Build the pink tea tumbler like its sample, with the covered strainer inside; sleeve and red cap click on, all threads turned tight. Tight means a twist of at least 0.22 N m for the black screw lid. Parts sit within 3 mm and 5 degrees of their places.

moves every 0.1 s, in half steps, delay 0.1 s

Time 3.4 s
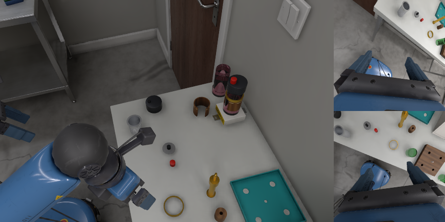C552 R474640303516598514575497434094e398612261 L392661357557582508552472420094e286582365

hold
L500500500501502502500e512502547
L504498499504502502500e538506616
L514494501506502498500e558510636
L518492503505502496500e553510594
L518492501506502498500e539512548
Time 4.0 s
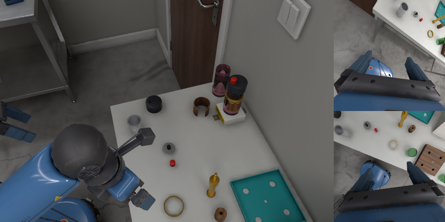C552 R474640302516598514575497434094e398612261 L393661356557582509551474418094e293583385

L533486496515506496500e534524516
L555476494523510494500
L566470493528512493500
L570468495529514492500
L572470496526516491500
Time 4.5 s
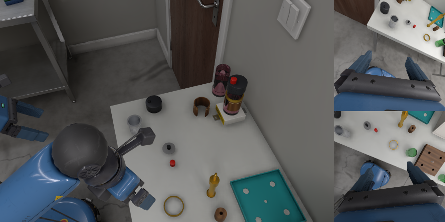C552 R474640303516598514575497434094e398612261 L404656356562577518544485411094e303592387

L567472497523516494500
L563472495518516491500
L561472492511516488500
L568470489507518484500
L574468486505520481500
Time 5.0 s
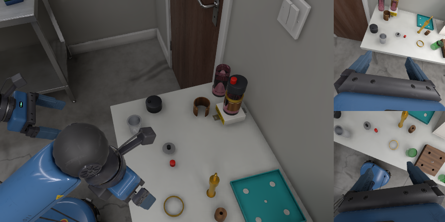C552 R474640303516598514575497434094e398612261 L425647354572566521527500404094e309601375

L562472491503516485500
L542480494502510490500
L522488498501506494500
L506496501500502497500
hold
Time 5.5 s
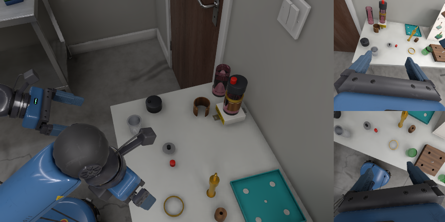C552 R474640303516598514575497434094e398612261 L437642352581558514517500401094e312606364

hold
L499500498
hold
B501501501
B506504504
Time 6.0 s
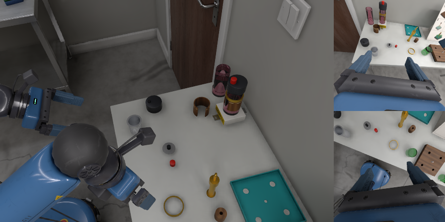C552 R474640303516598514575497434094e398612261 L437642352581557514517500401094e312606365

B513510508
B519516512
B525520515
B530524518
B534527521
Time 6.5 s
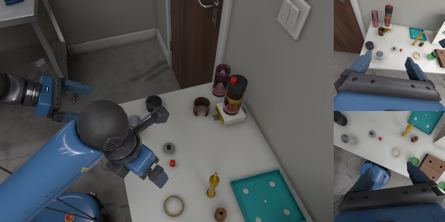C552 R481639314516598515577497436094e407612270 L441642361580557517520501402094e317606371

B535529523
B535529523
B534528522
B533527521
B530524519
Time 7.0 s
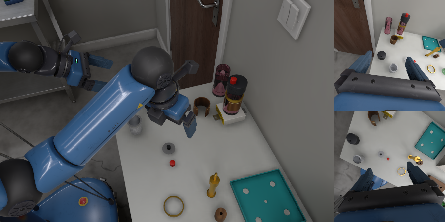C552 R498640347514598516583497444094e426612293 L455642391578557524529500404094e328606386

B526521516
B520516513
B514511509
B507505505
hold
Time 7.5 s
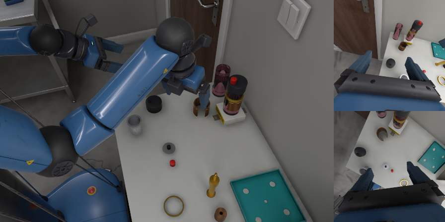C552 R506640365513598516585497448094e438612310 L461643407577558528534500406094e335606397

hold
hold
hold
hold
hold
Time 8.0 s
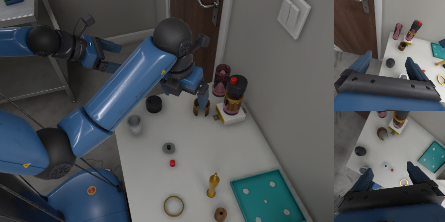C552 R506640364514598517585497448094e439612310 L460642406577557528534500406094e335606397

L501500502
hold
hold
hold
R500506500e500508500 L500506500e500508500
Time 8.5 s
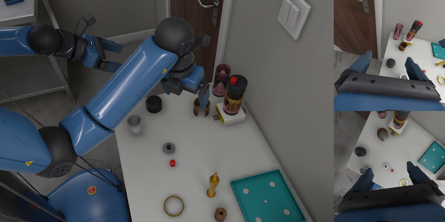C552 R506640365514598516585497448094e439612310 L460642406577557528534500406094e336606397

R501520502e500520500 L501520502e500520500
R501534502e500534500 L501534502e500534500
R500544500e499542498 L500544500e500540500
R499552498e497544497 L499552498e500542500
R499550498e497542497 L499550498e500542500
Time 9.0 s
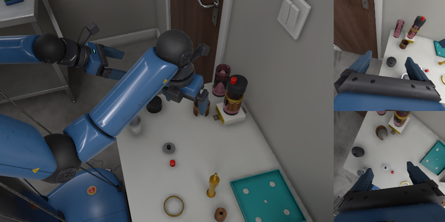C552 R506648365514598516585497448094e439618310 L460651406577557528534500406094e336612397

R500542500e500540500 L500542500e500540500
R500538500e500540500 L500538500e500540500
R500538500e500540500 L500538500e500540500
R500538500e500540500 L500538500e500540500
R500538500e500540500 L500538500e500540500
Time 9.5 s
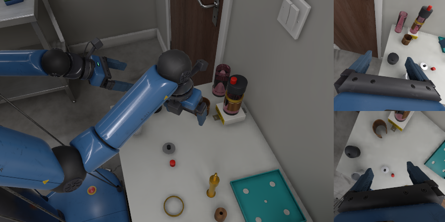C552 R506659365514598516585497448094e438630310 L460662406577557528534500406094e336624397

R500538500e500540500 L500538500e500540500
R500538500e500540500 L500538500e500540500
R500538500e500540500 L500538500e500540500
R500534500e501540502 L500534500e500540500
R500524500e503536503 L500524500e500538500
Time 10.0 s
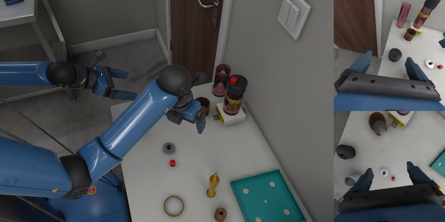C552 R506671365514598516585497448094e438641310 L460674406577557528534500406094e336635397

R500512500e503522503 L500512500e500522500
hold
hold
hold
hold
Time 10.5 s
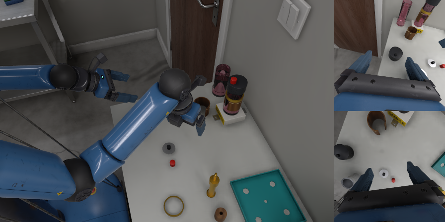C552 R506674365514598516585497448094e439646310 L460676406577557528534500406094e336640397

hold
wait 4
R503500507506496498478
R509502518511492494500
R515504531518488491500
R520506540525484490500
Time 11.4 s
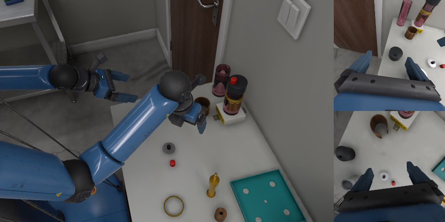C552 R508674368516596522587497452086e439646310 L461676406577557528534500406094e336640397

R522506544528482490500
R521506545528482490500
R521506545531482490500
R521506545531482490500
R519506546531482490500
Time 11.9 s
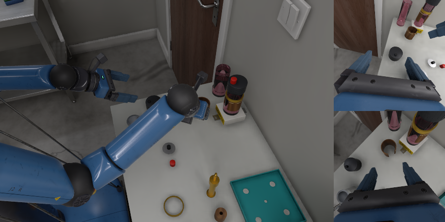C552 R514676380518585550594500467072e439646308 L461676406577557528534500406094e336640397

R521504548532482492500
R521502545531482493500
R520502543531482493500
R518502542529482495500
R516502539527484496500
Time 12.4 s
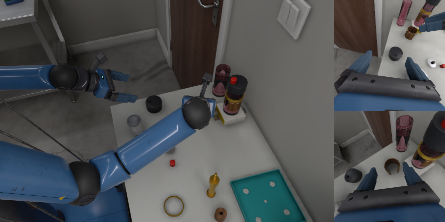C552 R519677391513568572598500482072e443645308 L461676406577557528534500406094e336640397

R514500530522488498500
R509500518514494499500
R505500509507496499500
R500500503
hold
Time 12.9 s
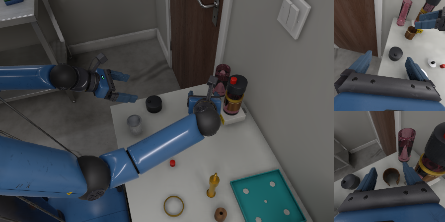C552 R522677398507554584600500492072e448642310 L461676406577557528534500406094e336640397

hold
hold
R498514504
R498532507
R499546511
R500552513
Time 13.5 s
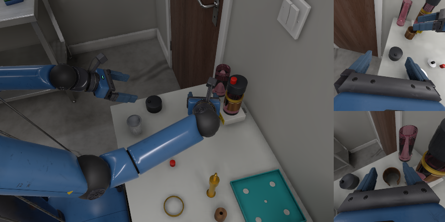C552 R522681399507554584600500492072e449642310 L460676406577557528534500406094e336640397

R500546510
R501532507502502499500
R500516503
hold
R500500500
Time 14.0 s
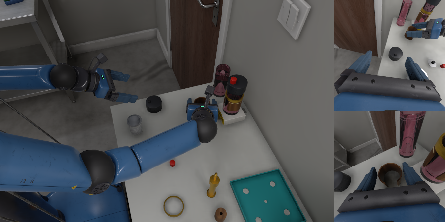C552 R522691402507553584600500491072e451640313 L461676406577557528534500406094e336640397

hold
hold
R500500500498500501460
R500500500500500500460
R500498500500500500460
hold
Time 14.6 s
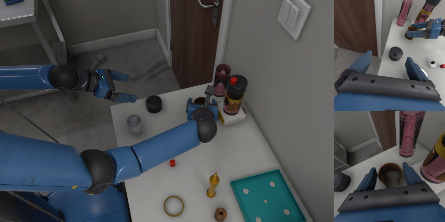C552 R522691402507553584600500491072e451640313 L461676406577557528534500406094e336640397

hold
R500500500500500500460
R500498500500500500490
R500484500500500500490
R499468498500500500490
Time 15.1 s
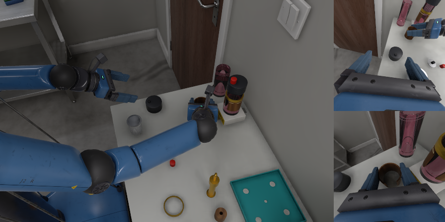C552 R522691402507554584600500491057e451640313 L461676406577557528534500406094e336640397

R491452492500504500500
R485442484500508500500
R479442474500514500500
R477448465502518499500
R482462468502514499500
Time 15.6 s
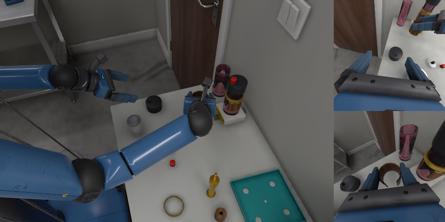C552 R519678398513554583599500485057e443645308 L461676406577557528534500406094e336640397

R490474478500510500500
R497488490 L500500500
hold
hold
hold
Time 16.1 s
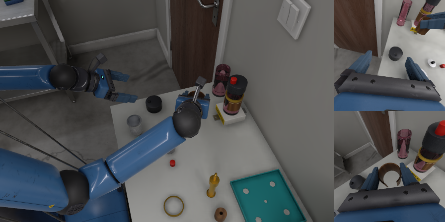C552 R516672393520554582597500477057e436648304 L460676406577557528534500406094e336640397

B500501500
B499506496
B498516488
B496527480
B495535474
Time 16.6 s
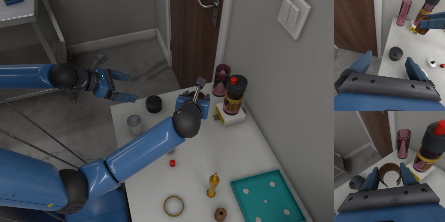C552 R516672393520554582597500476057e435648306 L461676407577557528533501406094e335640400

B494541470
B494544468
B494544468
R500500497 B494539470
B495532475
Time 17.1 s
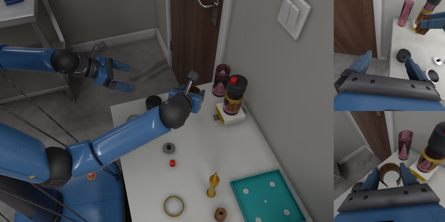C552 R513672399530554579593500464057e423648321 L460676419580557518522500402094e335640426

B497523482
B498513490
B499505496
B499504497
B499511492
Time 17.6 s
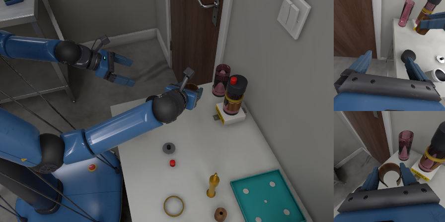C552 R512672401535554577591500459057e417648328 L460676425581557513516500401094e336640438

B498520486
B498527482
B497533479
B497538475
B496542471
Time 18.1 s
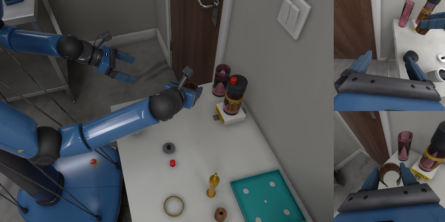C552 R512672404539554575589500454057e413648337 L461676430582557509511500401094e338640451

B496546468
B496549466
B497551464
R501500504 B497553463
B496554463
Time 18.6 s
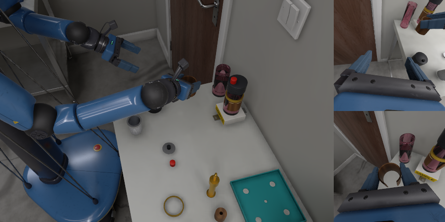C552 R512672410548554569582500443057e405648357 L465676443582557499498500400094e345640480

B496554463
B496552464
B497550465
B497547467
B497544470
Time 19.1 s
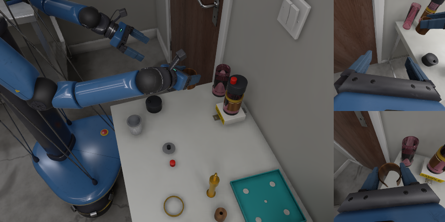C552 R513672419557554562574500432057e400648380 L471676458581557487484500401094e357640511

B496540473
B497535476
B498529480
B498522484
B498516489
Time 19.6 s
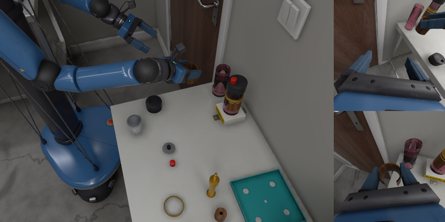C552 R515672425563554556566500425057e398648398 L477676468579557479474500403094e369640531

B499509493
hold
hold
hold
hold
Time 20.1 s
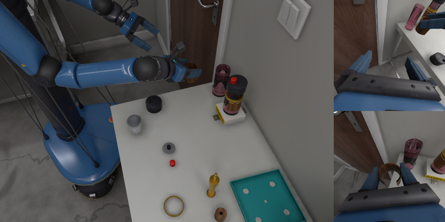C552 R515672426564554554565500424057e398648401 L478676470579557477472500404094e372640536

hold
hold
hold
hold
hold
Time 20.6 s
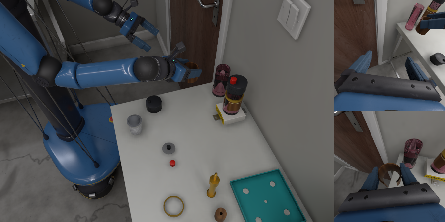C552 R515672426564554554565500424057e398648401 L478676470579557477472500404094e372640536

hold
hold
hold
hold
hold
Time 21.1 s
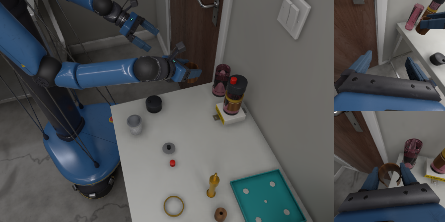C552 R515672426564554554565500424057e398648401 L478676470579557477472500404094e372640536

R507480497500506500500
R515456493500512500500
R528434490500520500500
R541422487500528500500
R558430486500532500500
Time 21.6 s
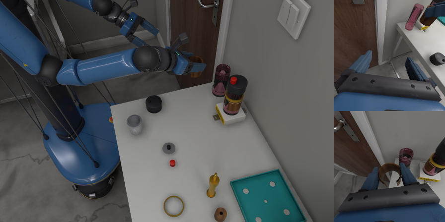C552 R519664424569554548558500418057e400647402 L478676469579557477472500404094e372640536

R571450489500532500500
R583482492500532500500
R587506496500530500500
R570516500499522498500
R547514501499514498500
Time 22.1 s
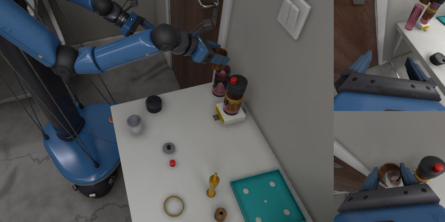C552 R541654422580554525529500404057e414640405 L478676470579557477472500404094e372640536

R522508498
hold
hold
hold
hold
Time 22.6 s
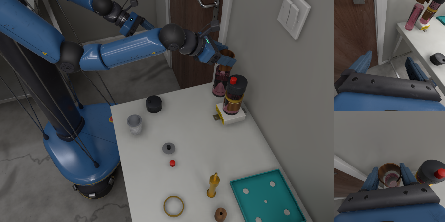C552 R545656421582554521525500403057e418638406 L478676469579557477472500404094e372640536

hold
R500514500
R498526501
R498528501
R500526500
R500536500
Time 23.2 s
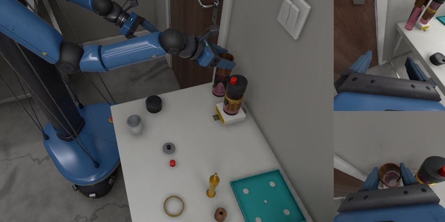C552 R545659422582554521525500403057e418638406 L478676470579557477472500404094e372640536

R500548500
R498562501
R497568500
R497564500
R500554500
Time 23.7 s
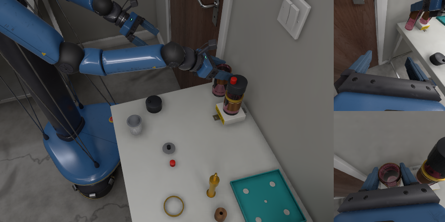C552 R545674422582554521525500403057e417639406 L478676469579557477472500404094e372640536

R500538500
R500524500
R500518500
R499520498
R497530500
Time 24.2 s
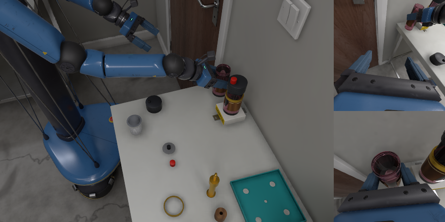C552 R545684422582553521525500403057e419638406 L478676470579557477472500404094e372640536

R499536498
R499538498
R497534500
R497526500
R497516500
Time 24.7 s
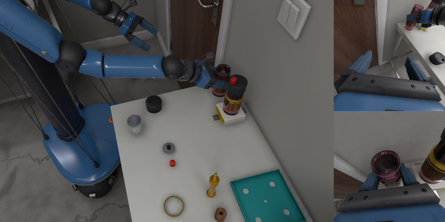C552 R545684422583551521525500403057e419637406 L477676470579557477472500404094e372640536

R497510500
R498506501499500506500
R498504501
hold
hold
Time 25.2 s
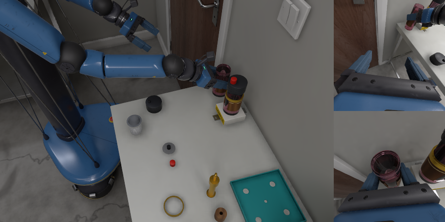C552 R545684422582553521525500403057e418638406 L478676470579557477472500404094e372640536

R497504500500500503515
hold
hold
hold
hold
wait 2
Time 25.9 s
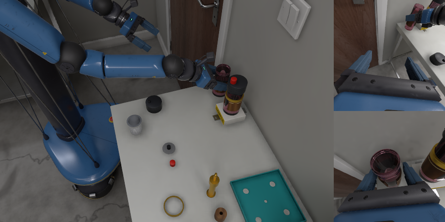C552 R545685422582553521525500403072e418638406 L478676469579557477472500404094e372640536

hold
hold
R485488497
R467478491
R446472477500502500500
R434470463500504500500
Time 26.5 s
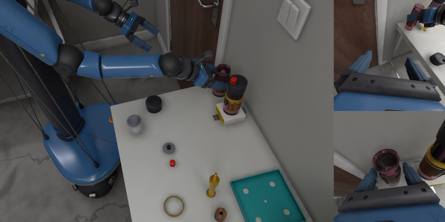C552 R541682421582554521525500403072e414641406 L478676470579557477472500404094e372640536

R435478445500508500500
R439486428500510500500
R448494413502514499500
R455500403502516499500
R458504397499516498500
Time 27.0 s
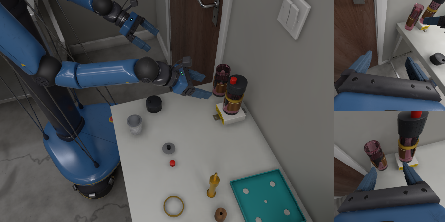C552 R524677404583553514517500401072e396649402 L478676470579557477472500404094e372640536

R461504398499516498500
R463504397500518497500
R464506395502518499500
R464506395500518500500
R467506396499518498500
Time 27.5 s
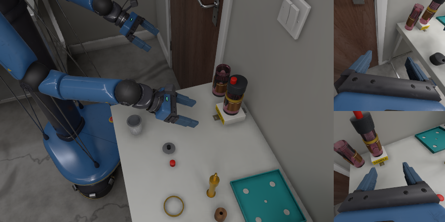C552 R514678378585552502503500400072e387651398 L478676469579557477472500404094e372640536

R468508394499518498500
R468508394500518500500
R468508394499518498500
R470508393499518498500
R471510395500518500500
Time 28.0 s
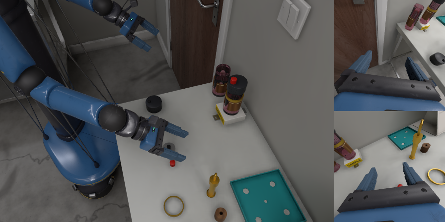C552 R504680346585551487485500401072e385651394 L478676470579557477472500404094e372640536

R470510396500518500500
R469508399499518498500
R473508406499518498500
R479506427500514500500
R485504453498508501500
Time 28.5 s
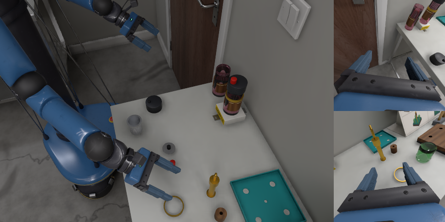C552 R496683318582550473468501405072e387649387 L478676469579557477472500404094e372640536

R492502478
R498500494500502500500
hold
hold
hold
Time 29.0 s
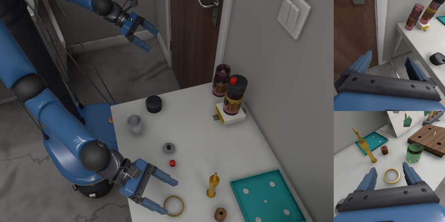C552 R494683312581550470465500406072e388648385 L478676470579557477472500404094e372640536

R504514499
R509530498
R512544496
R513552494
R512546496
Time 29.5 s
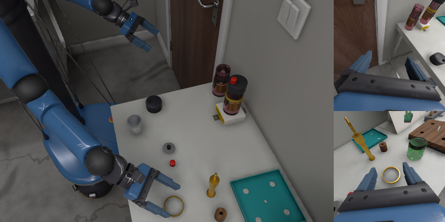C552 R495689311581550470465500406072e390648383 L478676470579557477472500404094e372640536

R506532498
R504514499
R500504500
hold
hold
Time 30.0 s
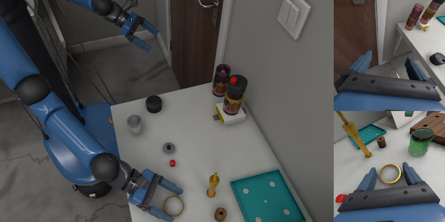C552 R497697310581550470465500406072e393646381 L478676469579557477472500404094e372640536

hold
R500500500500500500460
R500500500500500500460
R500500500500500500460
hold
R501498502500500500460
R500498500500500500490
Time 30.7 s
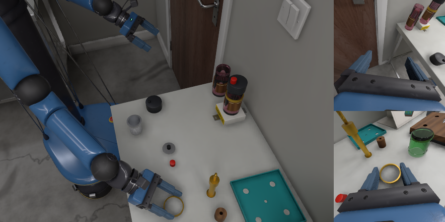C552 R497697310581550470465500406058e393646381 L478676470579557477472500404094e372640536

R500496500499500498490
R500482500499500498490
R501464504
R504450517501498502500
R508444535501494502500
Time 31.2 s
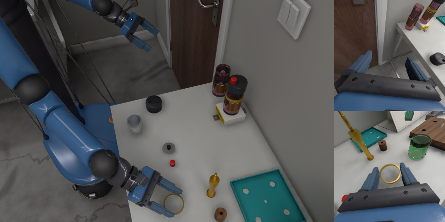C552 R497692311581550470465500406058e392647382 L478676469579557477472500404094e372640536

R513446557500490500500
R519450577499488498500
R523454592499484498500
R524458599500482500500
R525462601500482500500
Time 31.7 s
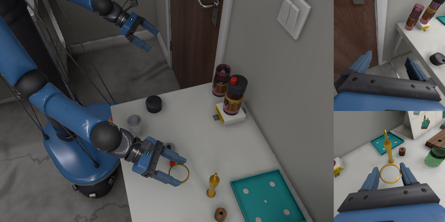C552 R502678331584550479475500403058e388649389 L478676470579557477472500404094e372640536

R525462601502482499500
R525466604502480499500
R526468605500480500500
R527470604500480500500
R527472604502480499500
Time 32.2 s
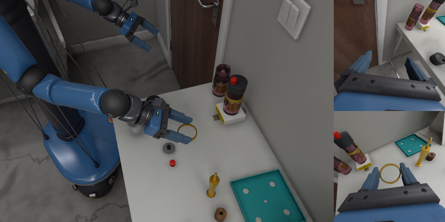C552 R509668359586550493493500400058e386651395 L478676469579557477472500404094e372640536

R526474605500480497500
R526476605499480498500
R529478605500480500500
R532480606502480499500
R533484604502480499500
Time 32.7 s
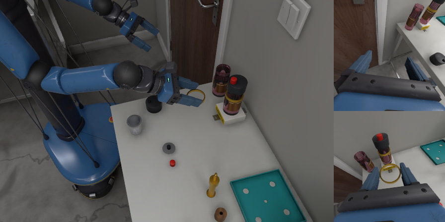C552 R516662386586550508509499400058e390650399 L478676469579557477472500404094e372640536

R538488601502478499500
R550492596500478500500
R560498590500476500500
R569506575500478500500
R574514556498480501500
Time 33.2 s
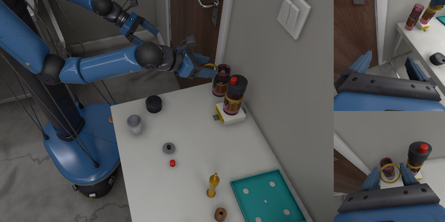C552 R531660415583549528532500405058e402646402 L478676470579557477472500404094e372640536

R560514533500484503500
R541512516501490502500
R520506502500496500500
hold
R499498498
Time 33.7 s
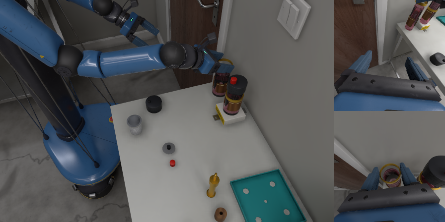C552 R543663422579550536541500409058e417639403 L478676469579557477472500404094e372640536

hold
hold
hold
R499510498
R497522497
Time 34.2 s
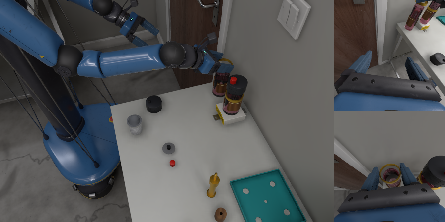C552 R543663422579550536541500409058e417639403 L478676470579557477472500404094e372640536

R499528498
R500532500
R500542500
R500548500
R500540500
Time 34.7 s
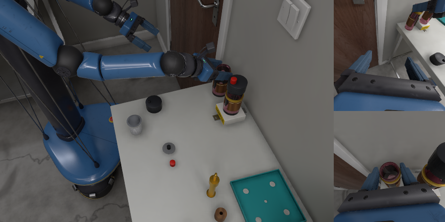C552 R543673421579550536541500409058e417639403 L478676470579557477472500404094e372640536

R499526498
R497512500
hold
hold
hold
R500500500500500500514
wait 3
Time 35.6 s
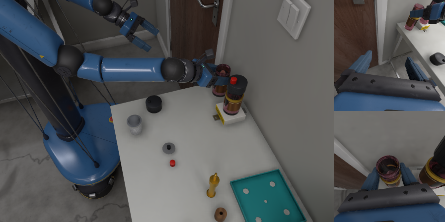C552 R543678421579550536541500409058e417639403 L478676470579557477472500404094e372640536

hold
hold
hold
hold
R484488493
R463478483
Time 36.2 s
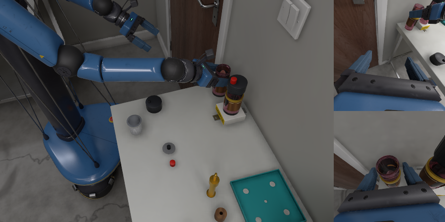C552 R543678421579550536541500409072e417639403 L478676470579557477472500404094e372640536

R440470471500502500500
R424468461500506500500
R412474455500512503500
R407480452500516503500
R406488447500518503500
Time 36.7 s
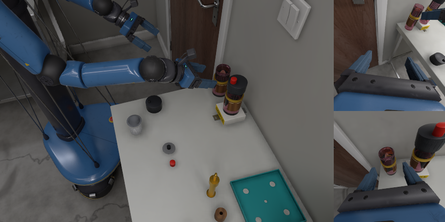C552 R526671413580551531537500407072e399647401 L478676469579557477472500404094e372640536

R406494447500520503500
R406496447500520503500
R406496445500522503500
R405498446498522504500
R405500446498522504500
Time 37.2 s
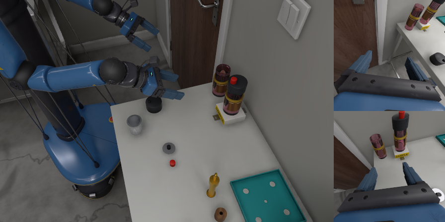C552 R499669399583553516519500402072e373653403 L478676469579557477472500404094e372640536

R405502446500522503500
R405502446500522503500
R409502448500522503500
R416500450500520503500
R436500462500514503500
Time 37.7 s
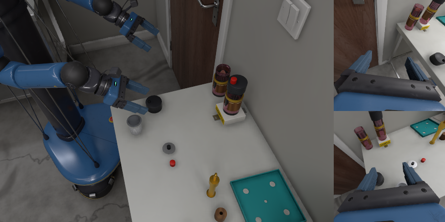C552 R473669384583556499498500400072e350651410 L478676469579557477472500404094e372640536

R457502476500510503500
R479502486
hold
hold
hold
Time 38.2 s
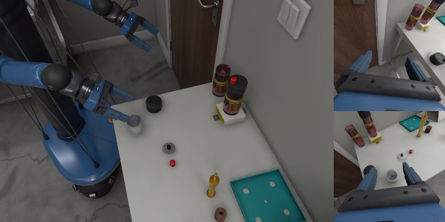C552 R462669378582557492490500400072e343649416 L478676470579557477472500404094e372640536

hold
R502516499500500500492
R506532498
R512546498
R514552499
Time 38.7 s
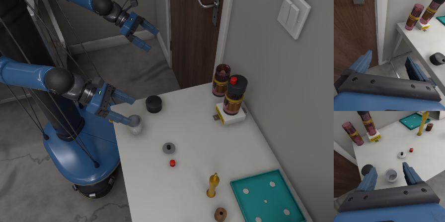C552 R463673378582557492490500400072e343649416 L478676470579557477472500404094e372640536

R512546498
R507532499
R503516500
hold
hold
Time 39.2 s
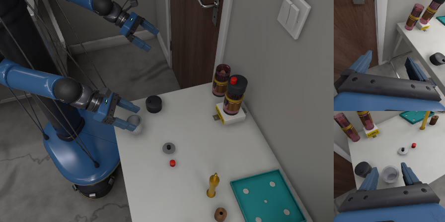C552 R466683378582557492490500400064e344649414 L478676469579557477472500404094e372640536

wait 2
R500500500500500500460
R500500500500500500460
R500498500500500500460
R500498500500502500460
R500500500500502500490
R500500500500500500490
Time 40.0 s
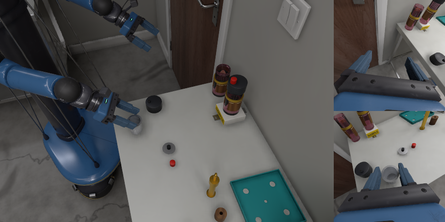C552 R466682378582557492490500401049e344649414 L478676470579557477472500404094e372640536

R500490500500498500490
R500474500
R505458503
R518446509500498500500
R536444519500494500500
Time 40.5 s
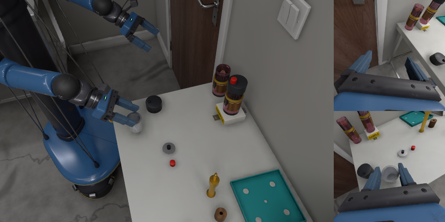C552 R466677378582557492490500400049e345649414 L478676469579557477472500404094e372640536

R552446530500490500500
R566448537500488500500
R575450542502486499500
R579452544502484499500
R579454544500484500500
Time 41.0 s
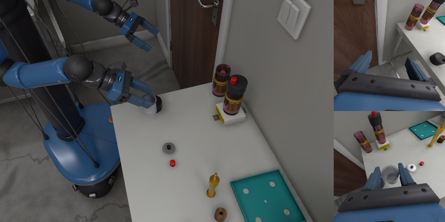C552 R481663386582557500499500400049e359653407 L478676469579557477472500404094e372640536

R581456545500484500500
R582458547500484500500
R582462547500484500500
R582464547502484499500
R583468549502482499500
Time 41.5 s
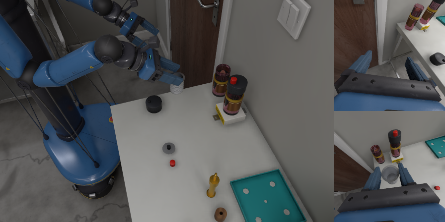C552 R502652397581557511513500401049e385651402 L478676470579557477472500404094e372640536

R584474550499482498500
R586482549499482498500
R586490549500482500500
R582500547500484500500
R578510545500484500500
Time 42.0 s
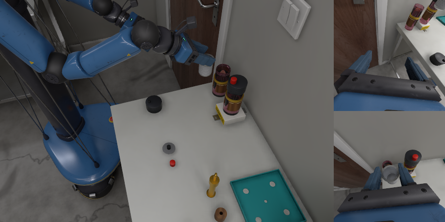C552 R528645412578557526531500405049e409643402 L478676470579557477472500404094e372640536

R564514538500488500500
R544514526500492500500
R524510514500494500500
R508504504
hold
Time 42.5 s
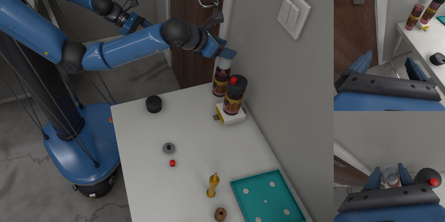C552 R544648421575557534541500409049e422635403 L478676470579557477472500404094e372640536

hold
hold
hold
R497512500
R496524501
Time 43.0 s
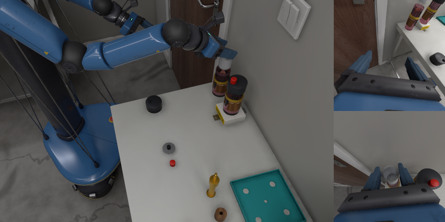C552 R544649421575557534541500409049e422635403 L478676470579557477472500404094e372640536

R496534501
R497538500
R499550498
R502558499
R500548500
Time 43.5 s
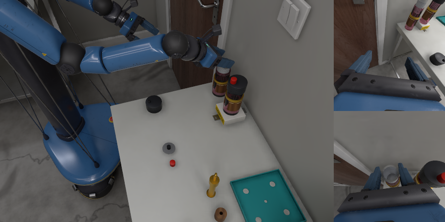C552 R543660421575557534541500409049e420637403 L478676470579557477472500404094e372640536

R499530498
R497514500
hold
hold
hold
R501498502500500500515
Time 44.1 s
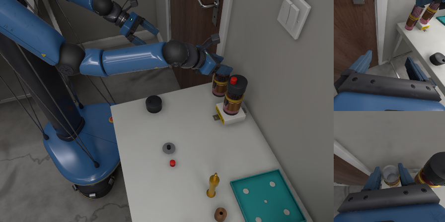C552 R543666421575557534541500409049e419637403 L478676470579557477472500404094e372640536

hold
R500500500
hold
hold
hold
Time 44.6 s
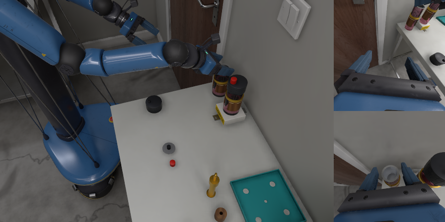C552 R543666421575557534541500409064e419637403 L478676470579557477472500404094e372640536

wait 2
R489482496
R476468489500502500500
R457464478500506500500
R441470468502510499500
R431484450500514497500
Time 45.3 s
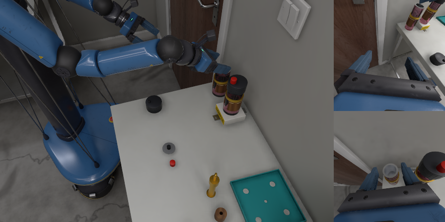C552 R538661419575557532539500408064e414640403 L478676470579557477472500404094e372640536

R429502434500520497500
R431520425500522497500
R436530418502524496500
R439534415502524496500
R442536416500524497500
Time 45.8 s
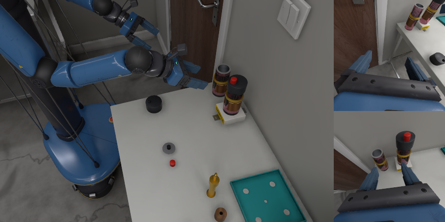C552 R520661403581555520524500403064e394649401 L478676469579557477472500404094e372640536

R444536414500524497500
R445538416500524497500
R445538416499524496500
R445538416499524496500
R445538419500524497500
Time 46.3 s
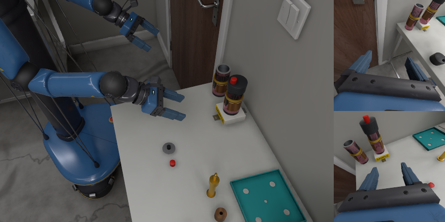C552 R503673377585552499499500400064e377652401 L478676470579557477472500404094e372640536

R450534425499522498500
R463526442499516498500
R475518463499512498500
R488510482
hold
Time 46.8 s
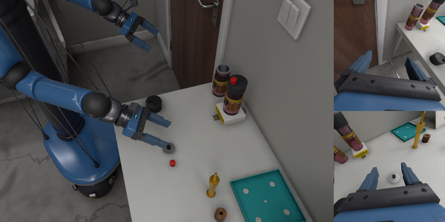C552 R491680361585550485483500401064e369653404 L478676469579557477472500404094e372640536

hold
hold
hold
R504514499500500500482
R509530498
R513546497
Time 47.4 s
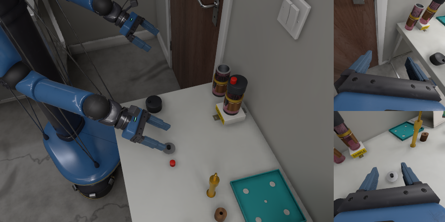C552 R491682359585550484481500402064e369653404 L478676470579557477472500404094e372640536

R515552496
R510544497
R507532499
R504516499
R500504500
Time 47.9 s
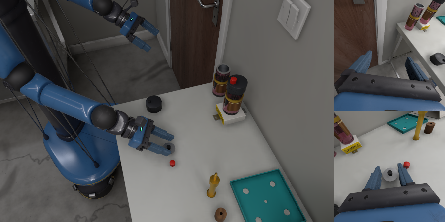C552 R494694358585550484481500402046e372653402 L478676469579557477472500404094e372640536

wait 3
R500500500500500500460
R500500500500500500460
R500500500500500500460
hold
hold
R500498500500500500465
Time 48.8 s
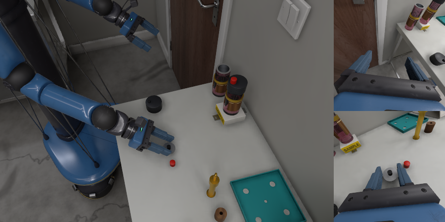C552 R494695358585550484481500402035e373653402 L478676470579557477472500404094e372640536

hold
hold
R500490500
R500472500
R506454511500496500500
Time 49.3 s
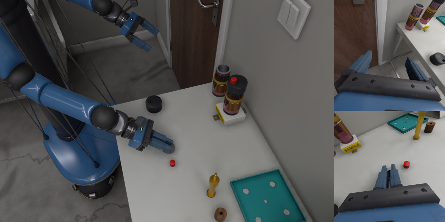C552 R494695358585550484481500402011e372653402 L478676469579557477472500404094e372640536

R517438525500492500500
R528434541500488500500
R539442558500484500500
R548452569500480500500
R553454575502476499500
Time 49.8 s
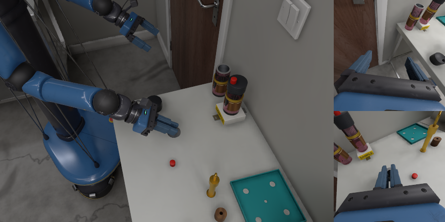C552 R500679367586550491490500401011e375653401 L478676470579557477472500404094e372640536

R553456578502476499500
R554458580500476500500
R555460581500476500500
R555460581502476499500
R554464582502474499500
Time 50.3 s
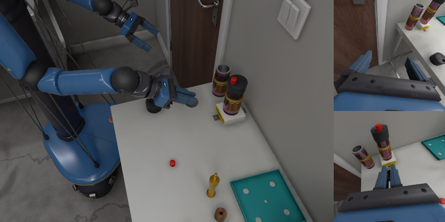C552 R515667389586550510512500401011e387651400 L478676469579557477472500404094e372640536

R554470582500474500500
R554476580500476500500
R553484578500478500500
R544492564500480500500
R532498546500486500500
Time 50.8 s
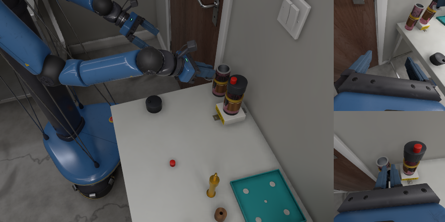C552 R530660411582550530534500406011e404645401 L478676469579557477472500404094e372640536

R517500527500492500500
hold
hold
R499500498
hold
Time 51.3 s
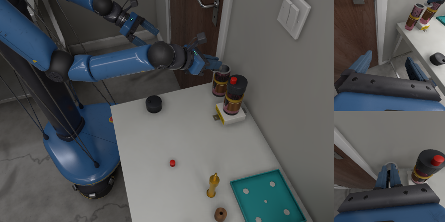C552 R535660418579550535541500409011e410643402 L478676469579557477472500404094e372640536

hold
R516504507
R533508515
R537510517
R533514515
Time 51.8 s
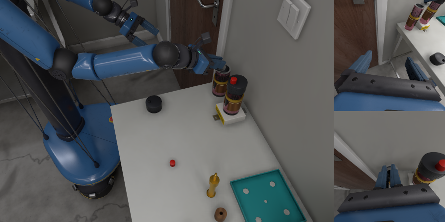C552 R540661420579550536541500409011e413641402 L478676470579557477472500404094e372640536

R518516509
R504516502
R499510498
R499504498
hold
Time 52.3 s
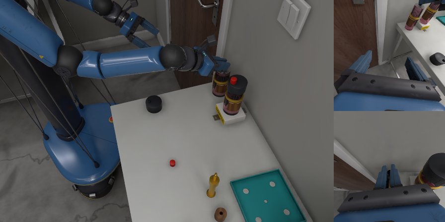C552 R543665421579550535541500409011e417639403 L478676469579557477472500404094e372640536

hold
R500500500500500500535
hold
hold
hold
hold
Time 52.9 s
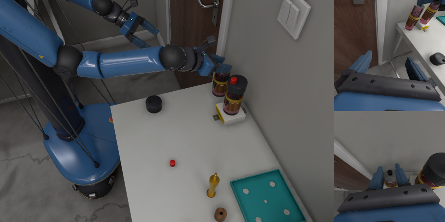C552 R543665421579550535541500409041e417639403 L478676470579557477472500404094e372640536

hold
hold
hold
R501498502
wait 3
R500500500500498500460
R500500500500498500460
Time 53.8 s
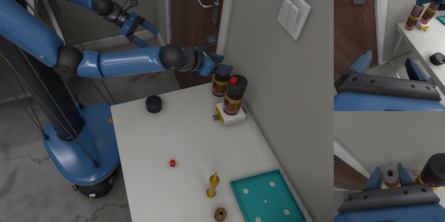C552 R543665421579550535541500409046e417639403 L478676470579557477472500404094e372640536

R500500500500500500460
R500500500500500500460
hold
hold
hold
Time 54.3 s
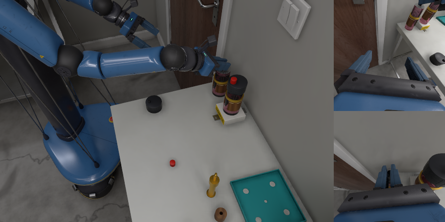C552 R543665421579550536542500409012e417639403 L478676470579557477472500404094e372640536

hold
R500498500
R500496500
R498496501
hold
R497500500
R497502500
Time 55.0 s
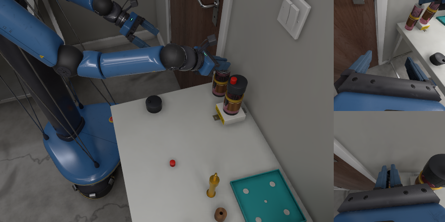C552 R543664421579550536542500409011e417639403 L478676470579557477472500404094e372640536

hold
hold
hold
R500500500498500501535
hold
R501498502500500500500
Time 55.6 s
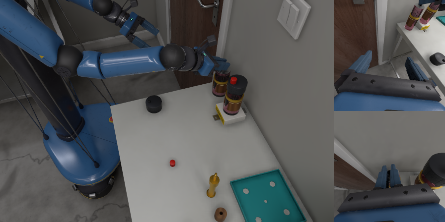C552 R543665421579550536542500409011e417639403 L478676470579557477472500404094e372640536

hold
hold
hold
hold
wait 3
R493484498 L510504490501490504479
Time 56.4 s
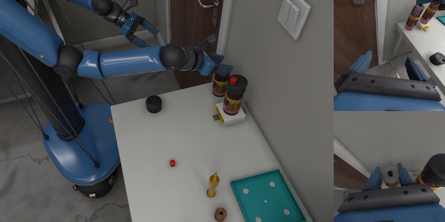C552 R543665422579550536542500409046e417639403 L478676470579557477472500404094e372640536

R487464493 L522508480502478509500
R476450480 L535514467503466513500
R468442467 L543518455502452519500
R460448447 L550520444500442523500
R459456433 L552520437497436525500
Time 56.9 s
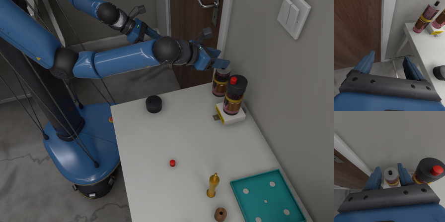C552 R538655418579550536541500409046e413641401 L485679463576565498497500400073e390649525

R464468421 L553520432493428526500
R472476415 L552518427489424527500
R477484408 L549516424483420527500
R481490407 L548514420479416525500
R485492409 L541510418476414522500
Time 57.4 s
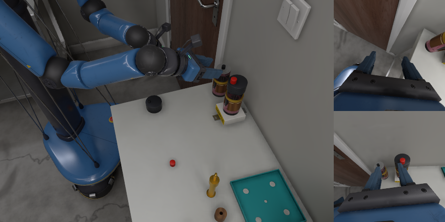C552 R529646396579550536541500409046e409642394 L499685443545582535562499421073e423649485

R486494416 L533504420474412516500
R490494434 L521498424472412510500
R492496455 L510490430471410505500
R495498478 L497484438472410500500
R498498494 L484482446473410496500
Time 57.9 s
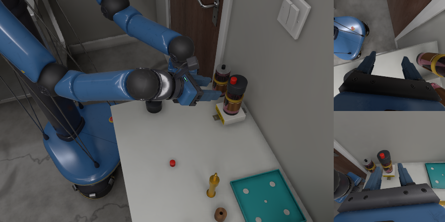C552 R525645376579550536542500409046e410641386 L507685422502595532600500494073e450629461

L474484452475408492500
L468486457480408488500
L455492464484408487500
L446496469487408487500
L441500478491408489500
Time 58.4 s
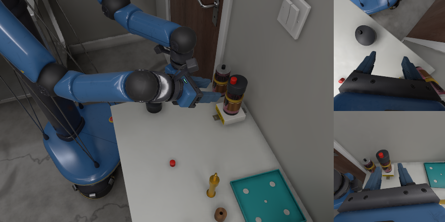C552 R525645375579550536542500409046e410641385 L499681409493599507568499573073e448631462

L442502485494406489500
L448504490498406491500
L459504494501406494500
L468504495500406497500
L475506497502406499500
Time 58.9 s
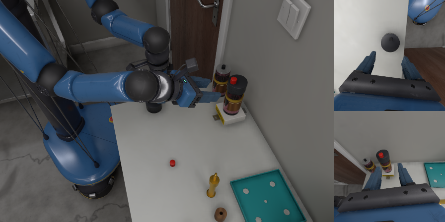C552 R525645375579550536542500409046e410641385 L485682405500600500486500599073e437639467

L479506499500404500500
L483506498500406500500
L487504500500412500500
L492504499498420501500
L494504499498440501500
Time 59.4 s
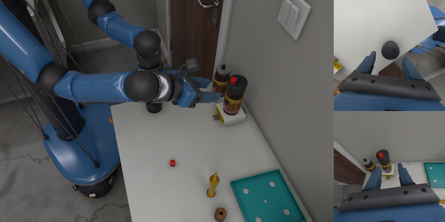C552 R525645375579550536542500409046e410641385 L479684404500600501415500552073e433641468

L497502500500460500500
L497500500500478500500
L498500501500492500500
L500500500
L500500500
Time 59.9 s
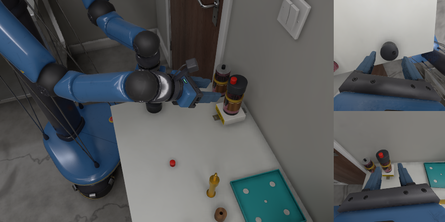C552 R525645375579550536542500409046e410641385 L478684404500600500402500520073e433641468

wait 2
L500514500
L500530500
L500546500
L499554498499500498500
L499546498
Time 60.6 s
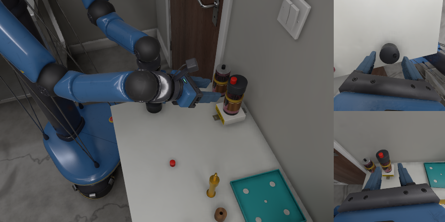C552 R525645375579550536542500409046e410641385 L479690404500600501402500520073e433641468

L500532500
L500514500
hold
hold
hold
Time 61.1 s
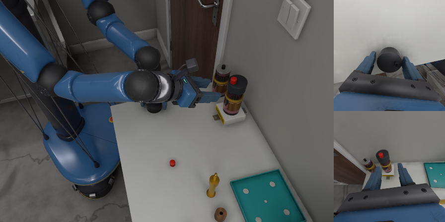C552 R525645375579550536542500409046e410641385 L478698404500600500402500520073e432642469

hold
R500500500500500500530 L500500500500500500460
L500500500500500500460
R500498500 L500500500500500500460
L500498500500500500460
L498498501500500500490
L500500500500500500490
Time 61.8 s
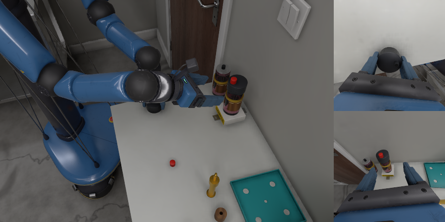C552 R525645375579550536542500409076e410640385 L478698404500600500402500520059e432642469

L500490500500500500490
L500470500
L506454508496498501500
L518446522490496503500
L533444535483494504500
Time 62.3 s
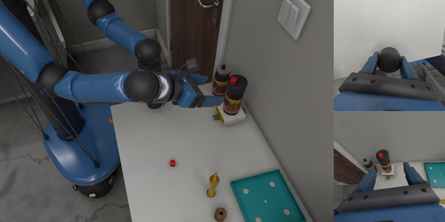C552 R525645375579550536542500409076e410640385 L479691405500600498402500519059e432642470

L551442547477490503500
L566442547475488505500
L577440535480488504500
R499508506502500499500 L585440519488488502500
R497520518502502496500 L588440504494488499500
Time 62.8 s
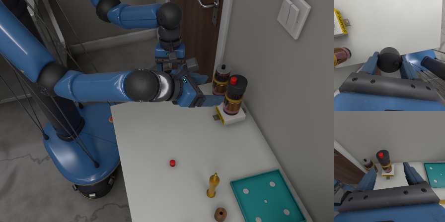C552 R525645375579550536542500409076e410640385 L497674416498597478400500509059e438643477

R495536535502504493500 L589442495497488500500
R493552555505504491500 L590442494502486499500
R493562568506504488500 L593450497507488499500
R493568570504504486500 L598460503513490500500
R493570570506504488500 L597478512518490501500
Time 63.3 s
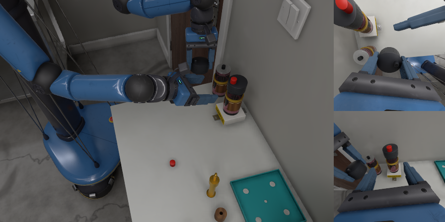C552 R524656386583543535539500408076e401646392 L519661415500598478400499499059e457629470

R495572571506506488500 L590498522526492500500
R503570570506506488500 L568512527526496500500
R508570571506504488500 L543514524519498498500
R520566569504502489500 L521510516512500498500
R533560566502502490500
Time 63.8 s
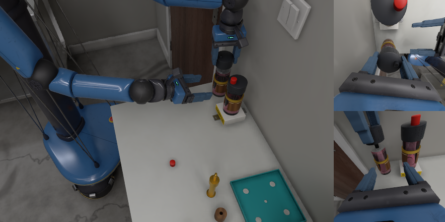C552 R525678408589530533534500406076e394649400 L541660420500600499400500493059e473609463

R546544553502502493500 L500500500
R550528537
R550514524
R548506518500500500500 L500500500
R543504514
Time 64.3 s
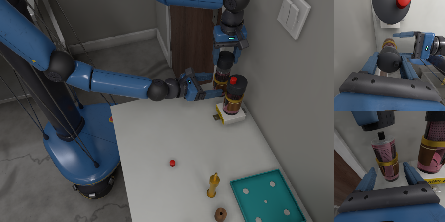C552 R537687419591526532533500406076e408644403 L541661420500600500400500493059e474608463

R534504514
R522502508
R510500502
hold
hold
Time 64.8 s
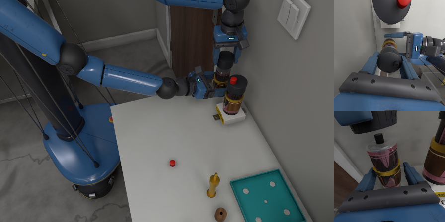C552 R545688421591526532533500406076e419637403 L541661421500600500400500493059e474608463

hold
hold
R498500501500500500460
R498500501500500500460
R500498500500500500460
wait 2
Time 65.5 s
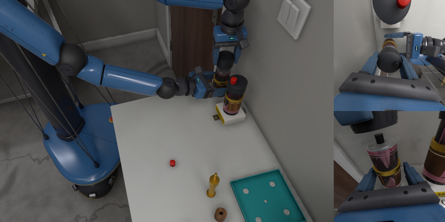C552 R544688421591526532533500406073e419637404 L541661421500600500400500493059e474608463

R500500500500500500460
R500500500500500500490
R500500500500500500490
R500500500500500500490 L500502500
L499512498
L499522498
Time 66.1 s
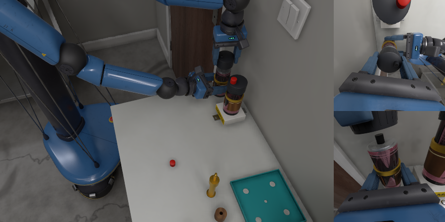C552 R544688421591526532533500406057e419637403 L541661421500600500400500493059e474608463

L499526498
L500524500
L500520500
L500514500500504500500
L500508500500526500500
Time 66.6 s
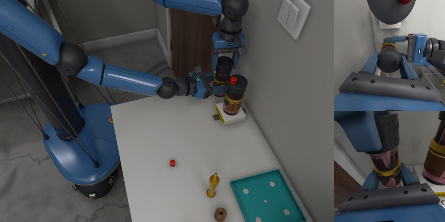C552 R544688421591526532533500406057e419637403 L541667420500600500400500493059e473608463

L497502500500554500500
R500500500 L497502500500580500500
L500502500500594500500
L500502500500600500500
L500502500500602500500
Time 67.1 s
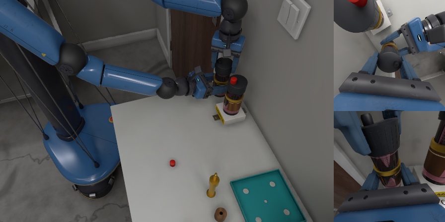C552 R544688421591526532533500406057e419637404 L541668420501600500412500547059e473608463

L500502500500604500500
L500502500500602500500
L500502500500602500500
L500502500500602500500
L500502500500602500500
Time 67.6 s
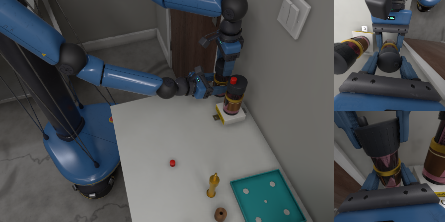C552 R544688421591526532533500406057e419637404 L541668420500600500490500600059e473608463

L499502498500602500500
L499502498500602500500
L499502498500602500500
L499502498500604500500
L499502498500600500500
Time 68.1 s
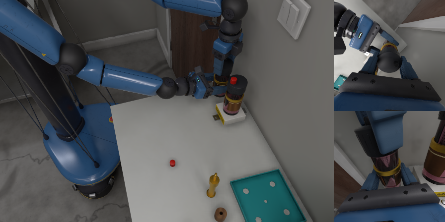C552 R544688421591526532533500406057e419637403 L541668420500600500577500564059e473608463

L499502498500582500500
L499502498500560500500
L499502498500534500500
hold
hold
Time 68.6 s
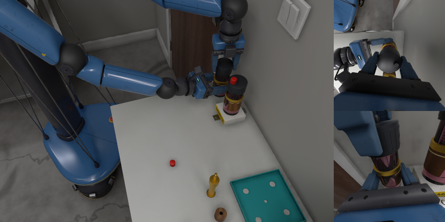C552 R544688421591526532533500406057e419637403 L541668420500600500600500503059e473608463

L500500500500500500500
hold
R500500500
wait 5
L500500500500500500510
hold
hold
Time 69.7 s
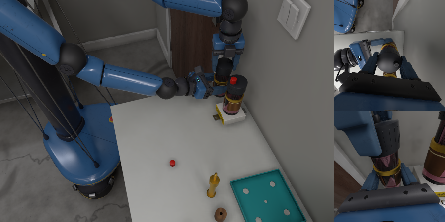C552 R544688421591526532533500406057e419637403 L541668420500600500600500502059e473608463

hold
hold
hold
hold
L500500500500482500500
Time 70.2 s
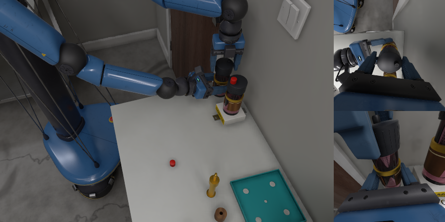C552 R544688421591526532533500406057e419637403 L541668420500600500600500502069e473608463

L500500500500456500500
L499500498500430500500
L499500498500410500500
L500500500500402500500
L501500502500398500500
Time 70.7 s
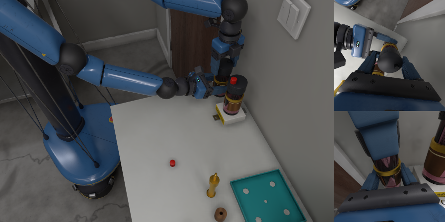C552 R544688421591526532533500406057e419637403 L541669420500600500582500558069e473608463

L500500500500398500500
L500500500500398500500
L500500500500398500500
L498500501500398500500
L498500501500398500500
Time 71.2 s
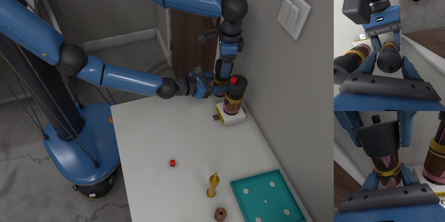C552 R544688421591526532533500406057e419637403 L541669420500600500498500600069e474608463

L500500500500398500500
L502500499499398498500
L500500500499398498500
L498500501500398500500
L500498500500398500500
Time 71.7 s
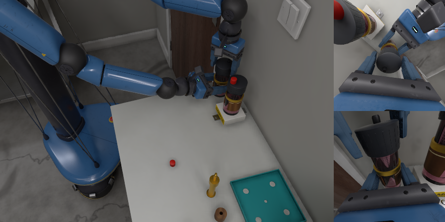C552 R544688421591526532533500406057e419637403 L541669420500600500416500555069e473608463

L502498499500410500500
L500500500500430500500
L500500500500456500500
hold
hold
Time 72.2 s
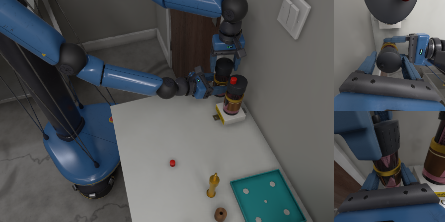C552 R544688421591526532533500406057e419637403 L541669420500600500400500493069e473608463

L500500500500500500460
L500500500500500500460
L500500500500500500460
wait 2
L497498500500500500460
L497498500500500500490
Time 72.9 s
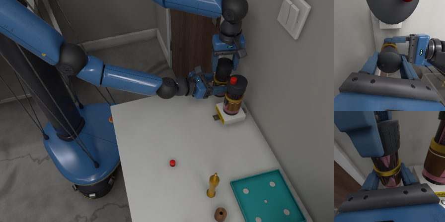C552 R544688421591526532533500406057e419637403 L541669420500600500400500493059e474608463

L500500500500518500490
L500500500500544500490
L500500500500570500500
L500500500500588500500
L500500500500598500500
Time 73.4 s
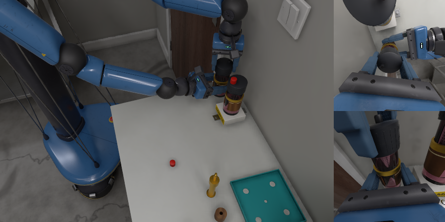C552 R544688421591526532533500406057e419637403 L541669420500600500401500516059e473608463

L498500501500602500500
L498500501500602500500
L500500500500602500500
L500500500501602502500
L500500500500602500500
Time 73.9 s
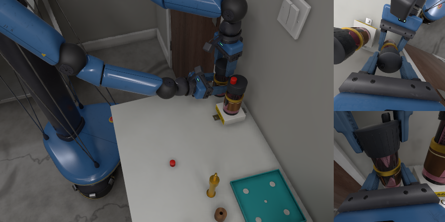C552 R544688421591526532533500406057e419637403 L541669420500600500463500593059e473608463

L499500498500604500500
L500500500500602500500
L500500500500602500500
L498500501500602500500
L497500500500602500500
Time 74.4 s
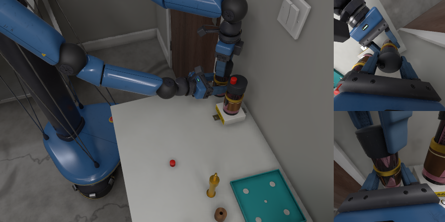C552 R544688421591526532533500406057e419637403 L541669420500600500556500583059e473608463

L500500500501602502500
L500500500501590502500
L498500501500570500500
L497500500500544500500
L500498500500518500500
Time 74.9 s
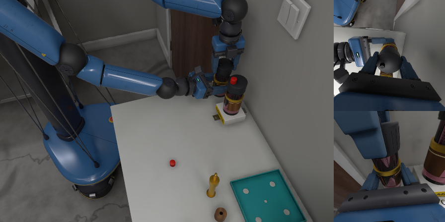C552 R544688421591526532533500406057e419637404 L541669420500600500599500511059e473608463

hold
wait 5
L499496498500500500510
hold
hold
hold
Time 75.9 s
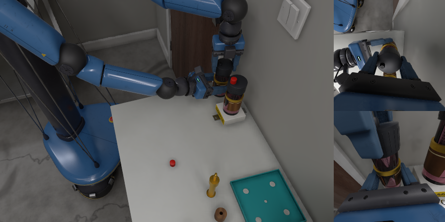C552 R544688421591526532533500406057e419637403 L541669420500600500600500503059e473608463

hold
hold
L501502502500494500500
L501500502500470500500
L498500501500444500500
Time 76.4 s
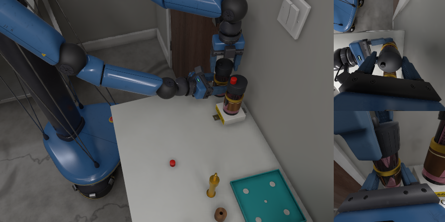C552 R544688421591526532533500406057e419637403 L541669420500600500600500503069e473608463

L498500501500420500500
L500500500500406500500
L500498500500400500500
L500500500500398500500
L500500500498398501500
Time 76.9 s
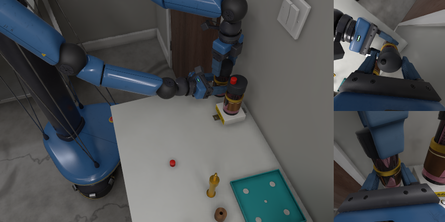C552 R544688421591526532533500406057e419637403 L541669420500600500569500572069e473608463

L500500500498398501500
L500500500500398500500
L500500500500398500500
L500498500500398500500
L500500500500398500500
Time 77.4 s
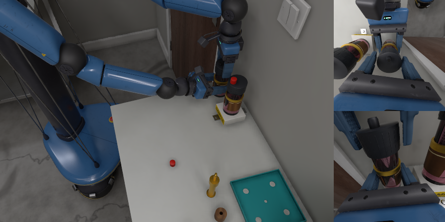C552 R544688421591526532533500406057e419637403 L541669420500600500479500598069e473608463

L500500500500398500500
L498500501500398500500
L498500501500398500500
L500500500500402500500
L502498499500418500500
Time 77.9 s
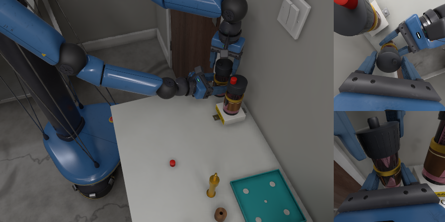C552 R544688421591526532533500406057e419637403 L541669420500600500407500538069e473608463

L500498500500442500500
L498500501500470500500
hold
hold
L500500500500500500460
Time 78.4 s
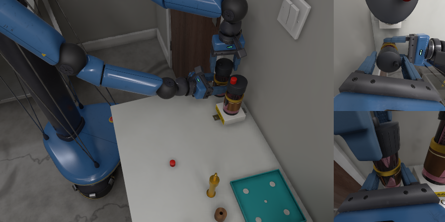C552 R544688421591526532533500406057e419637403 L541669420500600500400500493069e473608463

L500500500500500500460
L502500499500500500460
hold
L498500501500502500460
L498498501500502500490
L500500500500500500490
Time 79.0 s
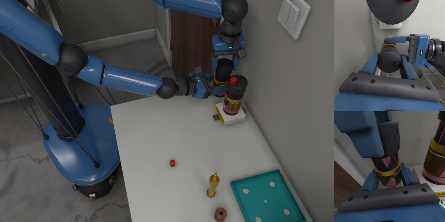C552 R544688421591526532533500406057e419637403 L541669420500600500400500493059e474608463

L500500500500516500490
L500500500500542500500
L500500500500570500500
L500500500500590500500
L500500500500598500500
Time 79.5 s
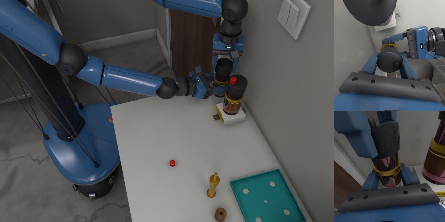C552 R544688421591526532533500406057e419637403 L541669420500600500403500524059e474608463

L500500500500602500500
L498500501500602500500
L498500501500602500500
L500500500500602500500
L500500500500602500500
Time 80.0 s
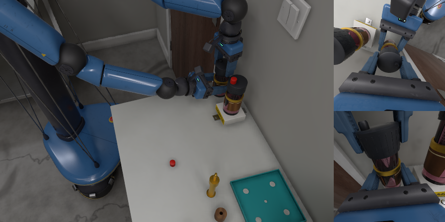C552 R544688421591526532533500406057e419637403 L541669420500600500455500589059e473608463

L500500500500602500500
L500500500500602500500
L500500500500602500500
L500500500500602500500
L500500500500602500500
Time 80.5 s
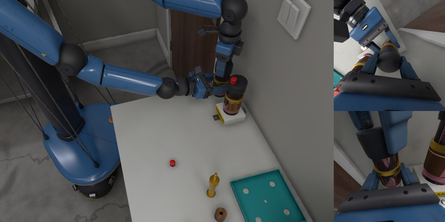C552 R544688421591526532533500406057e419637403 L541669420500600500556500583059e473608463

L498500501500602500500
L498500501500590500500
L499500498501570502500
L500500500501544502500
L498500501500518500500
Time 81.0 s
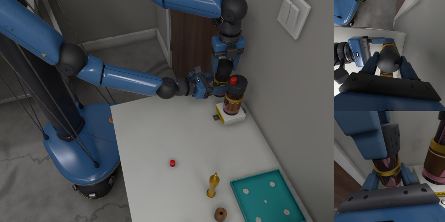C552 R544688421591526532533500406057e419637403 L541669420500600500599500511059e473608463

L498500501500504500500
hold
L500498500501500502510
hold
hold
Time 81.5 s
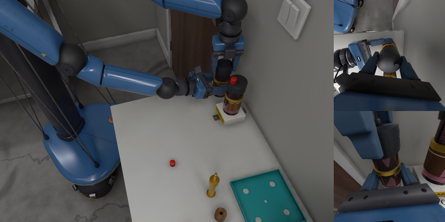C552 R544688421591526532533500406057e419637403 L541669420500600500600500503059e474608463

hold
hold
L500500500500482500500
L500500500500456500500
L500500500500432500500
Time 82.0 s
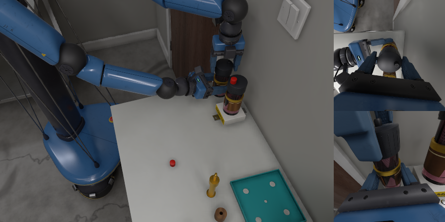C552 R544688421591526532533500406057e419637403 L541669420500600500600500504069e474607463

L500500500500412500500
L500500500500402500500
L500500500500398500500
L500500500500398500500
L500500500500398500500
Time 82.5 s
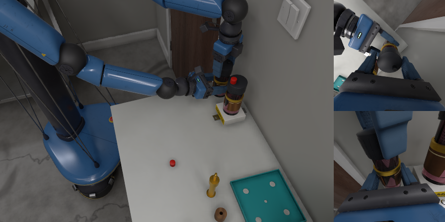C552 R544688421591526532533500406057e419637403 L541669420500600500569500572069e474607463

L500500500500398500500
L500500500500398500500
L500498500500398500500
L500498500500398500500
L498500501500398500500
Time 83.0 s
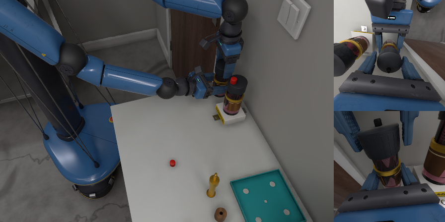C552 R544688421591526532533500406057e419637403 L541669420500600500470500595069e474607463

L498500501500398500500
L500500500500398500500
L500500500500398500500
L500500500500410500500
L500500500500430500500
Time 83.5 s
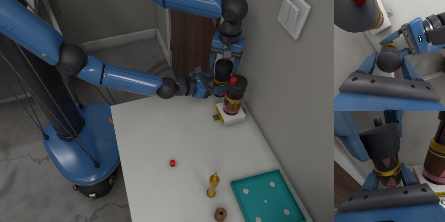C552 R544688421591526532533500406057e419637403 L541669420500600500404500529069e474608463

L500500500500456500500
L500500500500482500500
hold
hold
L500498500500500500460
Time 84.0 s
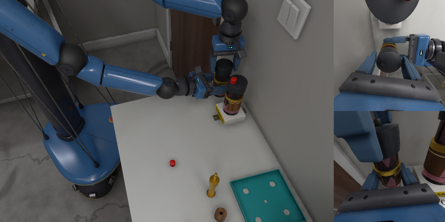C552 R544688421591526532533500406057e419637403 L541669420500600500400500493069e474608463

L500500500500500500460
L500500500500500500460
hold
hold
L500500500500500500460
L500500500500500500490
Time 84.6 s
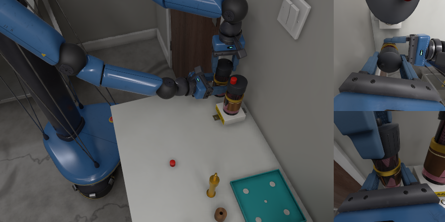C552 R544688421591526532533500406057e419637403 L541669420500600500400500493059e474608463

L500500500500518500490
L500500500500544500490
L500500500500570500500
L500500500500590500500
L500500500500598500500
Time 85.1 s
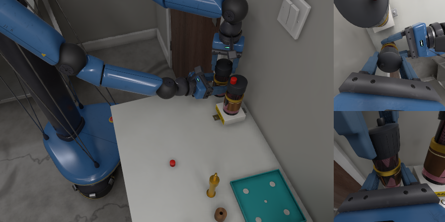C552 R544688421591526532533500406057e419637403 L541669420500600500405500532058e474607463

L500500500499602498500
L500500500499602498500
L500500500500602500500
L500500500500604500500
L500500500500606500500
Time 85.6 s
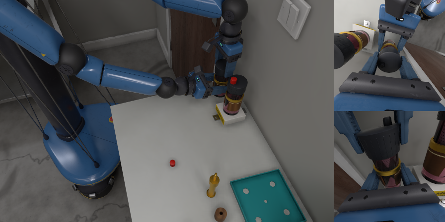C552 R544688421592526530531500405058e418638404 L541670420500600500471500596058e474607463

L498500501500590500500
L497502500498564501500
L500500500500546500500
L498502501500540500500
L498502501500542500500
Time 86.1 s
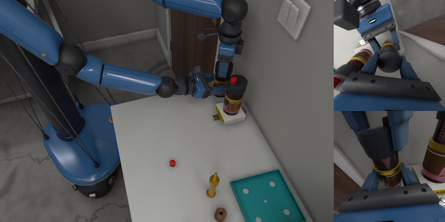C552 R544688421592526529530500405058e418638404 L541670420500600500528500596058e474607463

L498502501500542500500
L497502500498540501500
L500502500498538501500
L501502502500540500500
L498502501500540500500
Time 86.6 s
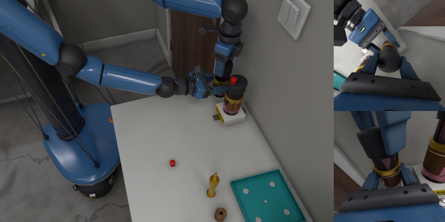C552 R544688421592526529531500405058e418638404 L541670420500600500560500580058e474608463

L497502500500540500500
L497502500500542500500
L497502500498552501500
L500502500498566501500
L500502500498568501500
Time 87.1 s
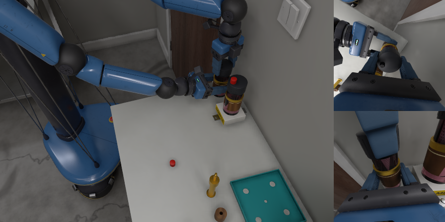C552 R544688421591526531532500405056e419638404 L541670420500600500587500550058e473608463

L499502498498558501500
R501498504502494499490 L497502500500542503500
R500498503502494499490 L497502500501526502500
R501498502501494502490 L496502498500514503500
R503498503501494502490 L496502501500514503500
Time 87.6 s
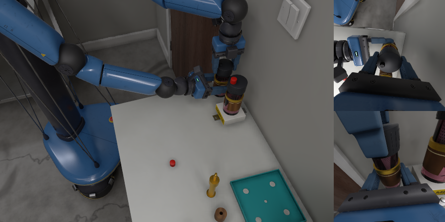C552 R544688421592526529530500405056e418638404 L542670420501600500599499517058e474608463

R501498504500494500490 L496502501498514501500
L494502499501514502500
L496502498501514502500
R500500500500500500500 L500500500500500500500
hold
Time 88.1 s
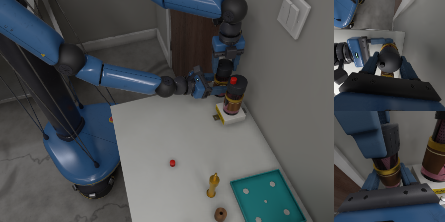C552 R544688421592526528529500404056e418638404 L542670420501600500599499512058e473608463

hold
hold
hold
L497502500500504500500
L497504500501510502500
L496504501500510503500
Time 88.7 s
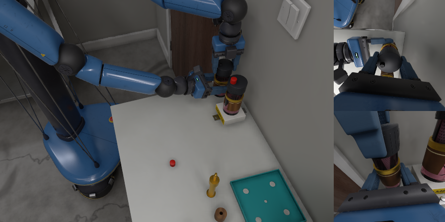C552 R544688421593526528529500404056e418638404 L541670420501600500599499511058e473608463

L496504501
hold
hold
hold
L500500500500500500500
hold
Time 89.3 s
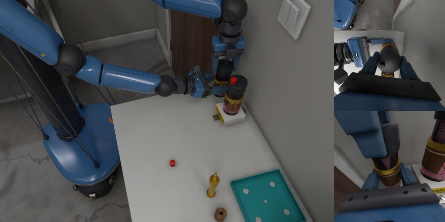C552 R544688421593526527528500404056e417638405 L542670420501600500600499510058e473608463

hold
hold
R500500500500498500520 L497502500500502500514
L496504501501502502500
hold
hold
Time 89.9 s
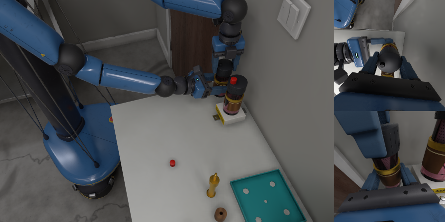C552 R544688421593526528529500404056e417638404 L541670420501600500599499511058e473608463

hold
hold
hold
R498498501500500500460 L502498499500500500460
R498498501500500500460 L503498500500500500460
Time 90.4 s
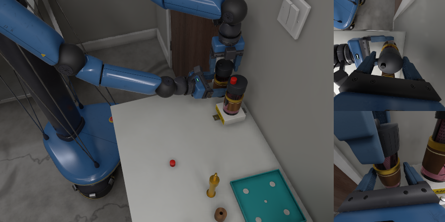C552 R544688421592526528529500404076e418638404 L541670420500600500600500510072e473608463

R500500500500500500460 L503498500500500500460
R500500500500500500460 L500500500500500500460
R500498500500500500460 L500500500500500500490
R500498500500500500490 L500500500500500500490
R500498500500500500490 L500500500500490500490
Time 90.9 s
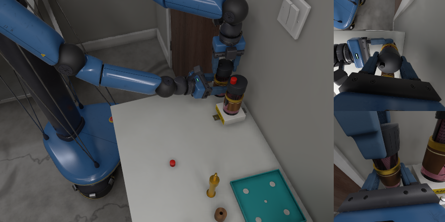C552 R544688421592526528529500404056e418638404 L542670420500600500600500510059e474607462

R500498500500500500490 L500500500499480498500
L499500498499466498500
L499500498500454500500
L499500498498440501500
L496500498498426501500
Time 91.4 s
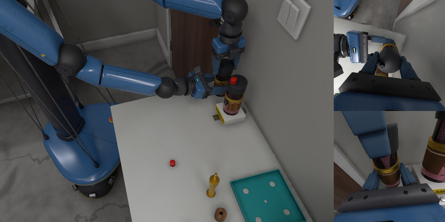C552 R544688421592526530531500405055e418638404 L542670420501600501595499531059e474607463

L496500498500408503500
R503498500499504498500 L496500498500396503500
L492500496497388503500
L490500498498394504500
L490500498498422504500
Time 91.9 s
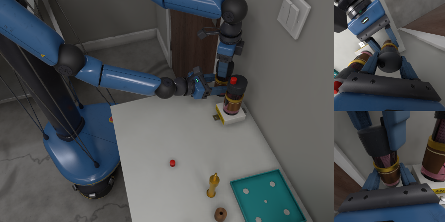C552 R544688421592526530531500405054e417638404 L542670420502600500540499592059e473608463

L493502498498450504500
L493502498498464504500
L493502498498466504500
L493500498498466504500
L493500498498460504500
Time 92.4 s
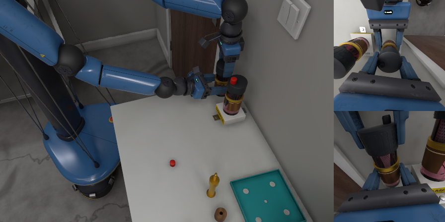C552 R544688421592526529530500405054e417639404 L542670420502600500486500599059e474608463

L492500496498436504500
L492500496498410504500
L493500498498398504500
L493500498500394503500
L493500498500394503500
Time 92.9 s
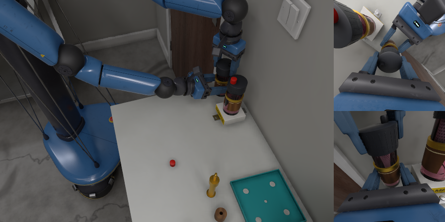C552 R544688421592526529530501405054e417639404 L542670420502600500422501563059e474608463

L493500498498396504500
L493500498498396504500
L492500496499398506500
L492500496499416506500
L492500496499438506500
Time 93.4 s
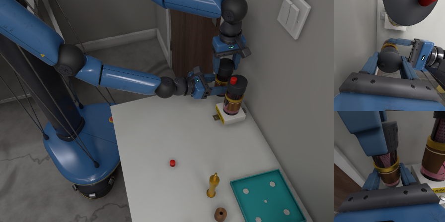C552 R544688421592526529530501404054e417638404 L542669420502600500404502472059e473608463

L490500498499466506500
hold
hold
hold
hold
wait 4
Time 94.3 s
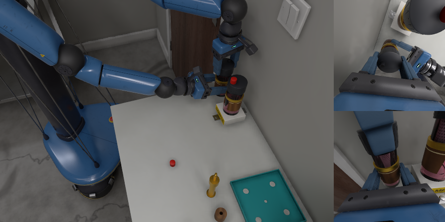C552 R544688421592526529530500404054e417638404 L542669420502600500412502452059e473608463

hold
hold
hold
hold
hold
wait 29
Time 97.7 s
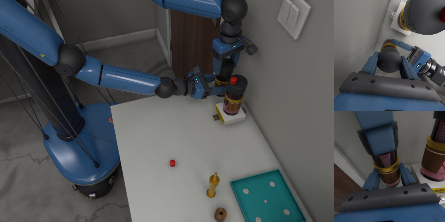C552 R544688421592526529530500404054e417639404 L542669420502600501412502452059e473608463

hold
hold
hold
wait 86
R503498503 L493500498498500504514
R496498501 L492500496
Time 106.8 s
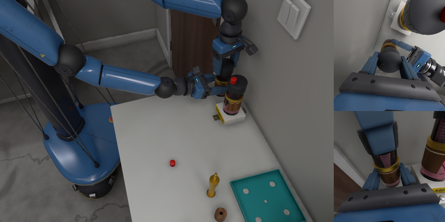C552 R544688421592526529530500404054e417639404 L542669420502600501412502452059e473608463

R490498498 L489500496
R486498496 L486500496
R485498494 L487500497
R489498496 L490500498
R493498498 L493498498501506502500
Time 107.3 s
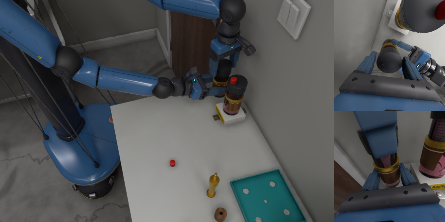C552 R541688420592526529530500405054e414641404 L540670420501600500412501452073e472610463

L496498498501528502500
L497500500500554500500
L498500501498578501500
L498500501500596500500
L500498500500602500500
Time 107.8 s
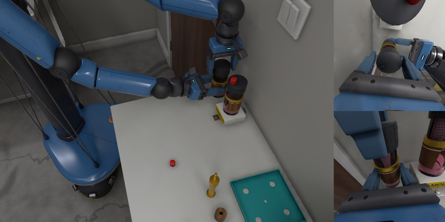C552 R540688419592526529530500405054e413641404 L539670419500600500402500479073e472610463

L500500500500604500500
L500498500500604500500
L498500501500604500500
L500498500500604500500
L500498500500604500500
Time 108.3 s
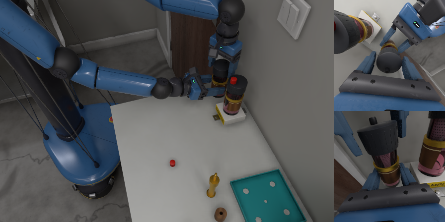C552 R540688419592526529530500405054e413641404 L539670419500600500435500576073e472610463

L500498500500604500500
L498500501500604500500
L498500501500604500500
L498500501500604500500
L500500500500604500500
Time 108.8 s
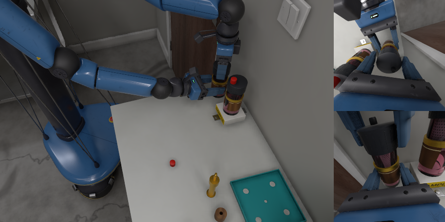C552 R540688419592526529530500405054e413641404 L539670420500600500529500596073e472611463

L500498500500604500500
L500498500500604500500
L500500500502604499500
L499500498502604499500
L497498500500602500500
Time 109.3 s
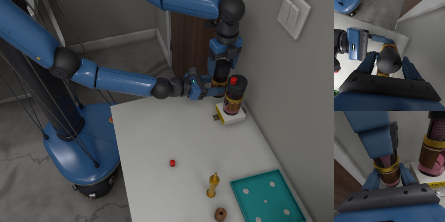C552 R540688419592526529530500405054e413641404 L539670420500600500596500528073e472610463

L498498501500584500500
L500500500500560500500
L500500500500532500500
L500498500500510500500
hold
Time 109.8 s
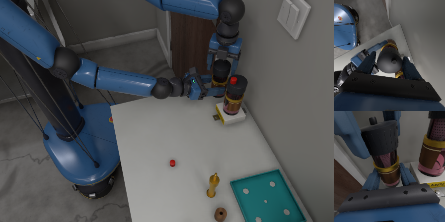C552 R540688419592526529530500405054e413641404 L539670419500600500593500463073e472610463

hold
hold
hold
R497496500
hold
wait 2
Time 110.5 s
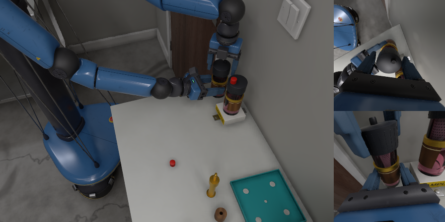C552 R540688419592526529530500405054e412642404 L539670419500600500593500462073e472610463

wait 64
L498500501500500500460
L498500501500500500460
L498498501500500500460
hold
hold
L499500498500500500460
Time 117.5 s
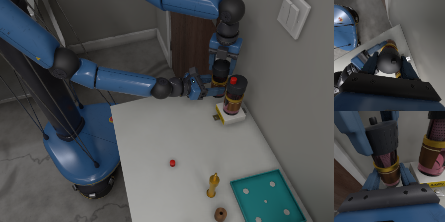C552 R540688419592526529530500405054e412641404 L539670420500600500593500462060e472610463

L499500498500500500490
L499498498500500500490
L500498500500486500490
L497498500500460500500
L497498500500432500500
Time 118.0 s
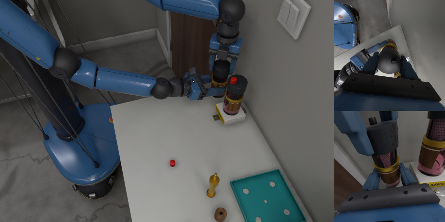C552 R540688419592526529530500405054e412641404 L539670419500600500594500466059e472610463

L499498498500410500500
L499498498500398500500
L500498500500394500500
L498498501500392500500
L498498501500392500500
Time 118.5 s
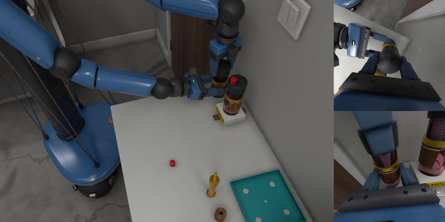C552 R540688419592527529530501404054e412641404 L539670419500600500588500547059e472610463

L497498500501392502500
L498498501501394502500
L498498501501394502500
L498498501500392503500
L498498501500392503500
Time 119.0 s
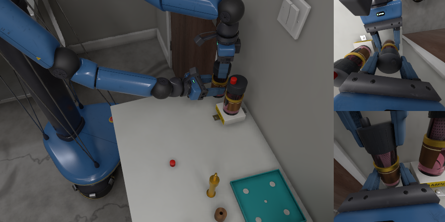C552 R540688419592527529530501405054e413641404 L539669419501600500495500600059e471611463

L497498500501392502500
L497496500501392502500
L497496500500394503500
L497498503500394503500
L497496503500392503500
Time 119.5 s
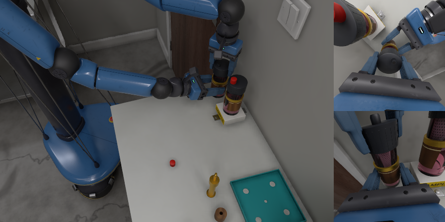C552 R540688419592527529530500405054e412641404 L539669419501600500412501548059e472610463

L497496503500392503500
L497496500498392501500
L497498500498404501500
L497498500500426503500
L497498500498454501500
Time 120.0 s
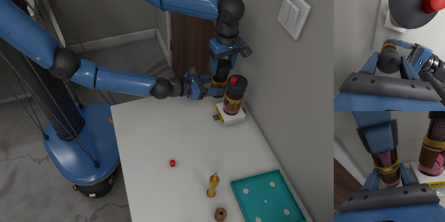C552 R540688419592527529530499405054e412642404 L539669419501600500408501462059e472610463

L496498501498480501500
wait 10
L497498500498500501510
hold
hold
hold
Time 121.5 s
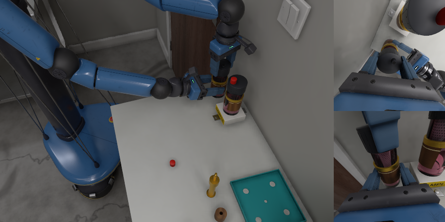C552 R540688419592526529530499405054e412642404 L539669419501600500418501443059e471611463

hold
hold
L500498500500508500500
L500498500500534500500
L498500501500560500500
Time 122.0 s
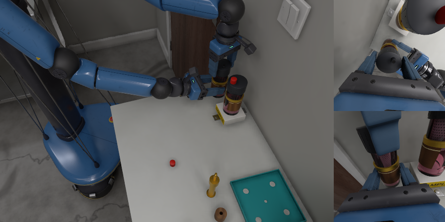C552 R540688419592526529530500405054e412641404 L539669419500600500417500445069e472610463

L498500501500584500500
L498498501500600500500
L500498500500606500500
L500500500500608500500
L500498500500608500500
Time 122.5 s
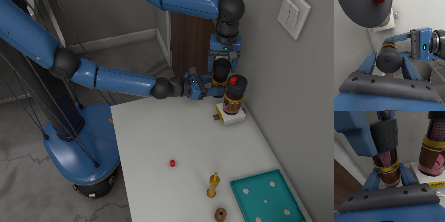C552 R540688419592526529530500405054e412641404 L539669419500600500402500522069e472610463

L498498501500606500500
L498498501500606500500
L497500500500608500500
L497498500500608500500
L498498501500606500500
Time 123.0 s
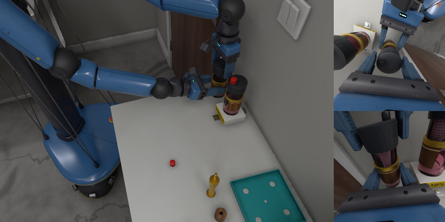C552 R540688419592526529530500405054e412641404 L539669419500600500468500595069e472610463

L500498500500606500500
L500500500500608500500
L500500500500608500500
L498498501502608499500
L498498501502606499500
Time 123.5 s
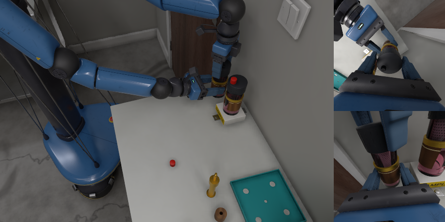C552 R540688419592526529530500405054e412641404 L539669419500600500565500576069e472610463

L497500500500606500500
L499498498500608500500
L498498501500600500500
L498498501500580500500
L498500501500556500500
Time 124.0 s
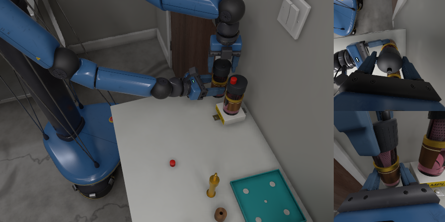C552 R540688419592526529530500405054e412641404 L539669419500600500599500487069e472610463

L500498500500528500500
hold
hold
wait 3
L497500500
hold
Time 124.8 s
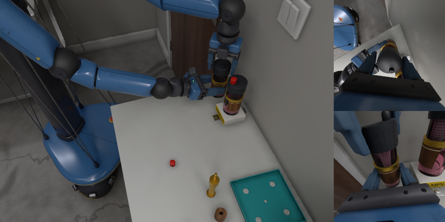C552 R540688419592526529530500405054e412641404 L539669419500600500593500462069e472610463

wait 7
L498500501
hold
L498498501500500500460
L498498501500500500460
L498498501500500500460
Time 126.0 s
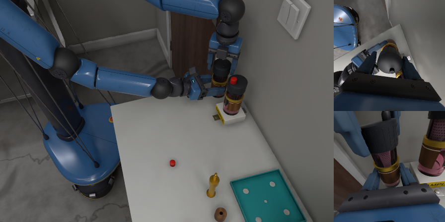C552 R540688419592526529530500405054e412641404 L539669419500600500593500462069e472610463

hold
hold
L497500500500500500460
R500498500 L497500500500500500490
L497500500500500500490
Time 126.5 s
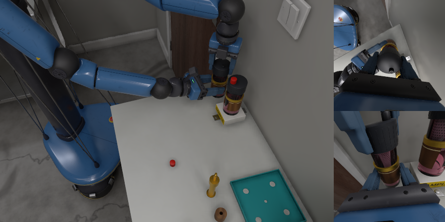C552 R540688419592526529530499405054e412642404 L539669419500600500593500462059e472611463

L500498500500490500490
L500498500500466500500
L498498501500438500500
L497500500500414500500
L497500500500398500500
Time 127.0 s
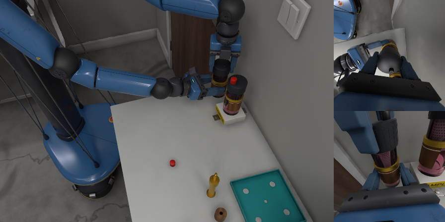C552 R540688419592526529530500405054e412641404 L539669419500600500600500495059e472610463

L498498501500392500500
L498498501500392500500
L498498501500394500500
L498498501501394502500
L497498500501392502500
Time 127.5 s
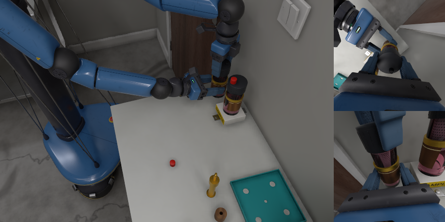C552 R540688420592526529530500405054e412641404 L539669419501600500565500576059e471611463

L497498500501392502500
L496498501501394502500
L497498503500392503500
L496498501500392503500
L496498501500392503500
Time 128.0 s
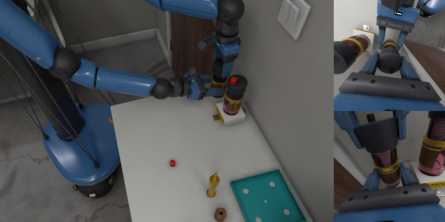C552 R540688419592527529530500405054e412641404 L539669419501600500459501591059e471611463

L496498501500394503500
L497498500500394503500
L497498500500392503500
L497498500500392503500
L496498501500392503500
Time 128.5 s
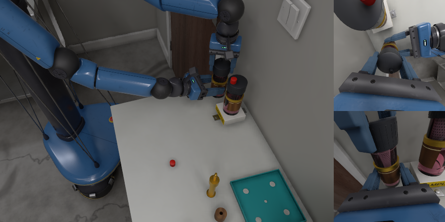C552 R540688419592527529530500405054e412641404 L539669419501600500401501513059e471611463

L496498501500402503500
L497498500500422503500
L497498500498446501500
L498498501500474500500
hold
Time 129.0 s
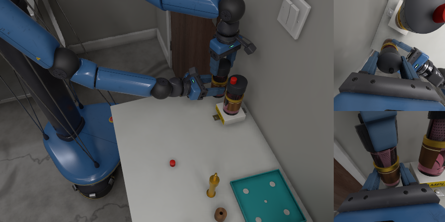C552 R540688419592526529530500405054e412641404 L539668419500600500416500446059e472610463

hold
hold
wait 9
L497496500
L497492500
L497488500
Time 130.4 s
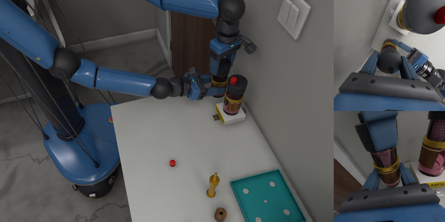C552 R540688419592526529530500405054e412642404 L539668419500600500418500443059e472610463

L500486500
L500486500
L498488501
L498488501
L500486500
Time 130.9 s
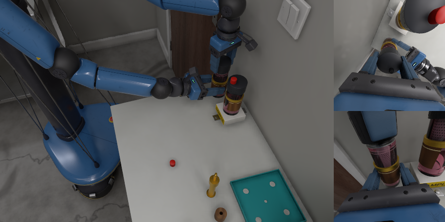C552 R540688419592526529530500405054e412641404 L539665419500600500418500443059e472610463

L500486500
L498488501
L498488501
L500488500
L499490498
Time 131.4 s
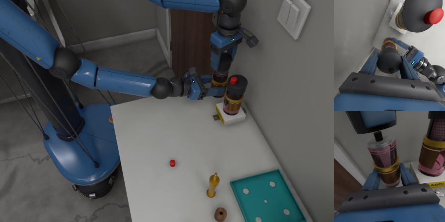C552 R540688419592526529530500405054e412641404 L539662419500600500418500443059e472610463

hold
hold
L498498501
hold
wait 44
R498496501500500500520 L485496507495500497500
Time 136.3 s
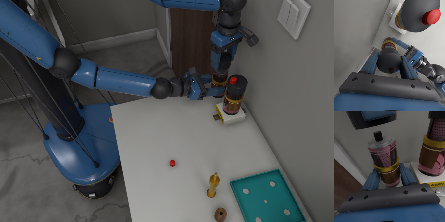C552 R540688419592526529530500405054e412641404 L539661419500600500418500443059e472610463

L471492515491500495500
L455492527487500490500
L446488536483500488500
R497500500 L441490545480500488500
L441490551477500485500
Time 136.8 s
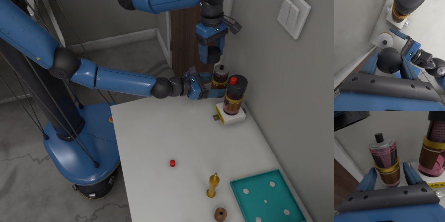C552 R540687420592526529530500405074e412642404 L529659426508599488418500443059e462626471

R500492500500500503500 L442490552476500483500
R501478502498498507500 L445490552477500485500
R503466503496498511500 L448490550477500485500
R503460503494498512500 L451490547479500486500
R501458502496498514500 L459492541481500489500
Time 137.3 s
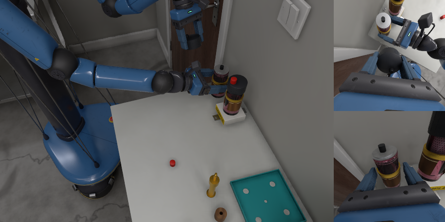C552 R541682420590532529531499405074e411642404 L514656440523592467418500443059e441644487

R503458500497500515500 L470494530485500491500
R504458499495500517500 L483496517492500493500
R503458500494498515500 L493498508
R503460500496498514500
R503466500496498511500
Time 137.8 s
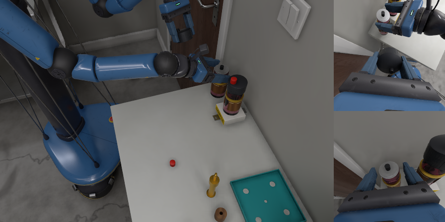C552 R541670420584546529532500405074e411642404 L508655446529587459418500443059e430649495

R501478502498498507500
R498490501500500503500
hold
R500500500
hold
hold
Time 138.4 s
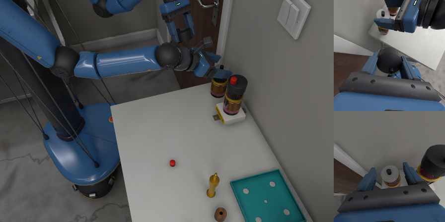C552 R541667420582550528533500406074e413641404 L508655446528587459418500443059e430649495

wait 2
R500498500500500500460
R500498500500500500460
R500500500500500500460
hold
R498498501500500500460
R498498501500500500460
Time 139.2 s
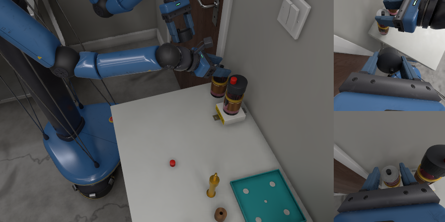C552 R542667420582550529533500406051e414641404 L508655446528587459418500443059e430649495

R500498500500500500490
R500498500500500500490
R500498500500500500490
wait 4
R500498500499500498510
hold
hold
hold
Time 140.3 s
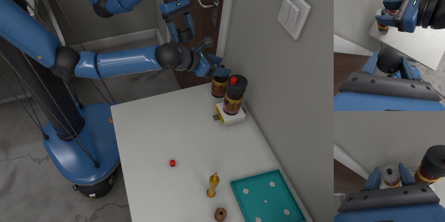C552 R542667420582550528533500406052e414641404 L508655446528587459418500443059e430649495

R497498500
R498492501
R500490500
R500492500
R500494500
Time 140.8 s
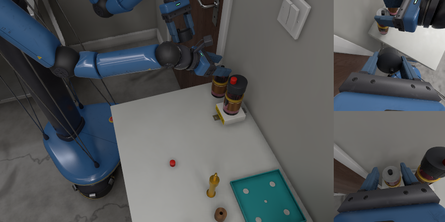C552 R542665420582550528533500406061e414641404 L508655446528587459418500443059e430649495

hold
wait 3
R499500498500500500460
R499500498500500500460
R499500498500500500460
hold
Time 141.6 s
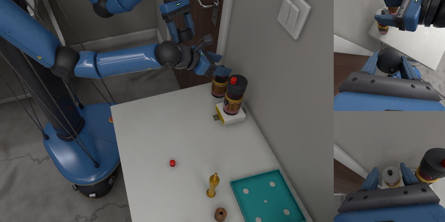C552 R542665420582550528533500406060e414641404 L508655446528587459418500443059e430649495

R500498500500500500460
R500498500500500500469
hold
hold
R500500500
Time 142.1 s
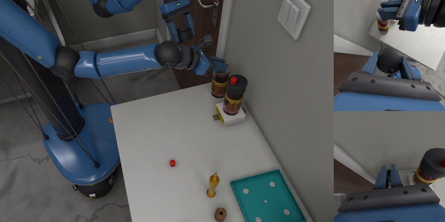C552 R542665420582550528533500406012e414641404 L508655446528587459418500443059e430649495

hold
R500498500
R503498500
hold
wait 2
R497498500
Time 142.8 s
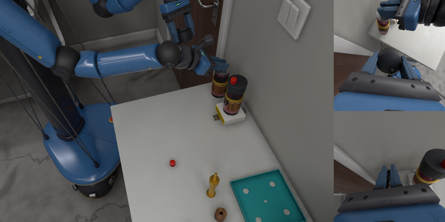C552 R542664420582550528533500406011e414640404 L508655446528587459418500443059e430649495

R497500500
hold
hold
R500500500
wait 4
R500502500
hold
hold
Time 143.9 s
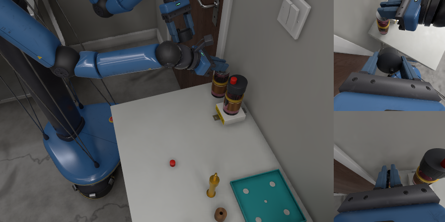C552 R542665420582550528533500406011e414641404 L508655446528587459418500443059e430649495

R500502500500500500535
hold
hold
hold
hold
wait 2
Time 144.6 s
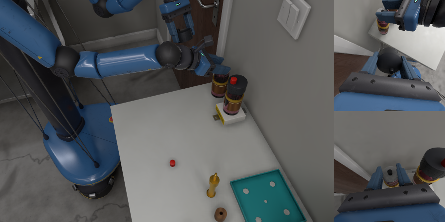C552 R542665420582550528533500406040e414641404 L508655446528587459418500443059e430649495

hold
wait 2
R499480498500500500530
R496462498 L497502497
R485456494503498495500 L488512489501504502500
R474464490504494489500 L478522479505508503500
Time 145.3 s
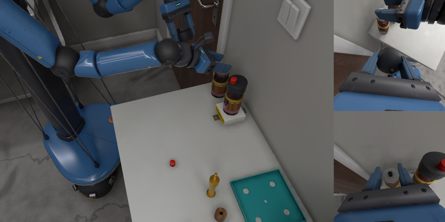C552 R542661420582550528533500406046e414641404 L508655446528587459418500443059e430649495

R465488485506492485500 L475526469509512505500
R459514482508490481500 L479528465512514508500
R456546477508490481500 L498518468512512508500
R457568478507490484500 L517508473513512507500
R469584484507492487500 L544504469518514509500
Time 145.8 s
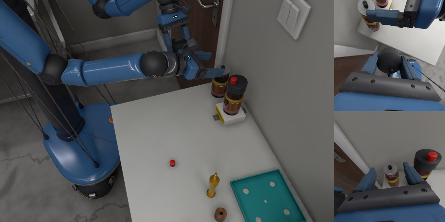C552 R533659416585537536539500408076e402646401 L503661439520591463413500451059e432649492

R486590489506496488500 L568502463522514511500
R507588499504498492500 L584500460524514511500
R527574511502498496500 L588498459526516510500
R539546520 L585498462523514507500
R543520522 L579496464521512506500
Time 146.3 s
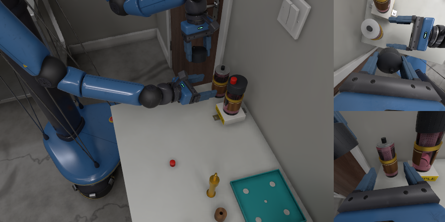C552 R530684414587526542544500410076e403646399 L522662428506598483406499465059e455634476

R543508524 L567496471517512505500
R542506523 L554496477514510501500
R534504519 L539498484511506501500
R524502514 L527496489507504499500
R513502507
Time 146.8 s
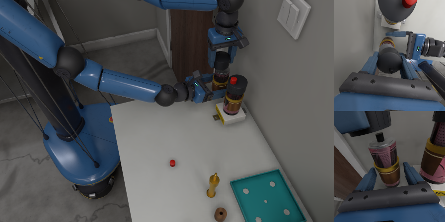C552 R542688420587526543544500410076e419637400 L538662420500600499403499474059e471611464

L502498499500500500500
hold
hold
L500500500
hold
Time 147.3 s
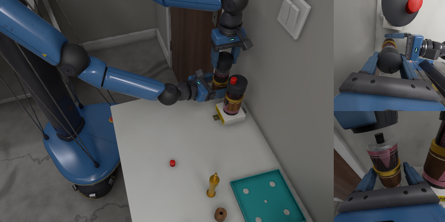C552 R543688421587526543544500410076e422635401 L540661419500600500403500475059e473609463

hold
hold
R500498500500500500460 L500506500
R500498500500500500460 L500512500
R500498500500500500460 L500514500
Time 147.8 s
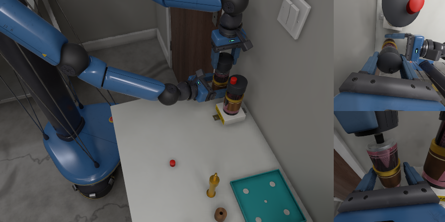C552 R544688421587526543544500410076e422635401 L540663419500600500403500475059e473608463

L499514498
R499500498500500500460
R497500500500500500460
R498500501500500500490 L500500500
R498500501500500500490
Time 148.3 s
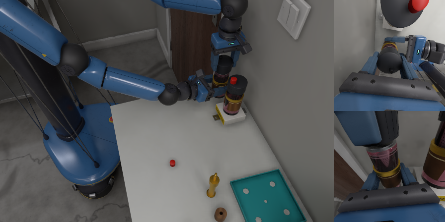C552 R543688421587526543544500410056e422635400 L540665419500600500403500475059e473608463

R500500500500500500490
hold
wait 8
L500504500
L500508500
L500512500
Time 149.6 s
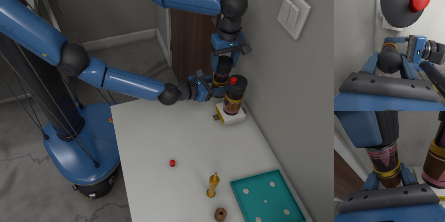C552 R543688421587526543544500410056e422635400 L540666419500600500403500475059e473608462

L500512500
L500512500
L500510500500504500500
L500506500500528500500
L500504500500554500500
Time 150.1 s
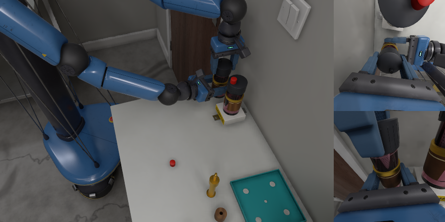C552 R543688421587526543544500410056e422635400 L540669419500600500403500476059e473608462

L500504500500578500500
L500504500500596500500
L500504500500602500500
L500504500500602500500
L500504500501602502500
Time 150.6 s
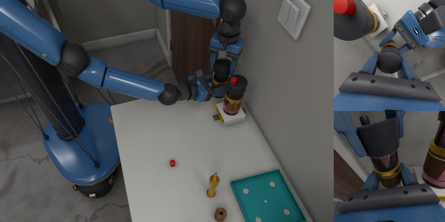C552 R543688421587526543544500410056e422635400 L540669419501600500418501557059e473609462

L500504500501604502500
L500504500500604500500
L500504503500604500500
L500504503502604499500
L501504502502602499500
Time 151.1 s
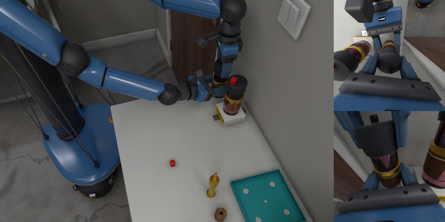C552 R543688421587526543544500410055e422635400 L540669419500600499501501600059e473609463

L501504502502602499500
L501504502502604499500
L501504502502604499500
L501504502502600499500
L501504502502584499500
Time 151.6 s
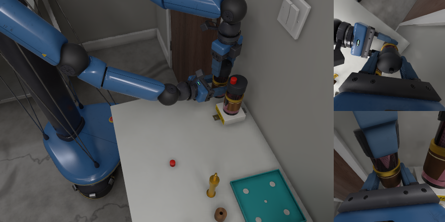C552 R543688421587526542544500410055e422635400 L540669419499600499583501556059e473608463

L501504502502562499500
L501504502502534499500
hold
hold
L500500500500500500500
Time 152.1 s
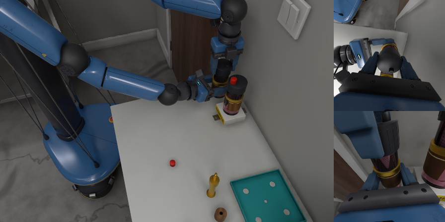C552 R543688421587526543544500410055e422635400 L540669419499600500598501521059e473608462

hold
hold
hold
L500500500500500500510
hold
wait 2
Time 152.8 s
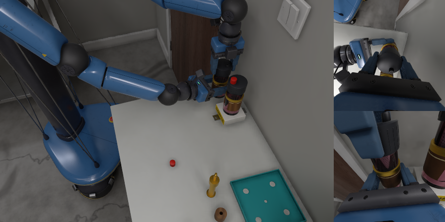C552 R544688421587526543544500410055e422635400 L540669419499600499598501521059e473608462

L500500500500498500500
L500500500500478497500
L500502500500452497500
L498502501502428499500
L500498500500408500500
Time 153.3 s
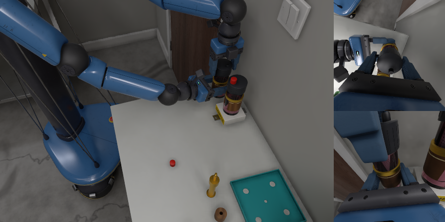C552 R544688421587526543544500410055e422635400 L540670419500600500592500538069e473609462

L500498500500400500500
L500500500500398500500
L500500500500398500500
L498500501500398500500
L498498501500398500500
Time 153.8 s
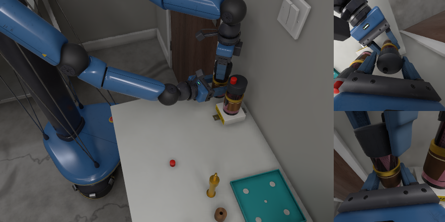C552 R544688421587526543544500410055e422635400 L540670419500600500525500597069e473608462

L498500501500398500500
L500498500500398500500
L500500500500398500500
L500500500499398498500
L500500500499398498500
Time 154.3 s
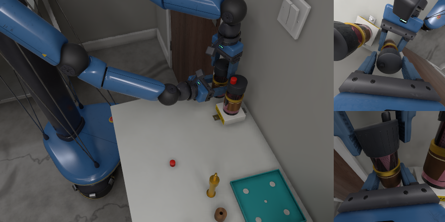C552 R544688421587526543544500410055e422635400 L540670419500600500433500575069e473608462

L500498500500398500500
L500498500500400500500
L500500500500414500500
L498500501500434500500
L500498500500462500500
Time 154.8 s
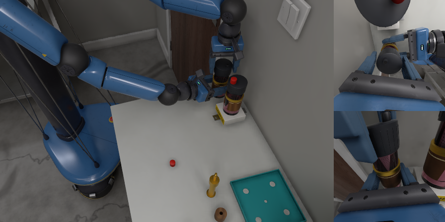C552 R544688421587526543544500410055e422635400 L540670419500600500400500492069e473608462

hold
hold
hold
L497500500500500500460
L498500501500500500460
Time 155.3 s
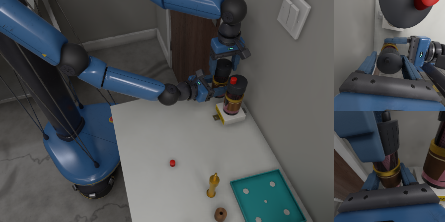C552 R544688421587526543544500410055e422635400 L540670419500600500403500475069e473608462

L500500500500500500460
hold
hold
L500498500500500500490
L500498500500510500490
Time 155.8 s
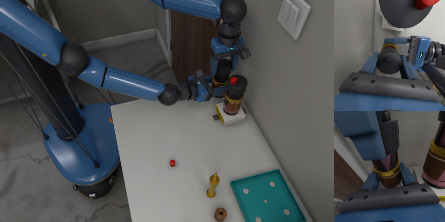C552 R544688421587526543544500410055e422635400 L540670419500600500403500475060e473608462

L500498500500536500490
L498500501500562500500
L498500501500584500500
L500500500500596500500
L500500500500602500500
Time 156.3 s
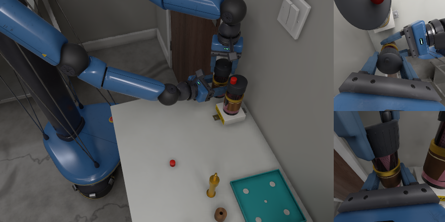C552 R544688421587526543544500410055e422635400 L540670419500600500404500527059e473608462

L500500500500602500500
L498500501500602500500
L498500501500602500500
L500500500502602499500
L500500500502602499500
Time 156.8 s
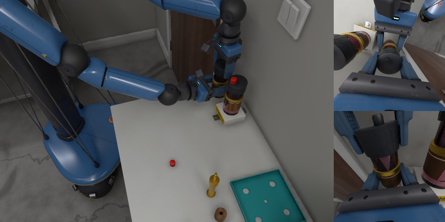C552 R543688421587526543544500410055e422635400 L540670419500600499468501595059e473609463

L500500500502602499500
L501500502502602499500
L501500502502602499500
L501500502502602499500
L500500500502602499500
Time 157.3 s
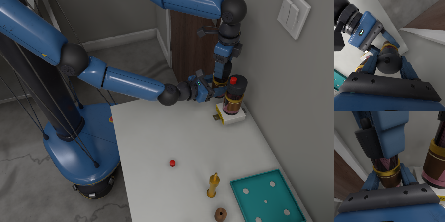C552 R543688421587526543544501410055e422635400 L540670419499600499553501585059e473608463

L500500500502596499500
L500498500500578497500
L500498500500552497500
L500498500502524499500
hold
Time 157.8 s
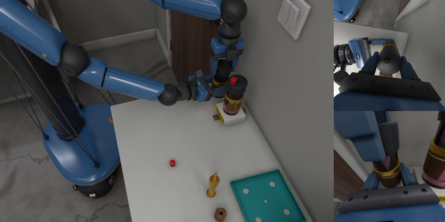C552 R544688421587525543544500410055e422635400 L540670419499600499598501522059e473608463

hold
L500498500500500497500
hold
L501498502502500499510
hold
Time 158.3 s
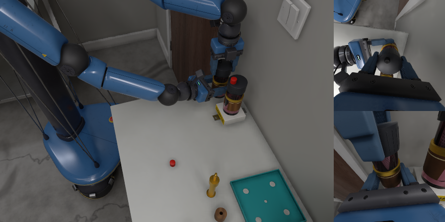C552 R544688421587525543544500410055e422635400 L540670419499600499598501521059e473608463

hold
hold
hold
hold
L497500500502490499500
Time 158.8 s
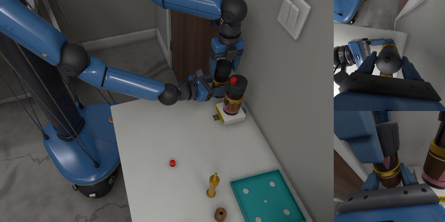C552 R544688421587526543544500410055e422635400 L540670419500600500598500521069e473608462

L499500498500466500500
L500500500500438500500
L500498500500416500500
L498500501500404500500
L498500501500398500500
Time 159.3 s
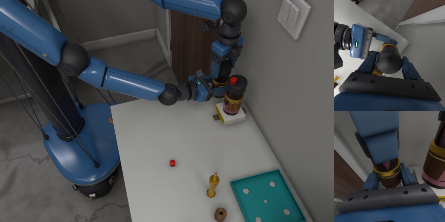C552 R544688421587526543544500410055e422635400 L540670419500600500574500567069e473608462

L500500500500398500500
L500498500500398500500
L500498500500398500500
L500500500500398500500
L500500500500398500500
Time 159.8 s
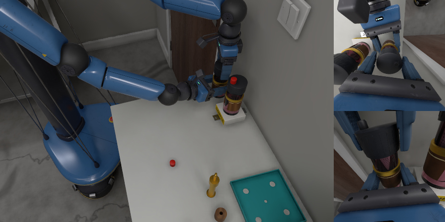C552 R544688421587526543544500410055e422635400 L540670419500600500496500600069e473608462

L497498500500398500500
L497498500500398500500
L500500500500398500500
L500500500502398499500
L500498500502398499500
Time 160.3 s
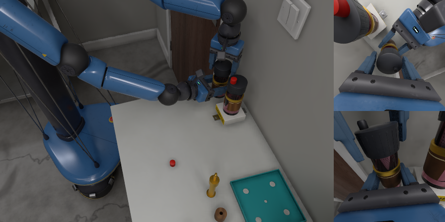C552 R544688421587526543544500410055e422635400 L540670419500600500415500553069e473608462

L500498500500406500500
L500498500500424500500
L500500500500448500500
L500500500499474498500
hold
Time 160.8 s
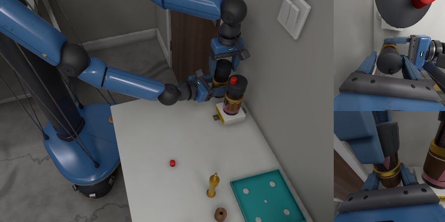C552 R544688421587526543544500410055e422635400 L540670419500600500403500476069e473608462

L498500501500500500500
hold
L500498500500500500460
L499498498500500500460
L499500498500500500460
hold
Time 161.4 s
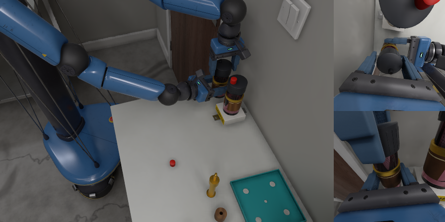C552 R544688421587526543544500410055e422635400 L540670419500600500403500475063e473608462

L498500501500502500490
L498500501500502500490
L500500500500510500490
L500500500500534500500
L500500500500562500500
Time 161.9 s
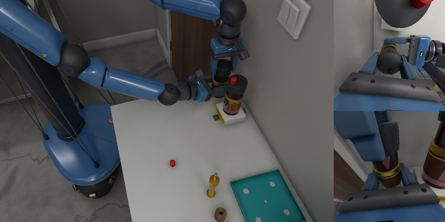C552 R543688421587526543544500410055e422635400 L540670419500600500402500482059e473608462

L500500500500584500500
L500500500500596500500
L500500500500600500500
L500500500500602500500
L501500502500602500500
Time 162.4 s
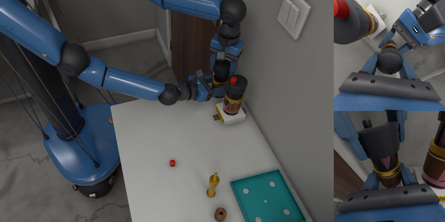C552 R544688421587526543544500410055e422635400 L540670419500600500416500554059e473608462

L501500502500602500500
L500500500502602499500
L500500500502604499500
L500500500502602499500
L501500502502602499500
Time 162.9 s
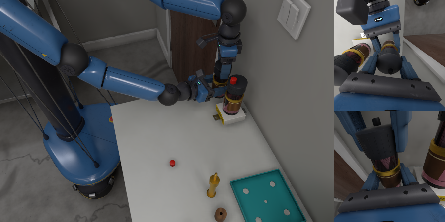C552 R544688421587526543544501410055e422635400 L540670419500600500507500600059e473608462

L501500502502602499500
L501500502502602499500
L500500500502602499500
L500500500502596499500
L500500500502576499500
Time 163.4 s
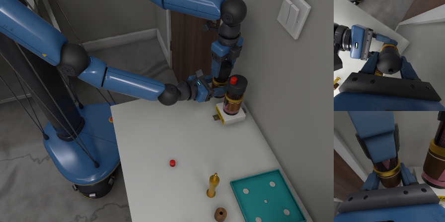C552 R544688421587525543544501410055e422635400 L540671419499600500586501551059e473608462

L500500500500552497500
L500500500500526497500
hold
hold
L500500500502500499510
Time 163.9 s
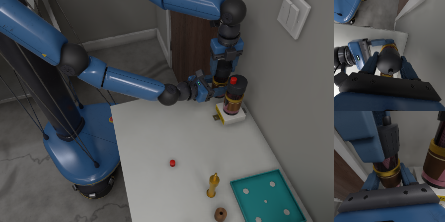C552 R543688421587525543544500410055e422635400 L540671419500600500598500521059e473608462

hold
hold
hold
L500500500500498500500
L500498500500478500500
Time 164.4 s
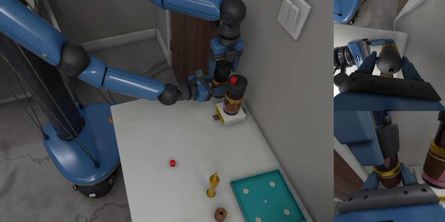C552 R543688421587526543544500410055e422635400 L540671419500600500598500521069e473608462

L501498502500452500500
L500500500500426500500
L500500500500408500500
L500500500500400500500
L500498500500398500500
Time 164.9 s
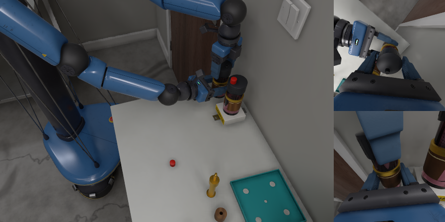C552 R543688421587526543544500410055e422635400 L540671419500600500567500574069e473608462

L500498500500398500500
L500500500500398500500
L500500500500398500500
L500500500500398500500
L498500501500398500500
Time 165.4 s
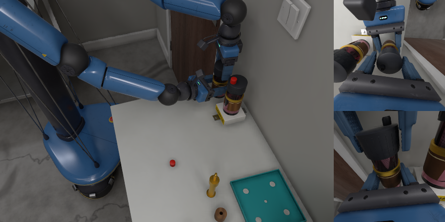C552 R543688421587526543544500410055e422635400 L540671419500600500477500597069e473608462

L498498501500398500500
L500498500500398500500
L500500500500398500500
L500500500500398500500
L500500500500398500500
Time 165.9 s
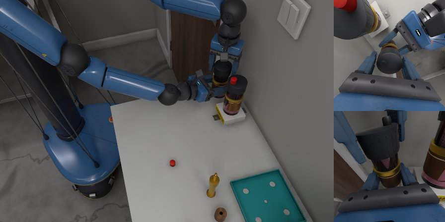C552 R543688421587526543544500410055e422635400 L540671419500600500406500535069e473608462

L500498500500414500500
L500498500500434500500
L500500500502462499500
hold
L498500501500498500500
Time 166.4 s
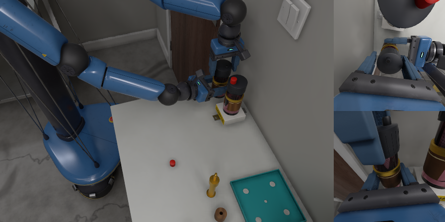C552 R543688421587526543544500410055e422635400 L540671419500600500403500476069e473608462

hold
L500498500500500500460
L500498500500500500460
L500500500500500500460
hold
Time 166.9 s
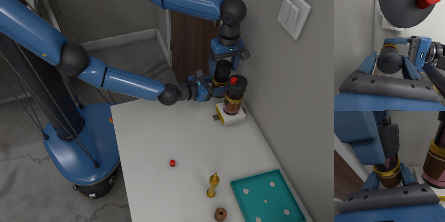C552 R543688421587526543544500410055e422635400 L540671419500600500403500475069e473608462

L500498500500500500460
L500498500500500500490
L500498500500502500490
L500498500500522500490
L500498500500550500500
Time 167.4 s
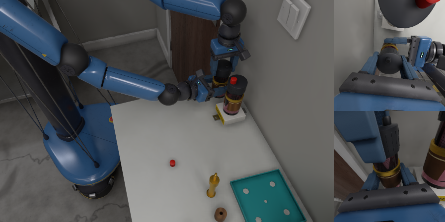C552 R544688421587526543544500410055e422635400 L540671419500600500403500478060e473608462

L500498500500574500500
L500500500500592500500
L500500500500600500500
L500500500500602500500
L500500500500602500500
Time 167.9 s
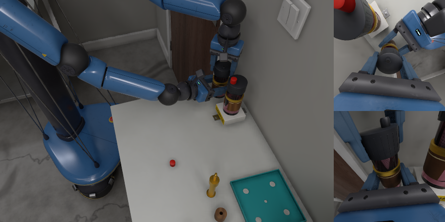C552 R544688421587526543544500410055e422635400 L540671419500600500416500554060e473608462

L500500500500604500500
L500500500500604500500
L498500501500602500500
L498500501500602500500
L500498500501602502500
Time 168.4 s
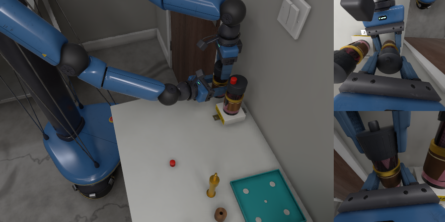C552 R544688421587526543544500410055e422635400 L540671419500600499498501600060e473609463

L500498500503602500500
L498498501502602499500
L498498501502594499500
L500498500502584499500
L500498500502566499500
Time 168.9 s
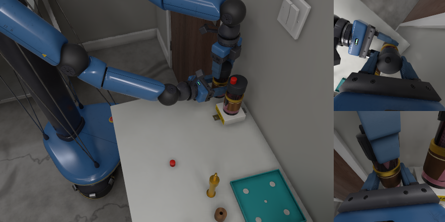C552 R543688421587526543544500410055e422635400 L540671419500600499574500568060e473609463

L500498500502550499500
L501498502502538499500
L501498502502528499500
L500498500502520499500
L498498501502514499500
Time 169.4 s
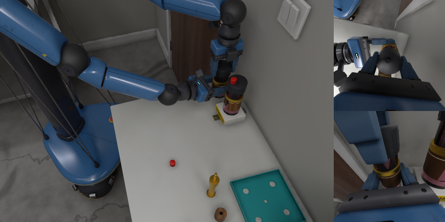C552 R544688421587526542544501410055e422635401 L540671419500600499596500526060e473608462

L498498501502510499500
hold
hold
hold
hold
L500498500502508499500
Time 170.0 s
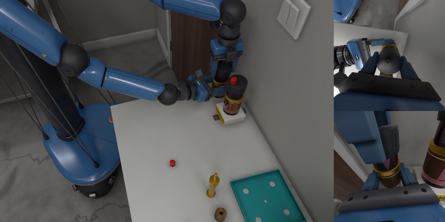C552 R543688421587525542543500410055e422635401 L540671419500600499598500522060e473608463

L500498500502514499500
L498498501500516500500
L498498501500514500500
R500500503500496500500 L498498501501512502500
hold
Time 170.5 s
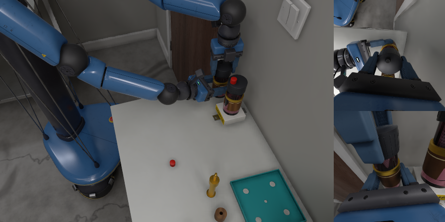C552 R544688420588526541542500409055e421636401 L540671419500600499599500513060e473609463

hold
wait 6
R500500500500500500500
hold
hold
hold
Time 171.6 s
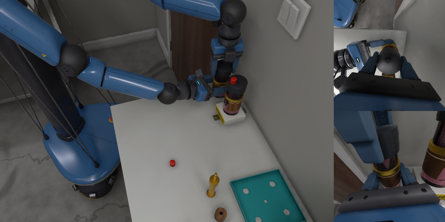C552 R544688420588526540541500409055e421636401 L541671419500600500599500512060e473608462

R498500501500498500521 L497498500500500500513
L497498500500498500500
hold
hold
L498500501
R500498500
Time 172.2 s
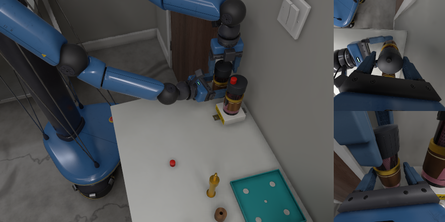C552 R544688420588526540542500409076e421636401 L540671419500600500599500512073e473608462

hold
hold
hold
R489496496500496500500 L500480500
R474492490500494500500 L500458500
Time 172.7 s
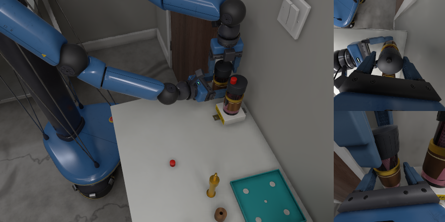C552 R544688420588526541542500409076e421636401 L540671419500600500599500512073e473609463

R452486479500498500500 L498440501503502500500
R434482469498504501500 L495436504506508501500
R421478463500510503500 L493446508516524500500
R419478457500516503500 L491464515526542500500
R425484442498520504500 L489476519536560497500
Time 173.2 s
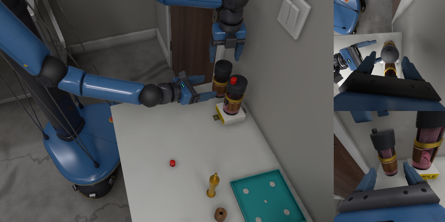C552 R527683413588528538539500408076e401647400 L540656421501600508600499499073e473607461

R435490426498522507500 L490482523544572490500
R445494413498522510500 L489486527547574482500
R453498407498524510500 L484488534550572475500
R456500407498524510500 L472488548546562471500
R459500407498524510500 L461490560540552467500
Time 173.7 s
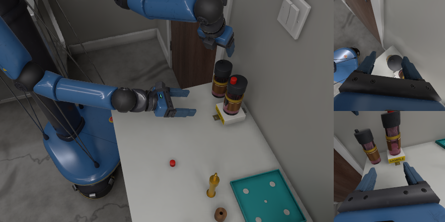C552 R512682393592535520521500402076e381652401 L537652427527589537582499442073e462617457

R461500408499522508500 L450498572530546468500
R464500408499522508500 L442508578521542472500
R464504405499524511500 L439520583515544477500
R466504401500524510500 L437528584511546481500
R469502404500522510500 L439528580507542487500
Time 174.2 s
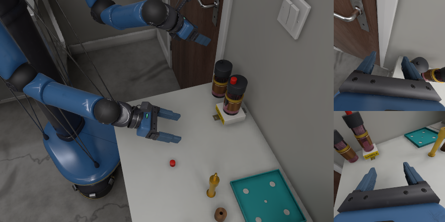C552 R500682365590544498497500400076e375653401 L521654448569565533544500410073e433645478

R471502410500522510500 L445526572504538489500
R476502429501518507500 L459522554502530490500
R484504451499512506500 L471516537502520493500
R494502474 L484508518502510496500
R500500490500502500500
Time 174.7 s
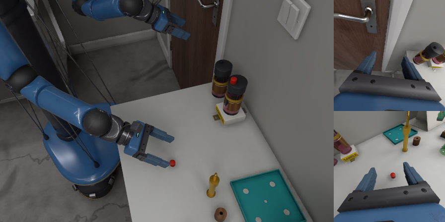C552 R493683346585550484482500402076e376652399 L509659464581558513516500401073e407653505

L500500500500500500500
hold
hold
hold
hold
R503514500500500500470
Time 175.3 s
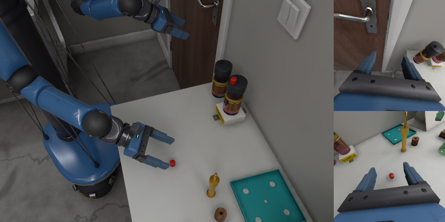C552 R493683345585550484482500402076e377652398 L509659464581557513516500401073e405653506

R507532499
R512546498
R514554499
R512546498
R507532499
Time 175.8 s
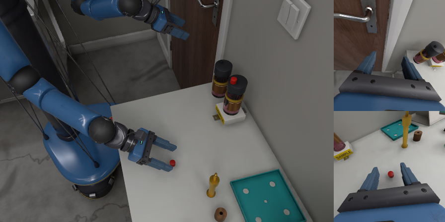C552 R496692345585550484482500402053e379652397 L509659464581557513516500401073e405653506

R503516500
L500500500
hold
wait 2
R500500500500500500460
R500500500500500500460
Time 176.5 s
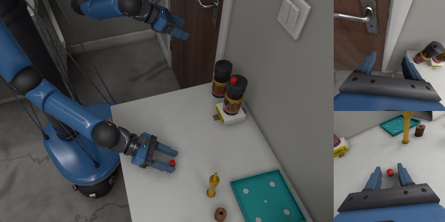C552 R497696345585550484482500402046e381652396 L509659464581557513516500401073e405653506

R500498500500500500460
R500498500500500500460
R500500500500500500471
hold
hold
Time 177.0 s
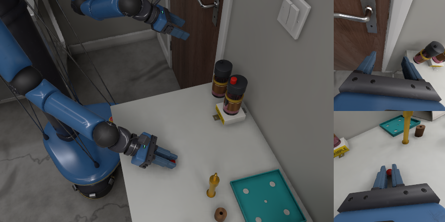C552 R497696345585550484482500402017e381652396 L509659464581557513516500401073e405653506

hold
R500490500
R500472500
R504452512500498500500
R512436531500494500500
R522432549500488500500
R532440564500484500500
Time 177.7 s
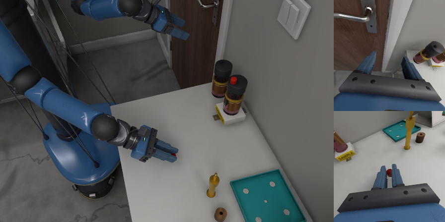C552 R498687348585550486484500401017e379652397 L509659464581557513516500401073e405653506

R537448578500482500500
R540452584500482500500
R539454587500480500500
R539454589500478500500
R540452591502478499500
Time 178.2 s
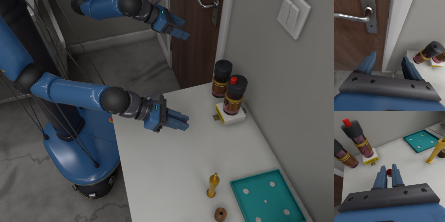C552 R508673369586550500500500400017e383651398 L509659464581557513516500401073e406653506

R539454589502480499500
R541456588500480500500
R542460590500478500500
R543464591502478499500
R543468591502478499500
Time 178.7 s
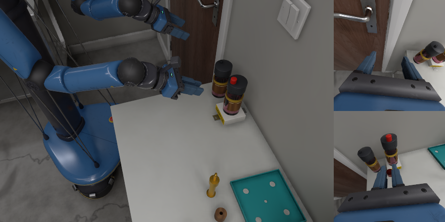C552 R518661391585550515517500402017e393649399 L509659464581557513516500401073e406653506

R543474588500478500500
R544482586500480500500
R538490572500482500500
R529496551500488500500
R517500527500492500500
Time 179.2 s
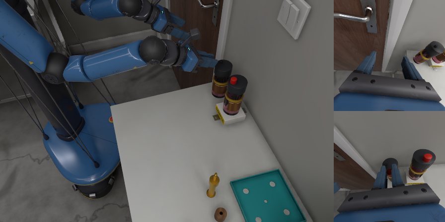C552 R531655417580550533538500408017e407644402 L509659464581557513516500401073e405653506

R506500511
hold
hold
hold
hold
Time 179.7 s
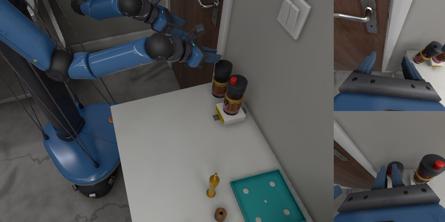C552 R534655421579550536541500409017e410643403 L509659464581557513516500401073e405653506

R515502506
R531506513
R533512515
R524516511
R512516506
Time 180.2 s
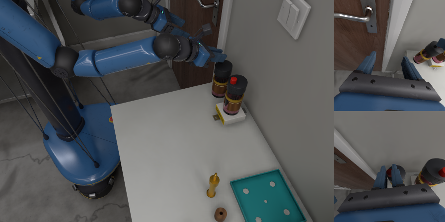C552 R540657423579550536541500409017e414641403 L509659464581557513516500401073e405653506

R503518500
R499520498
R499522498
R499530498
R499536498
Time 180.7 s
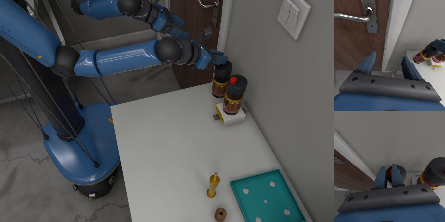C552 R541659424580548536541500409017e415640404 L509659464581557513516500401073e405653506

R499538498
R500534500
R500526500
R500516500
R500510500
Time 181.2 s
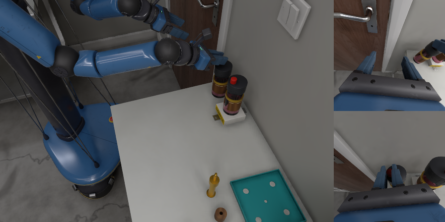C552 R541660424580547536541499409017e414640404 L509659464581557513516500401073e405653506

R500504500
hold
hold
hold
R499502498500500503529
hold
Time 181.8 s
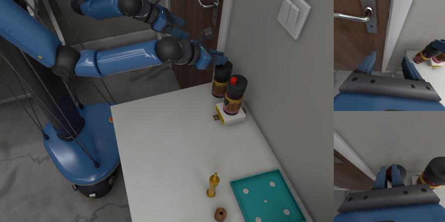C552 R541660424579549536541500409017e415640404 L509659464581557513516500401073e406653506

hold
hold
hold
hold
hold
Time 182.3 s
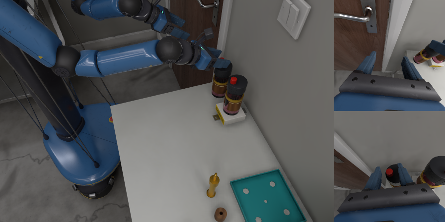C552 R541660424579550536541500409046e415640404 L509659464581557513516500401073e406653506

hold
R497478500
R497454500
R499428498
R500408500
R501398502
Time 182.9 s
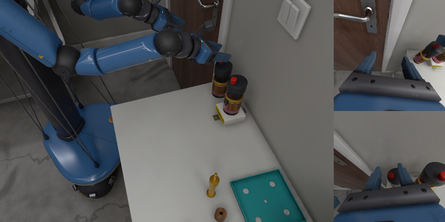C552 R540654423579551536541500409046e416639404 L509659464581557513516500401073e405653506

R503404503
R503424500
R500450500
R500474500
hold
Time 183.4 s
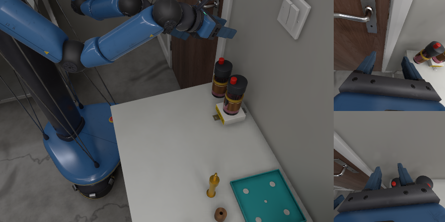C552 R541630424579550536541500409046e423635404 L509659464581557513516500401073e405653506

hold
hold
hold
hold
hold
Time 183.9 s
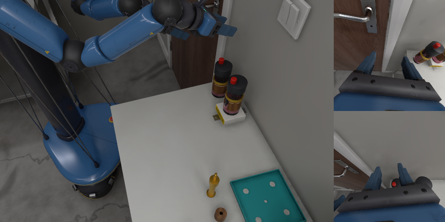C552 R541628424579550536541500409046e423634404 L509659464581557513516500401073e405653506

hold
hold
hold
hold
hold
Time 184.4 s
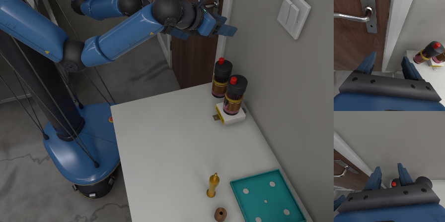C552 R541628424579550536541500409046e423634404 L509659464581557513516500401073e405653506

done
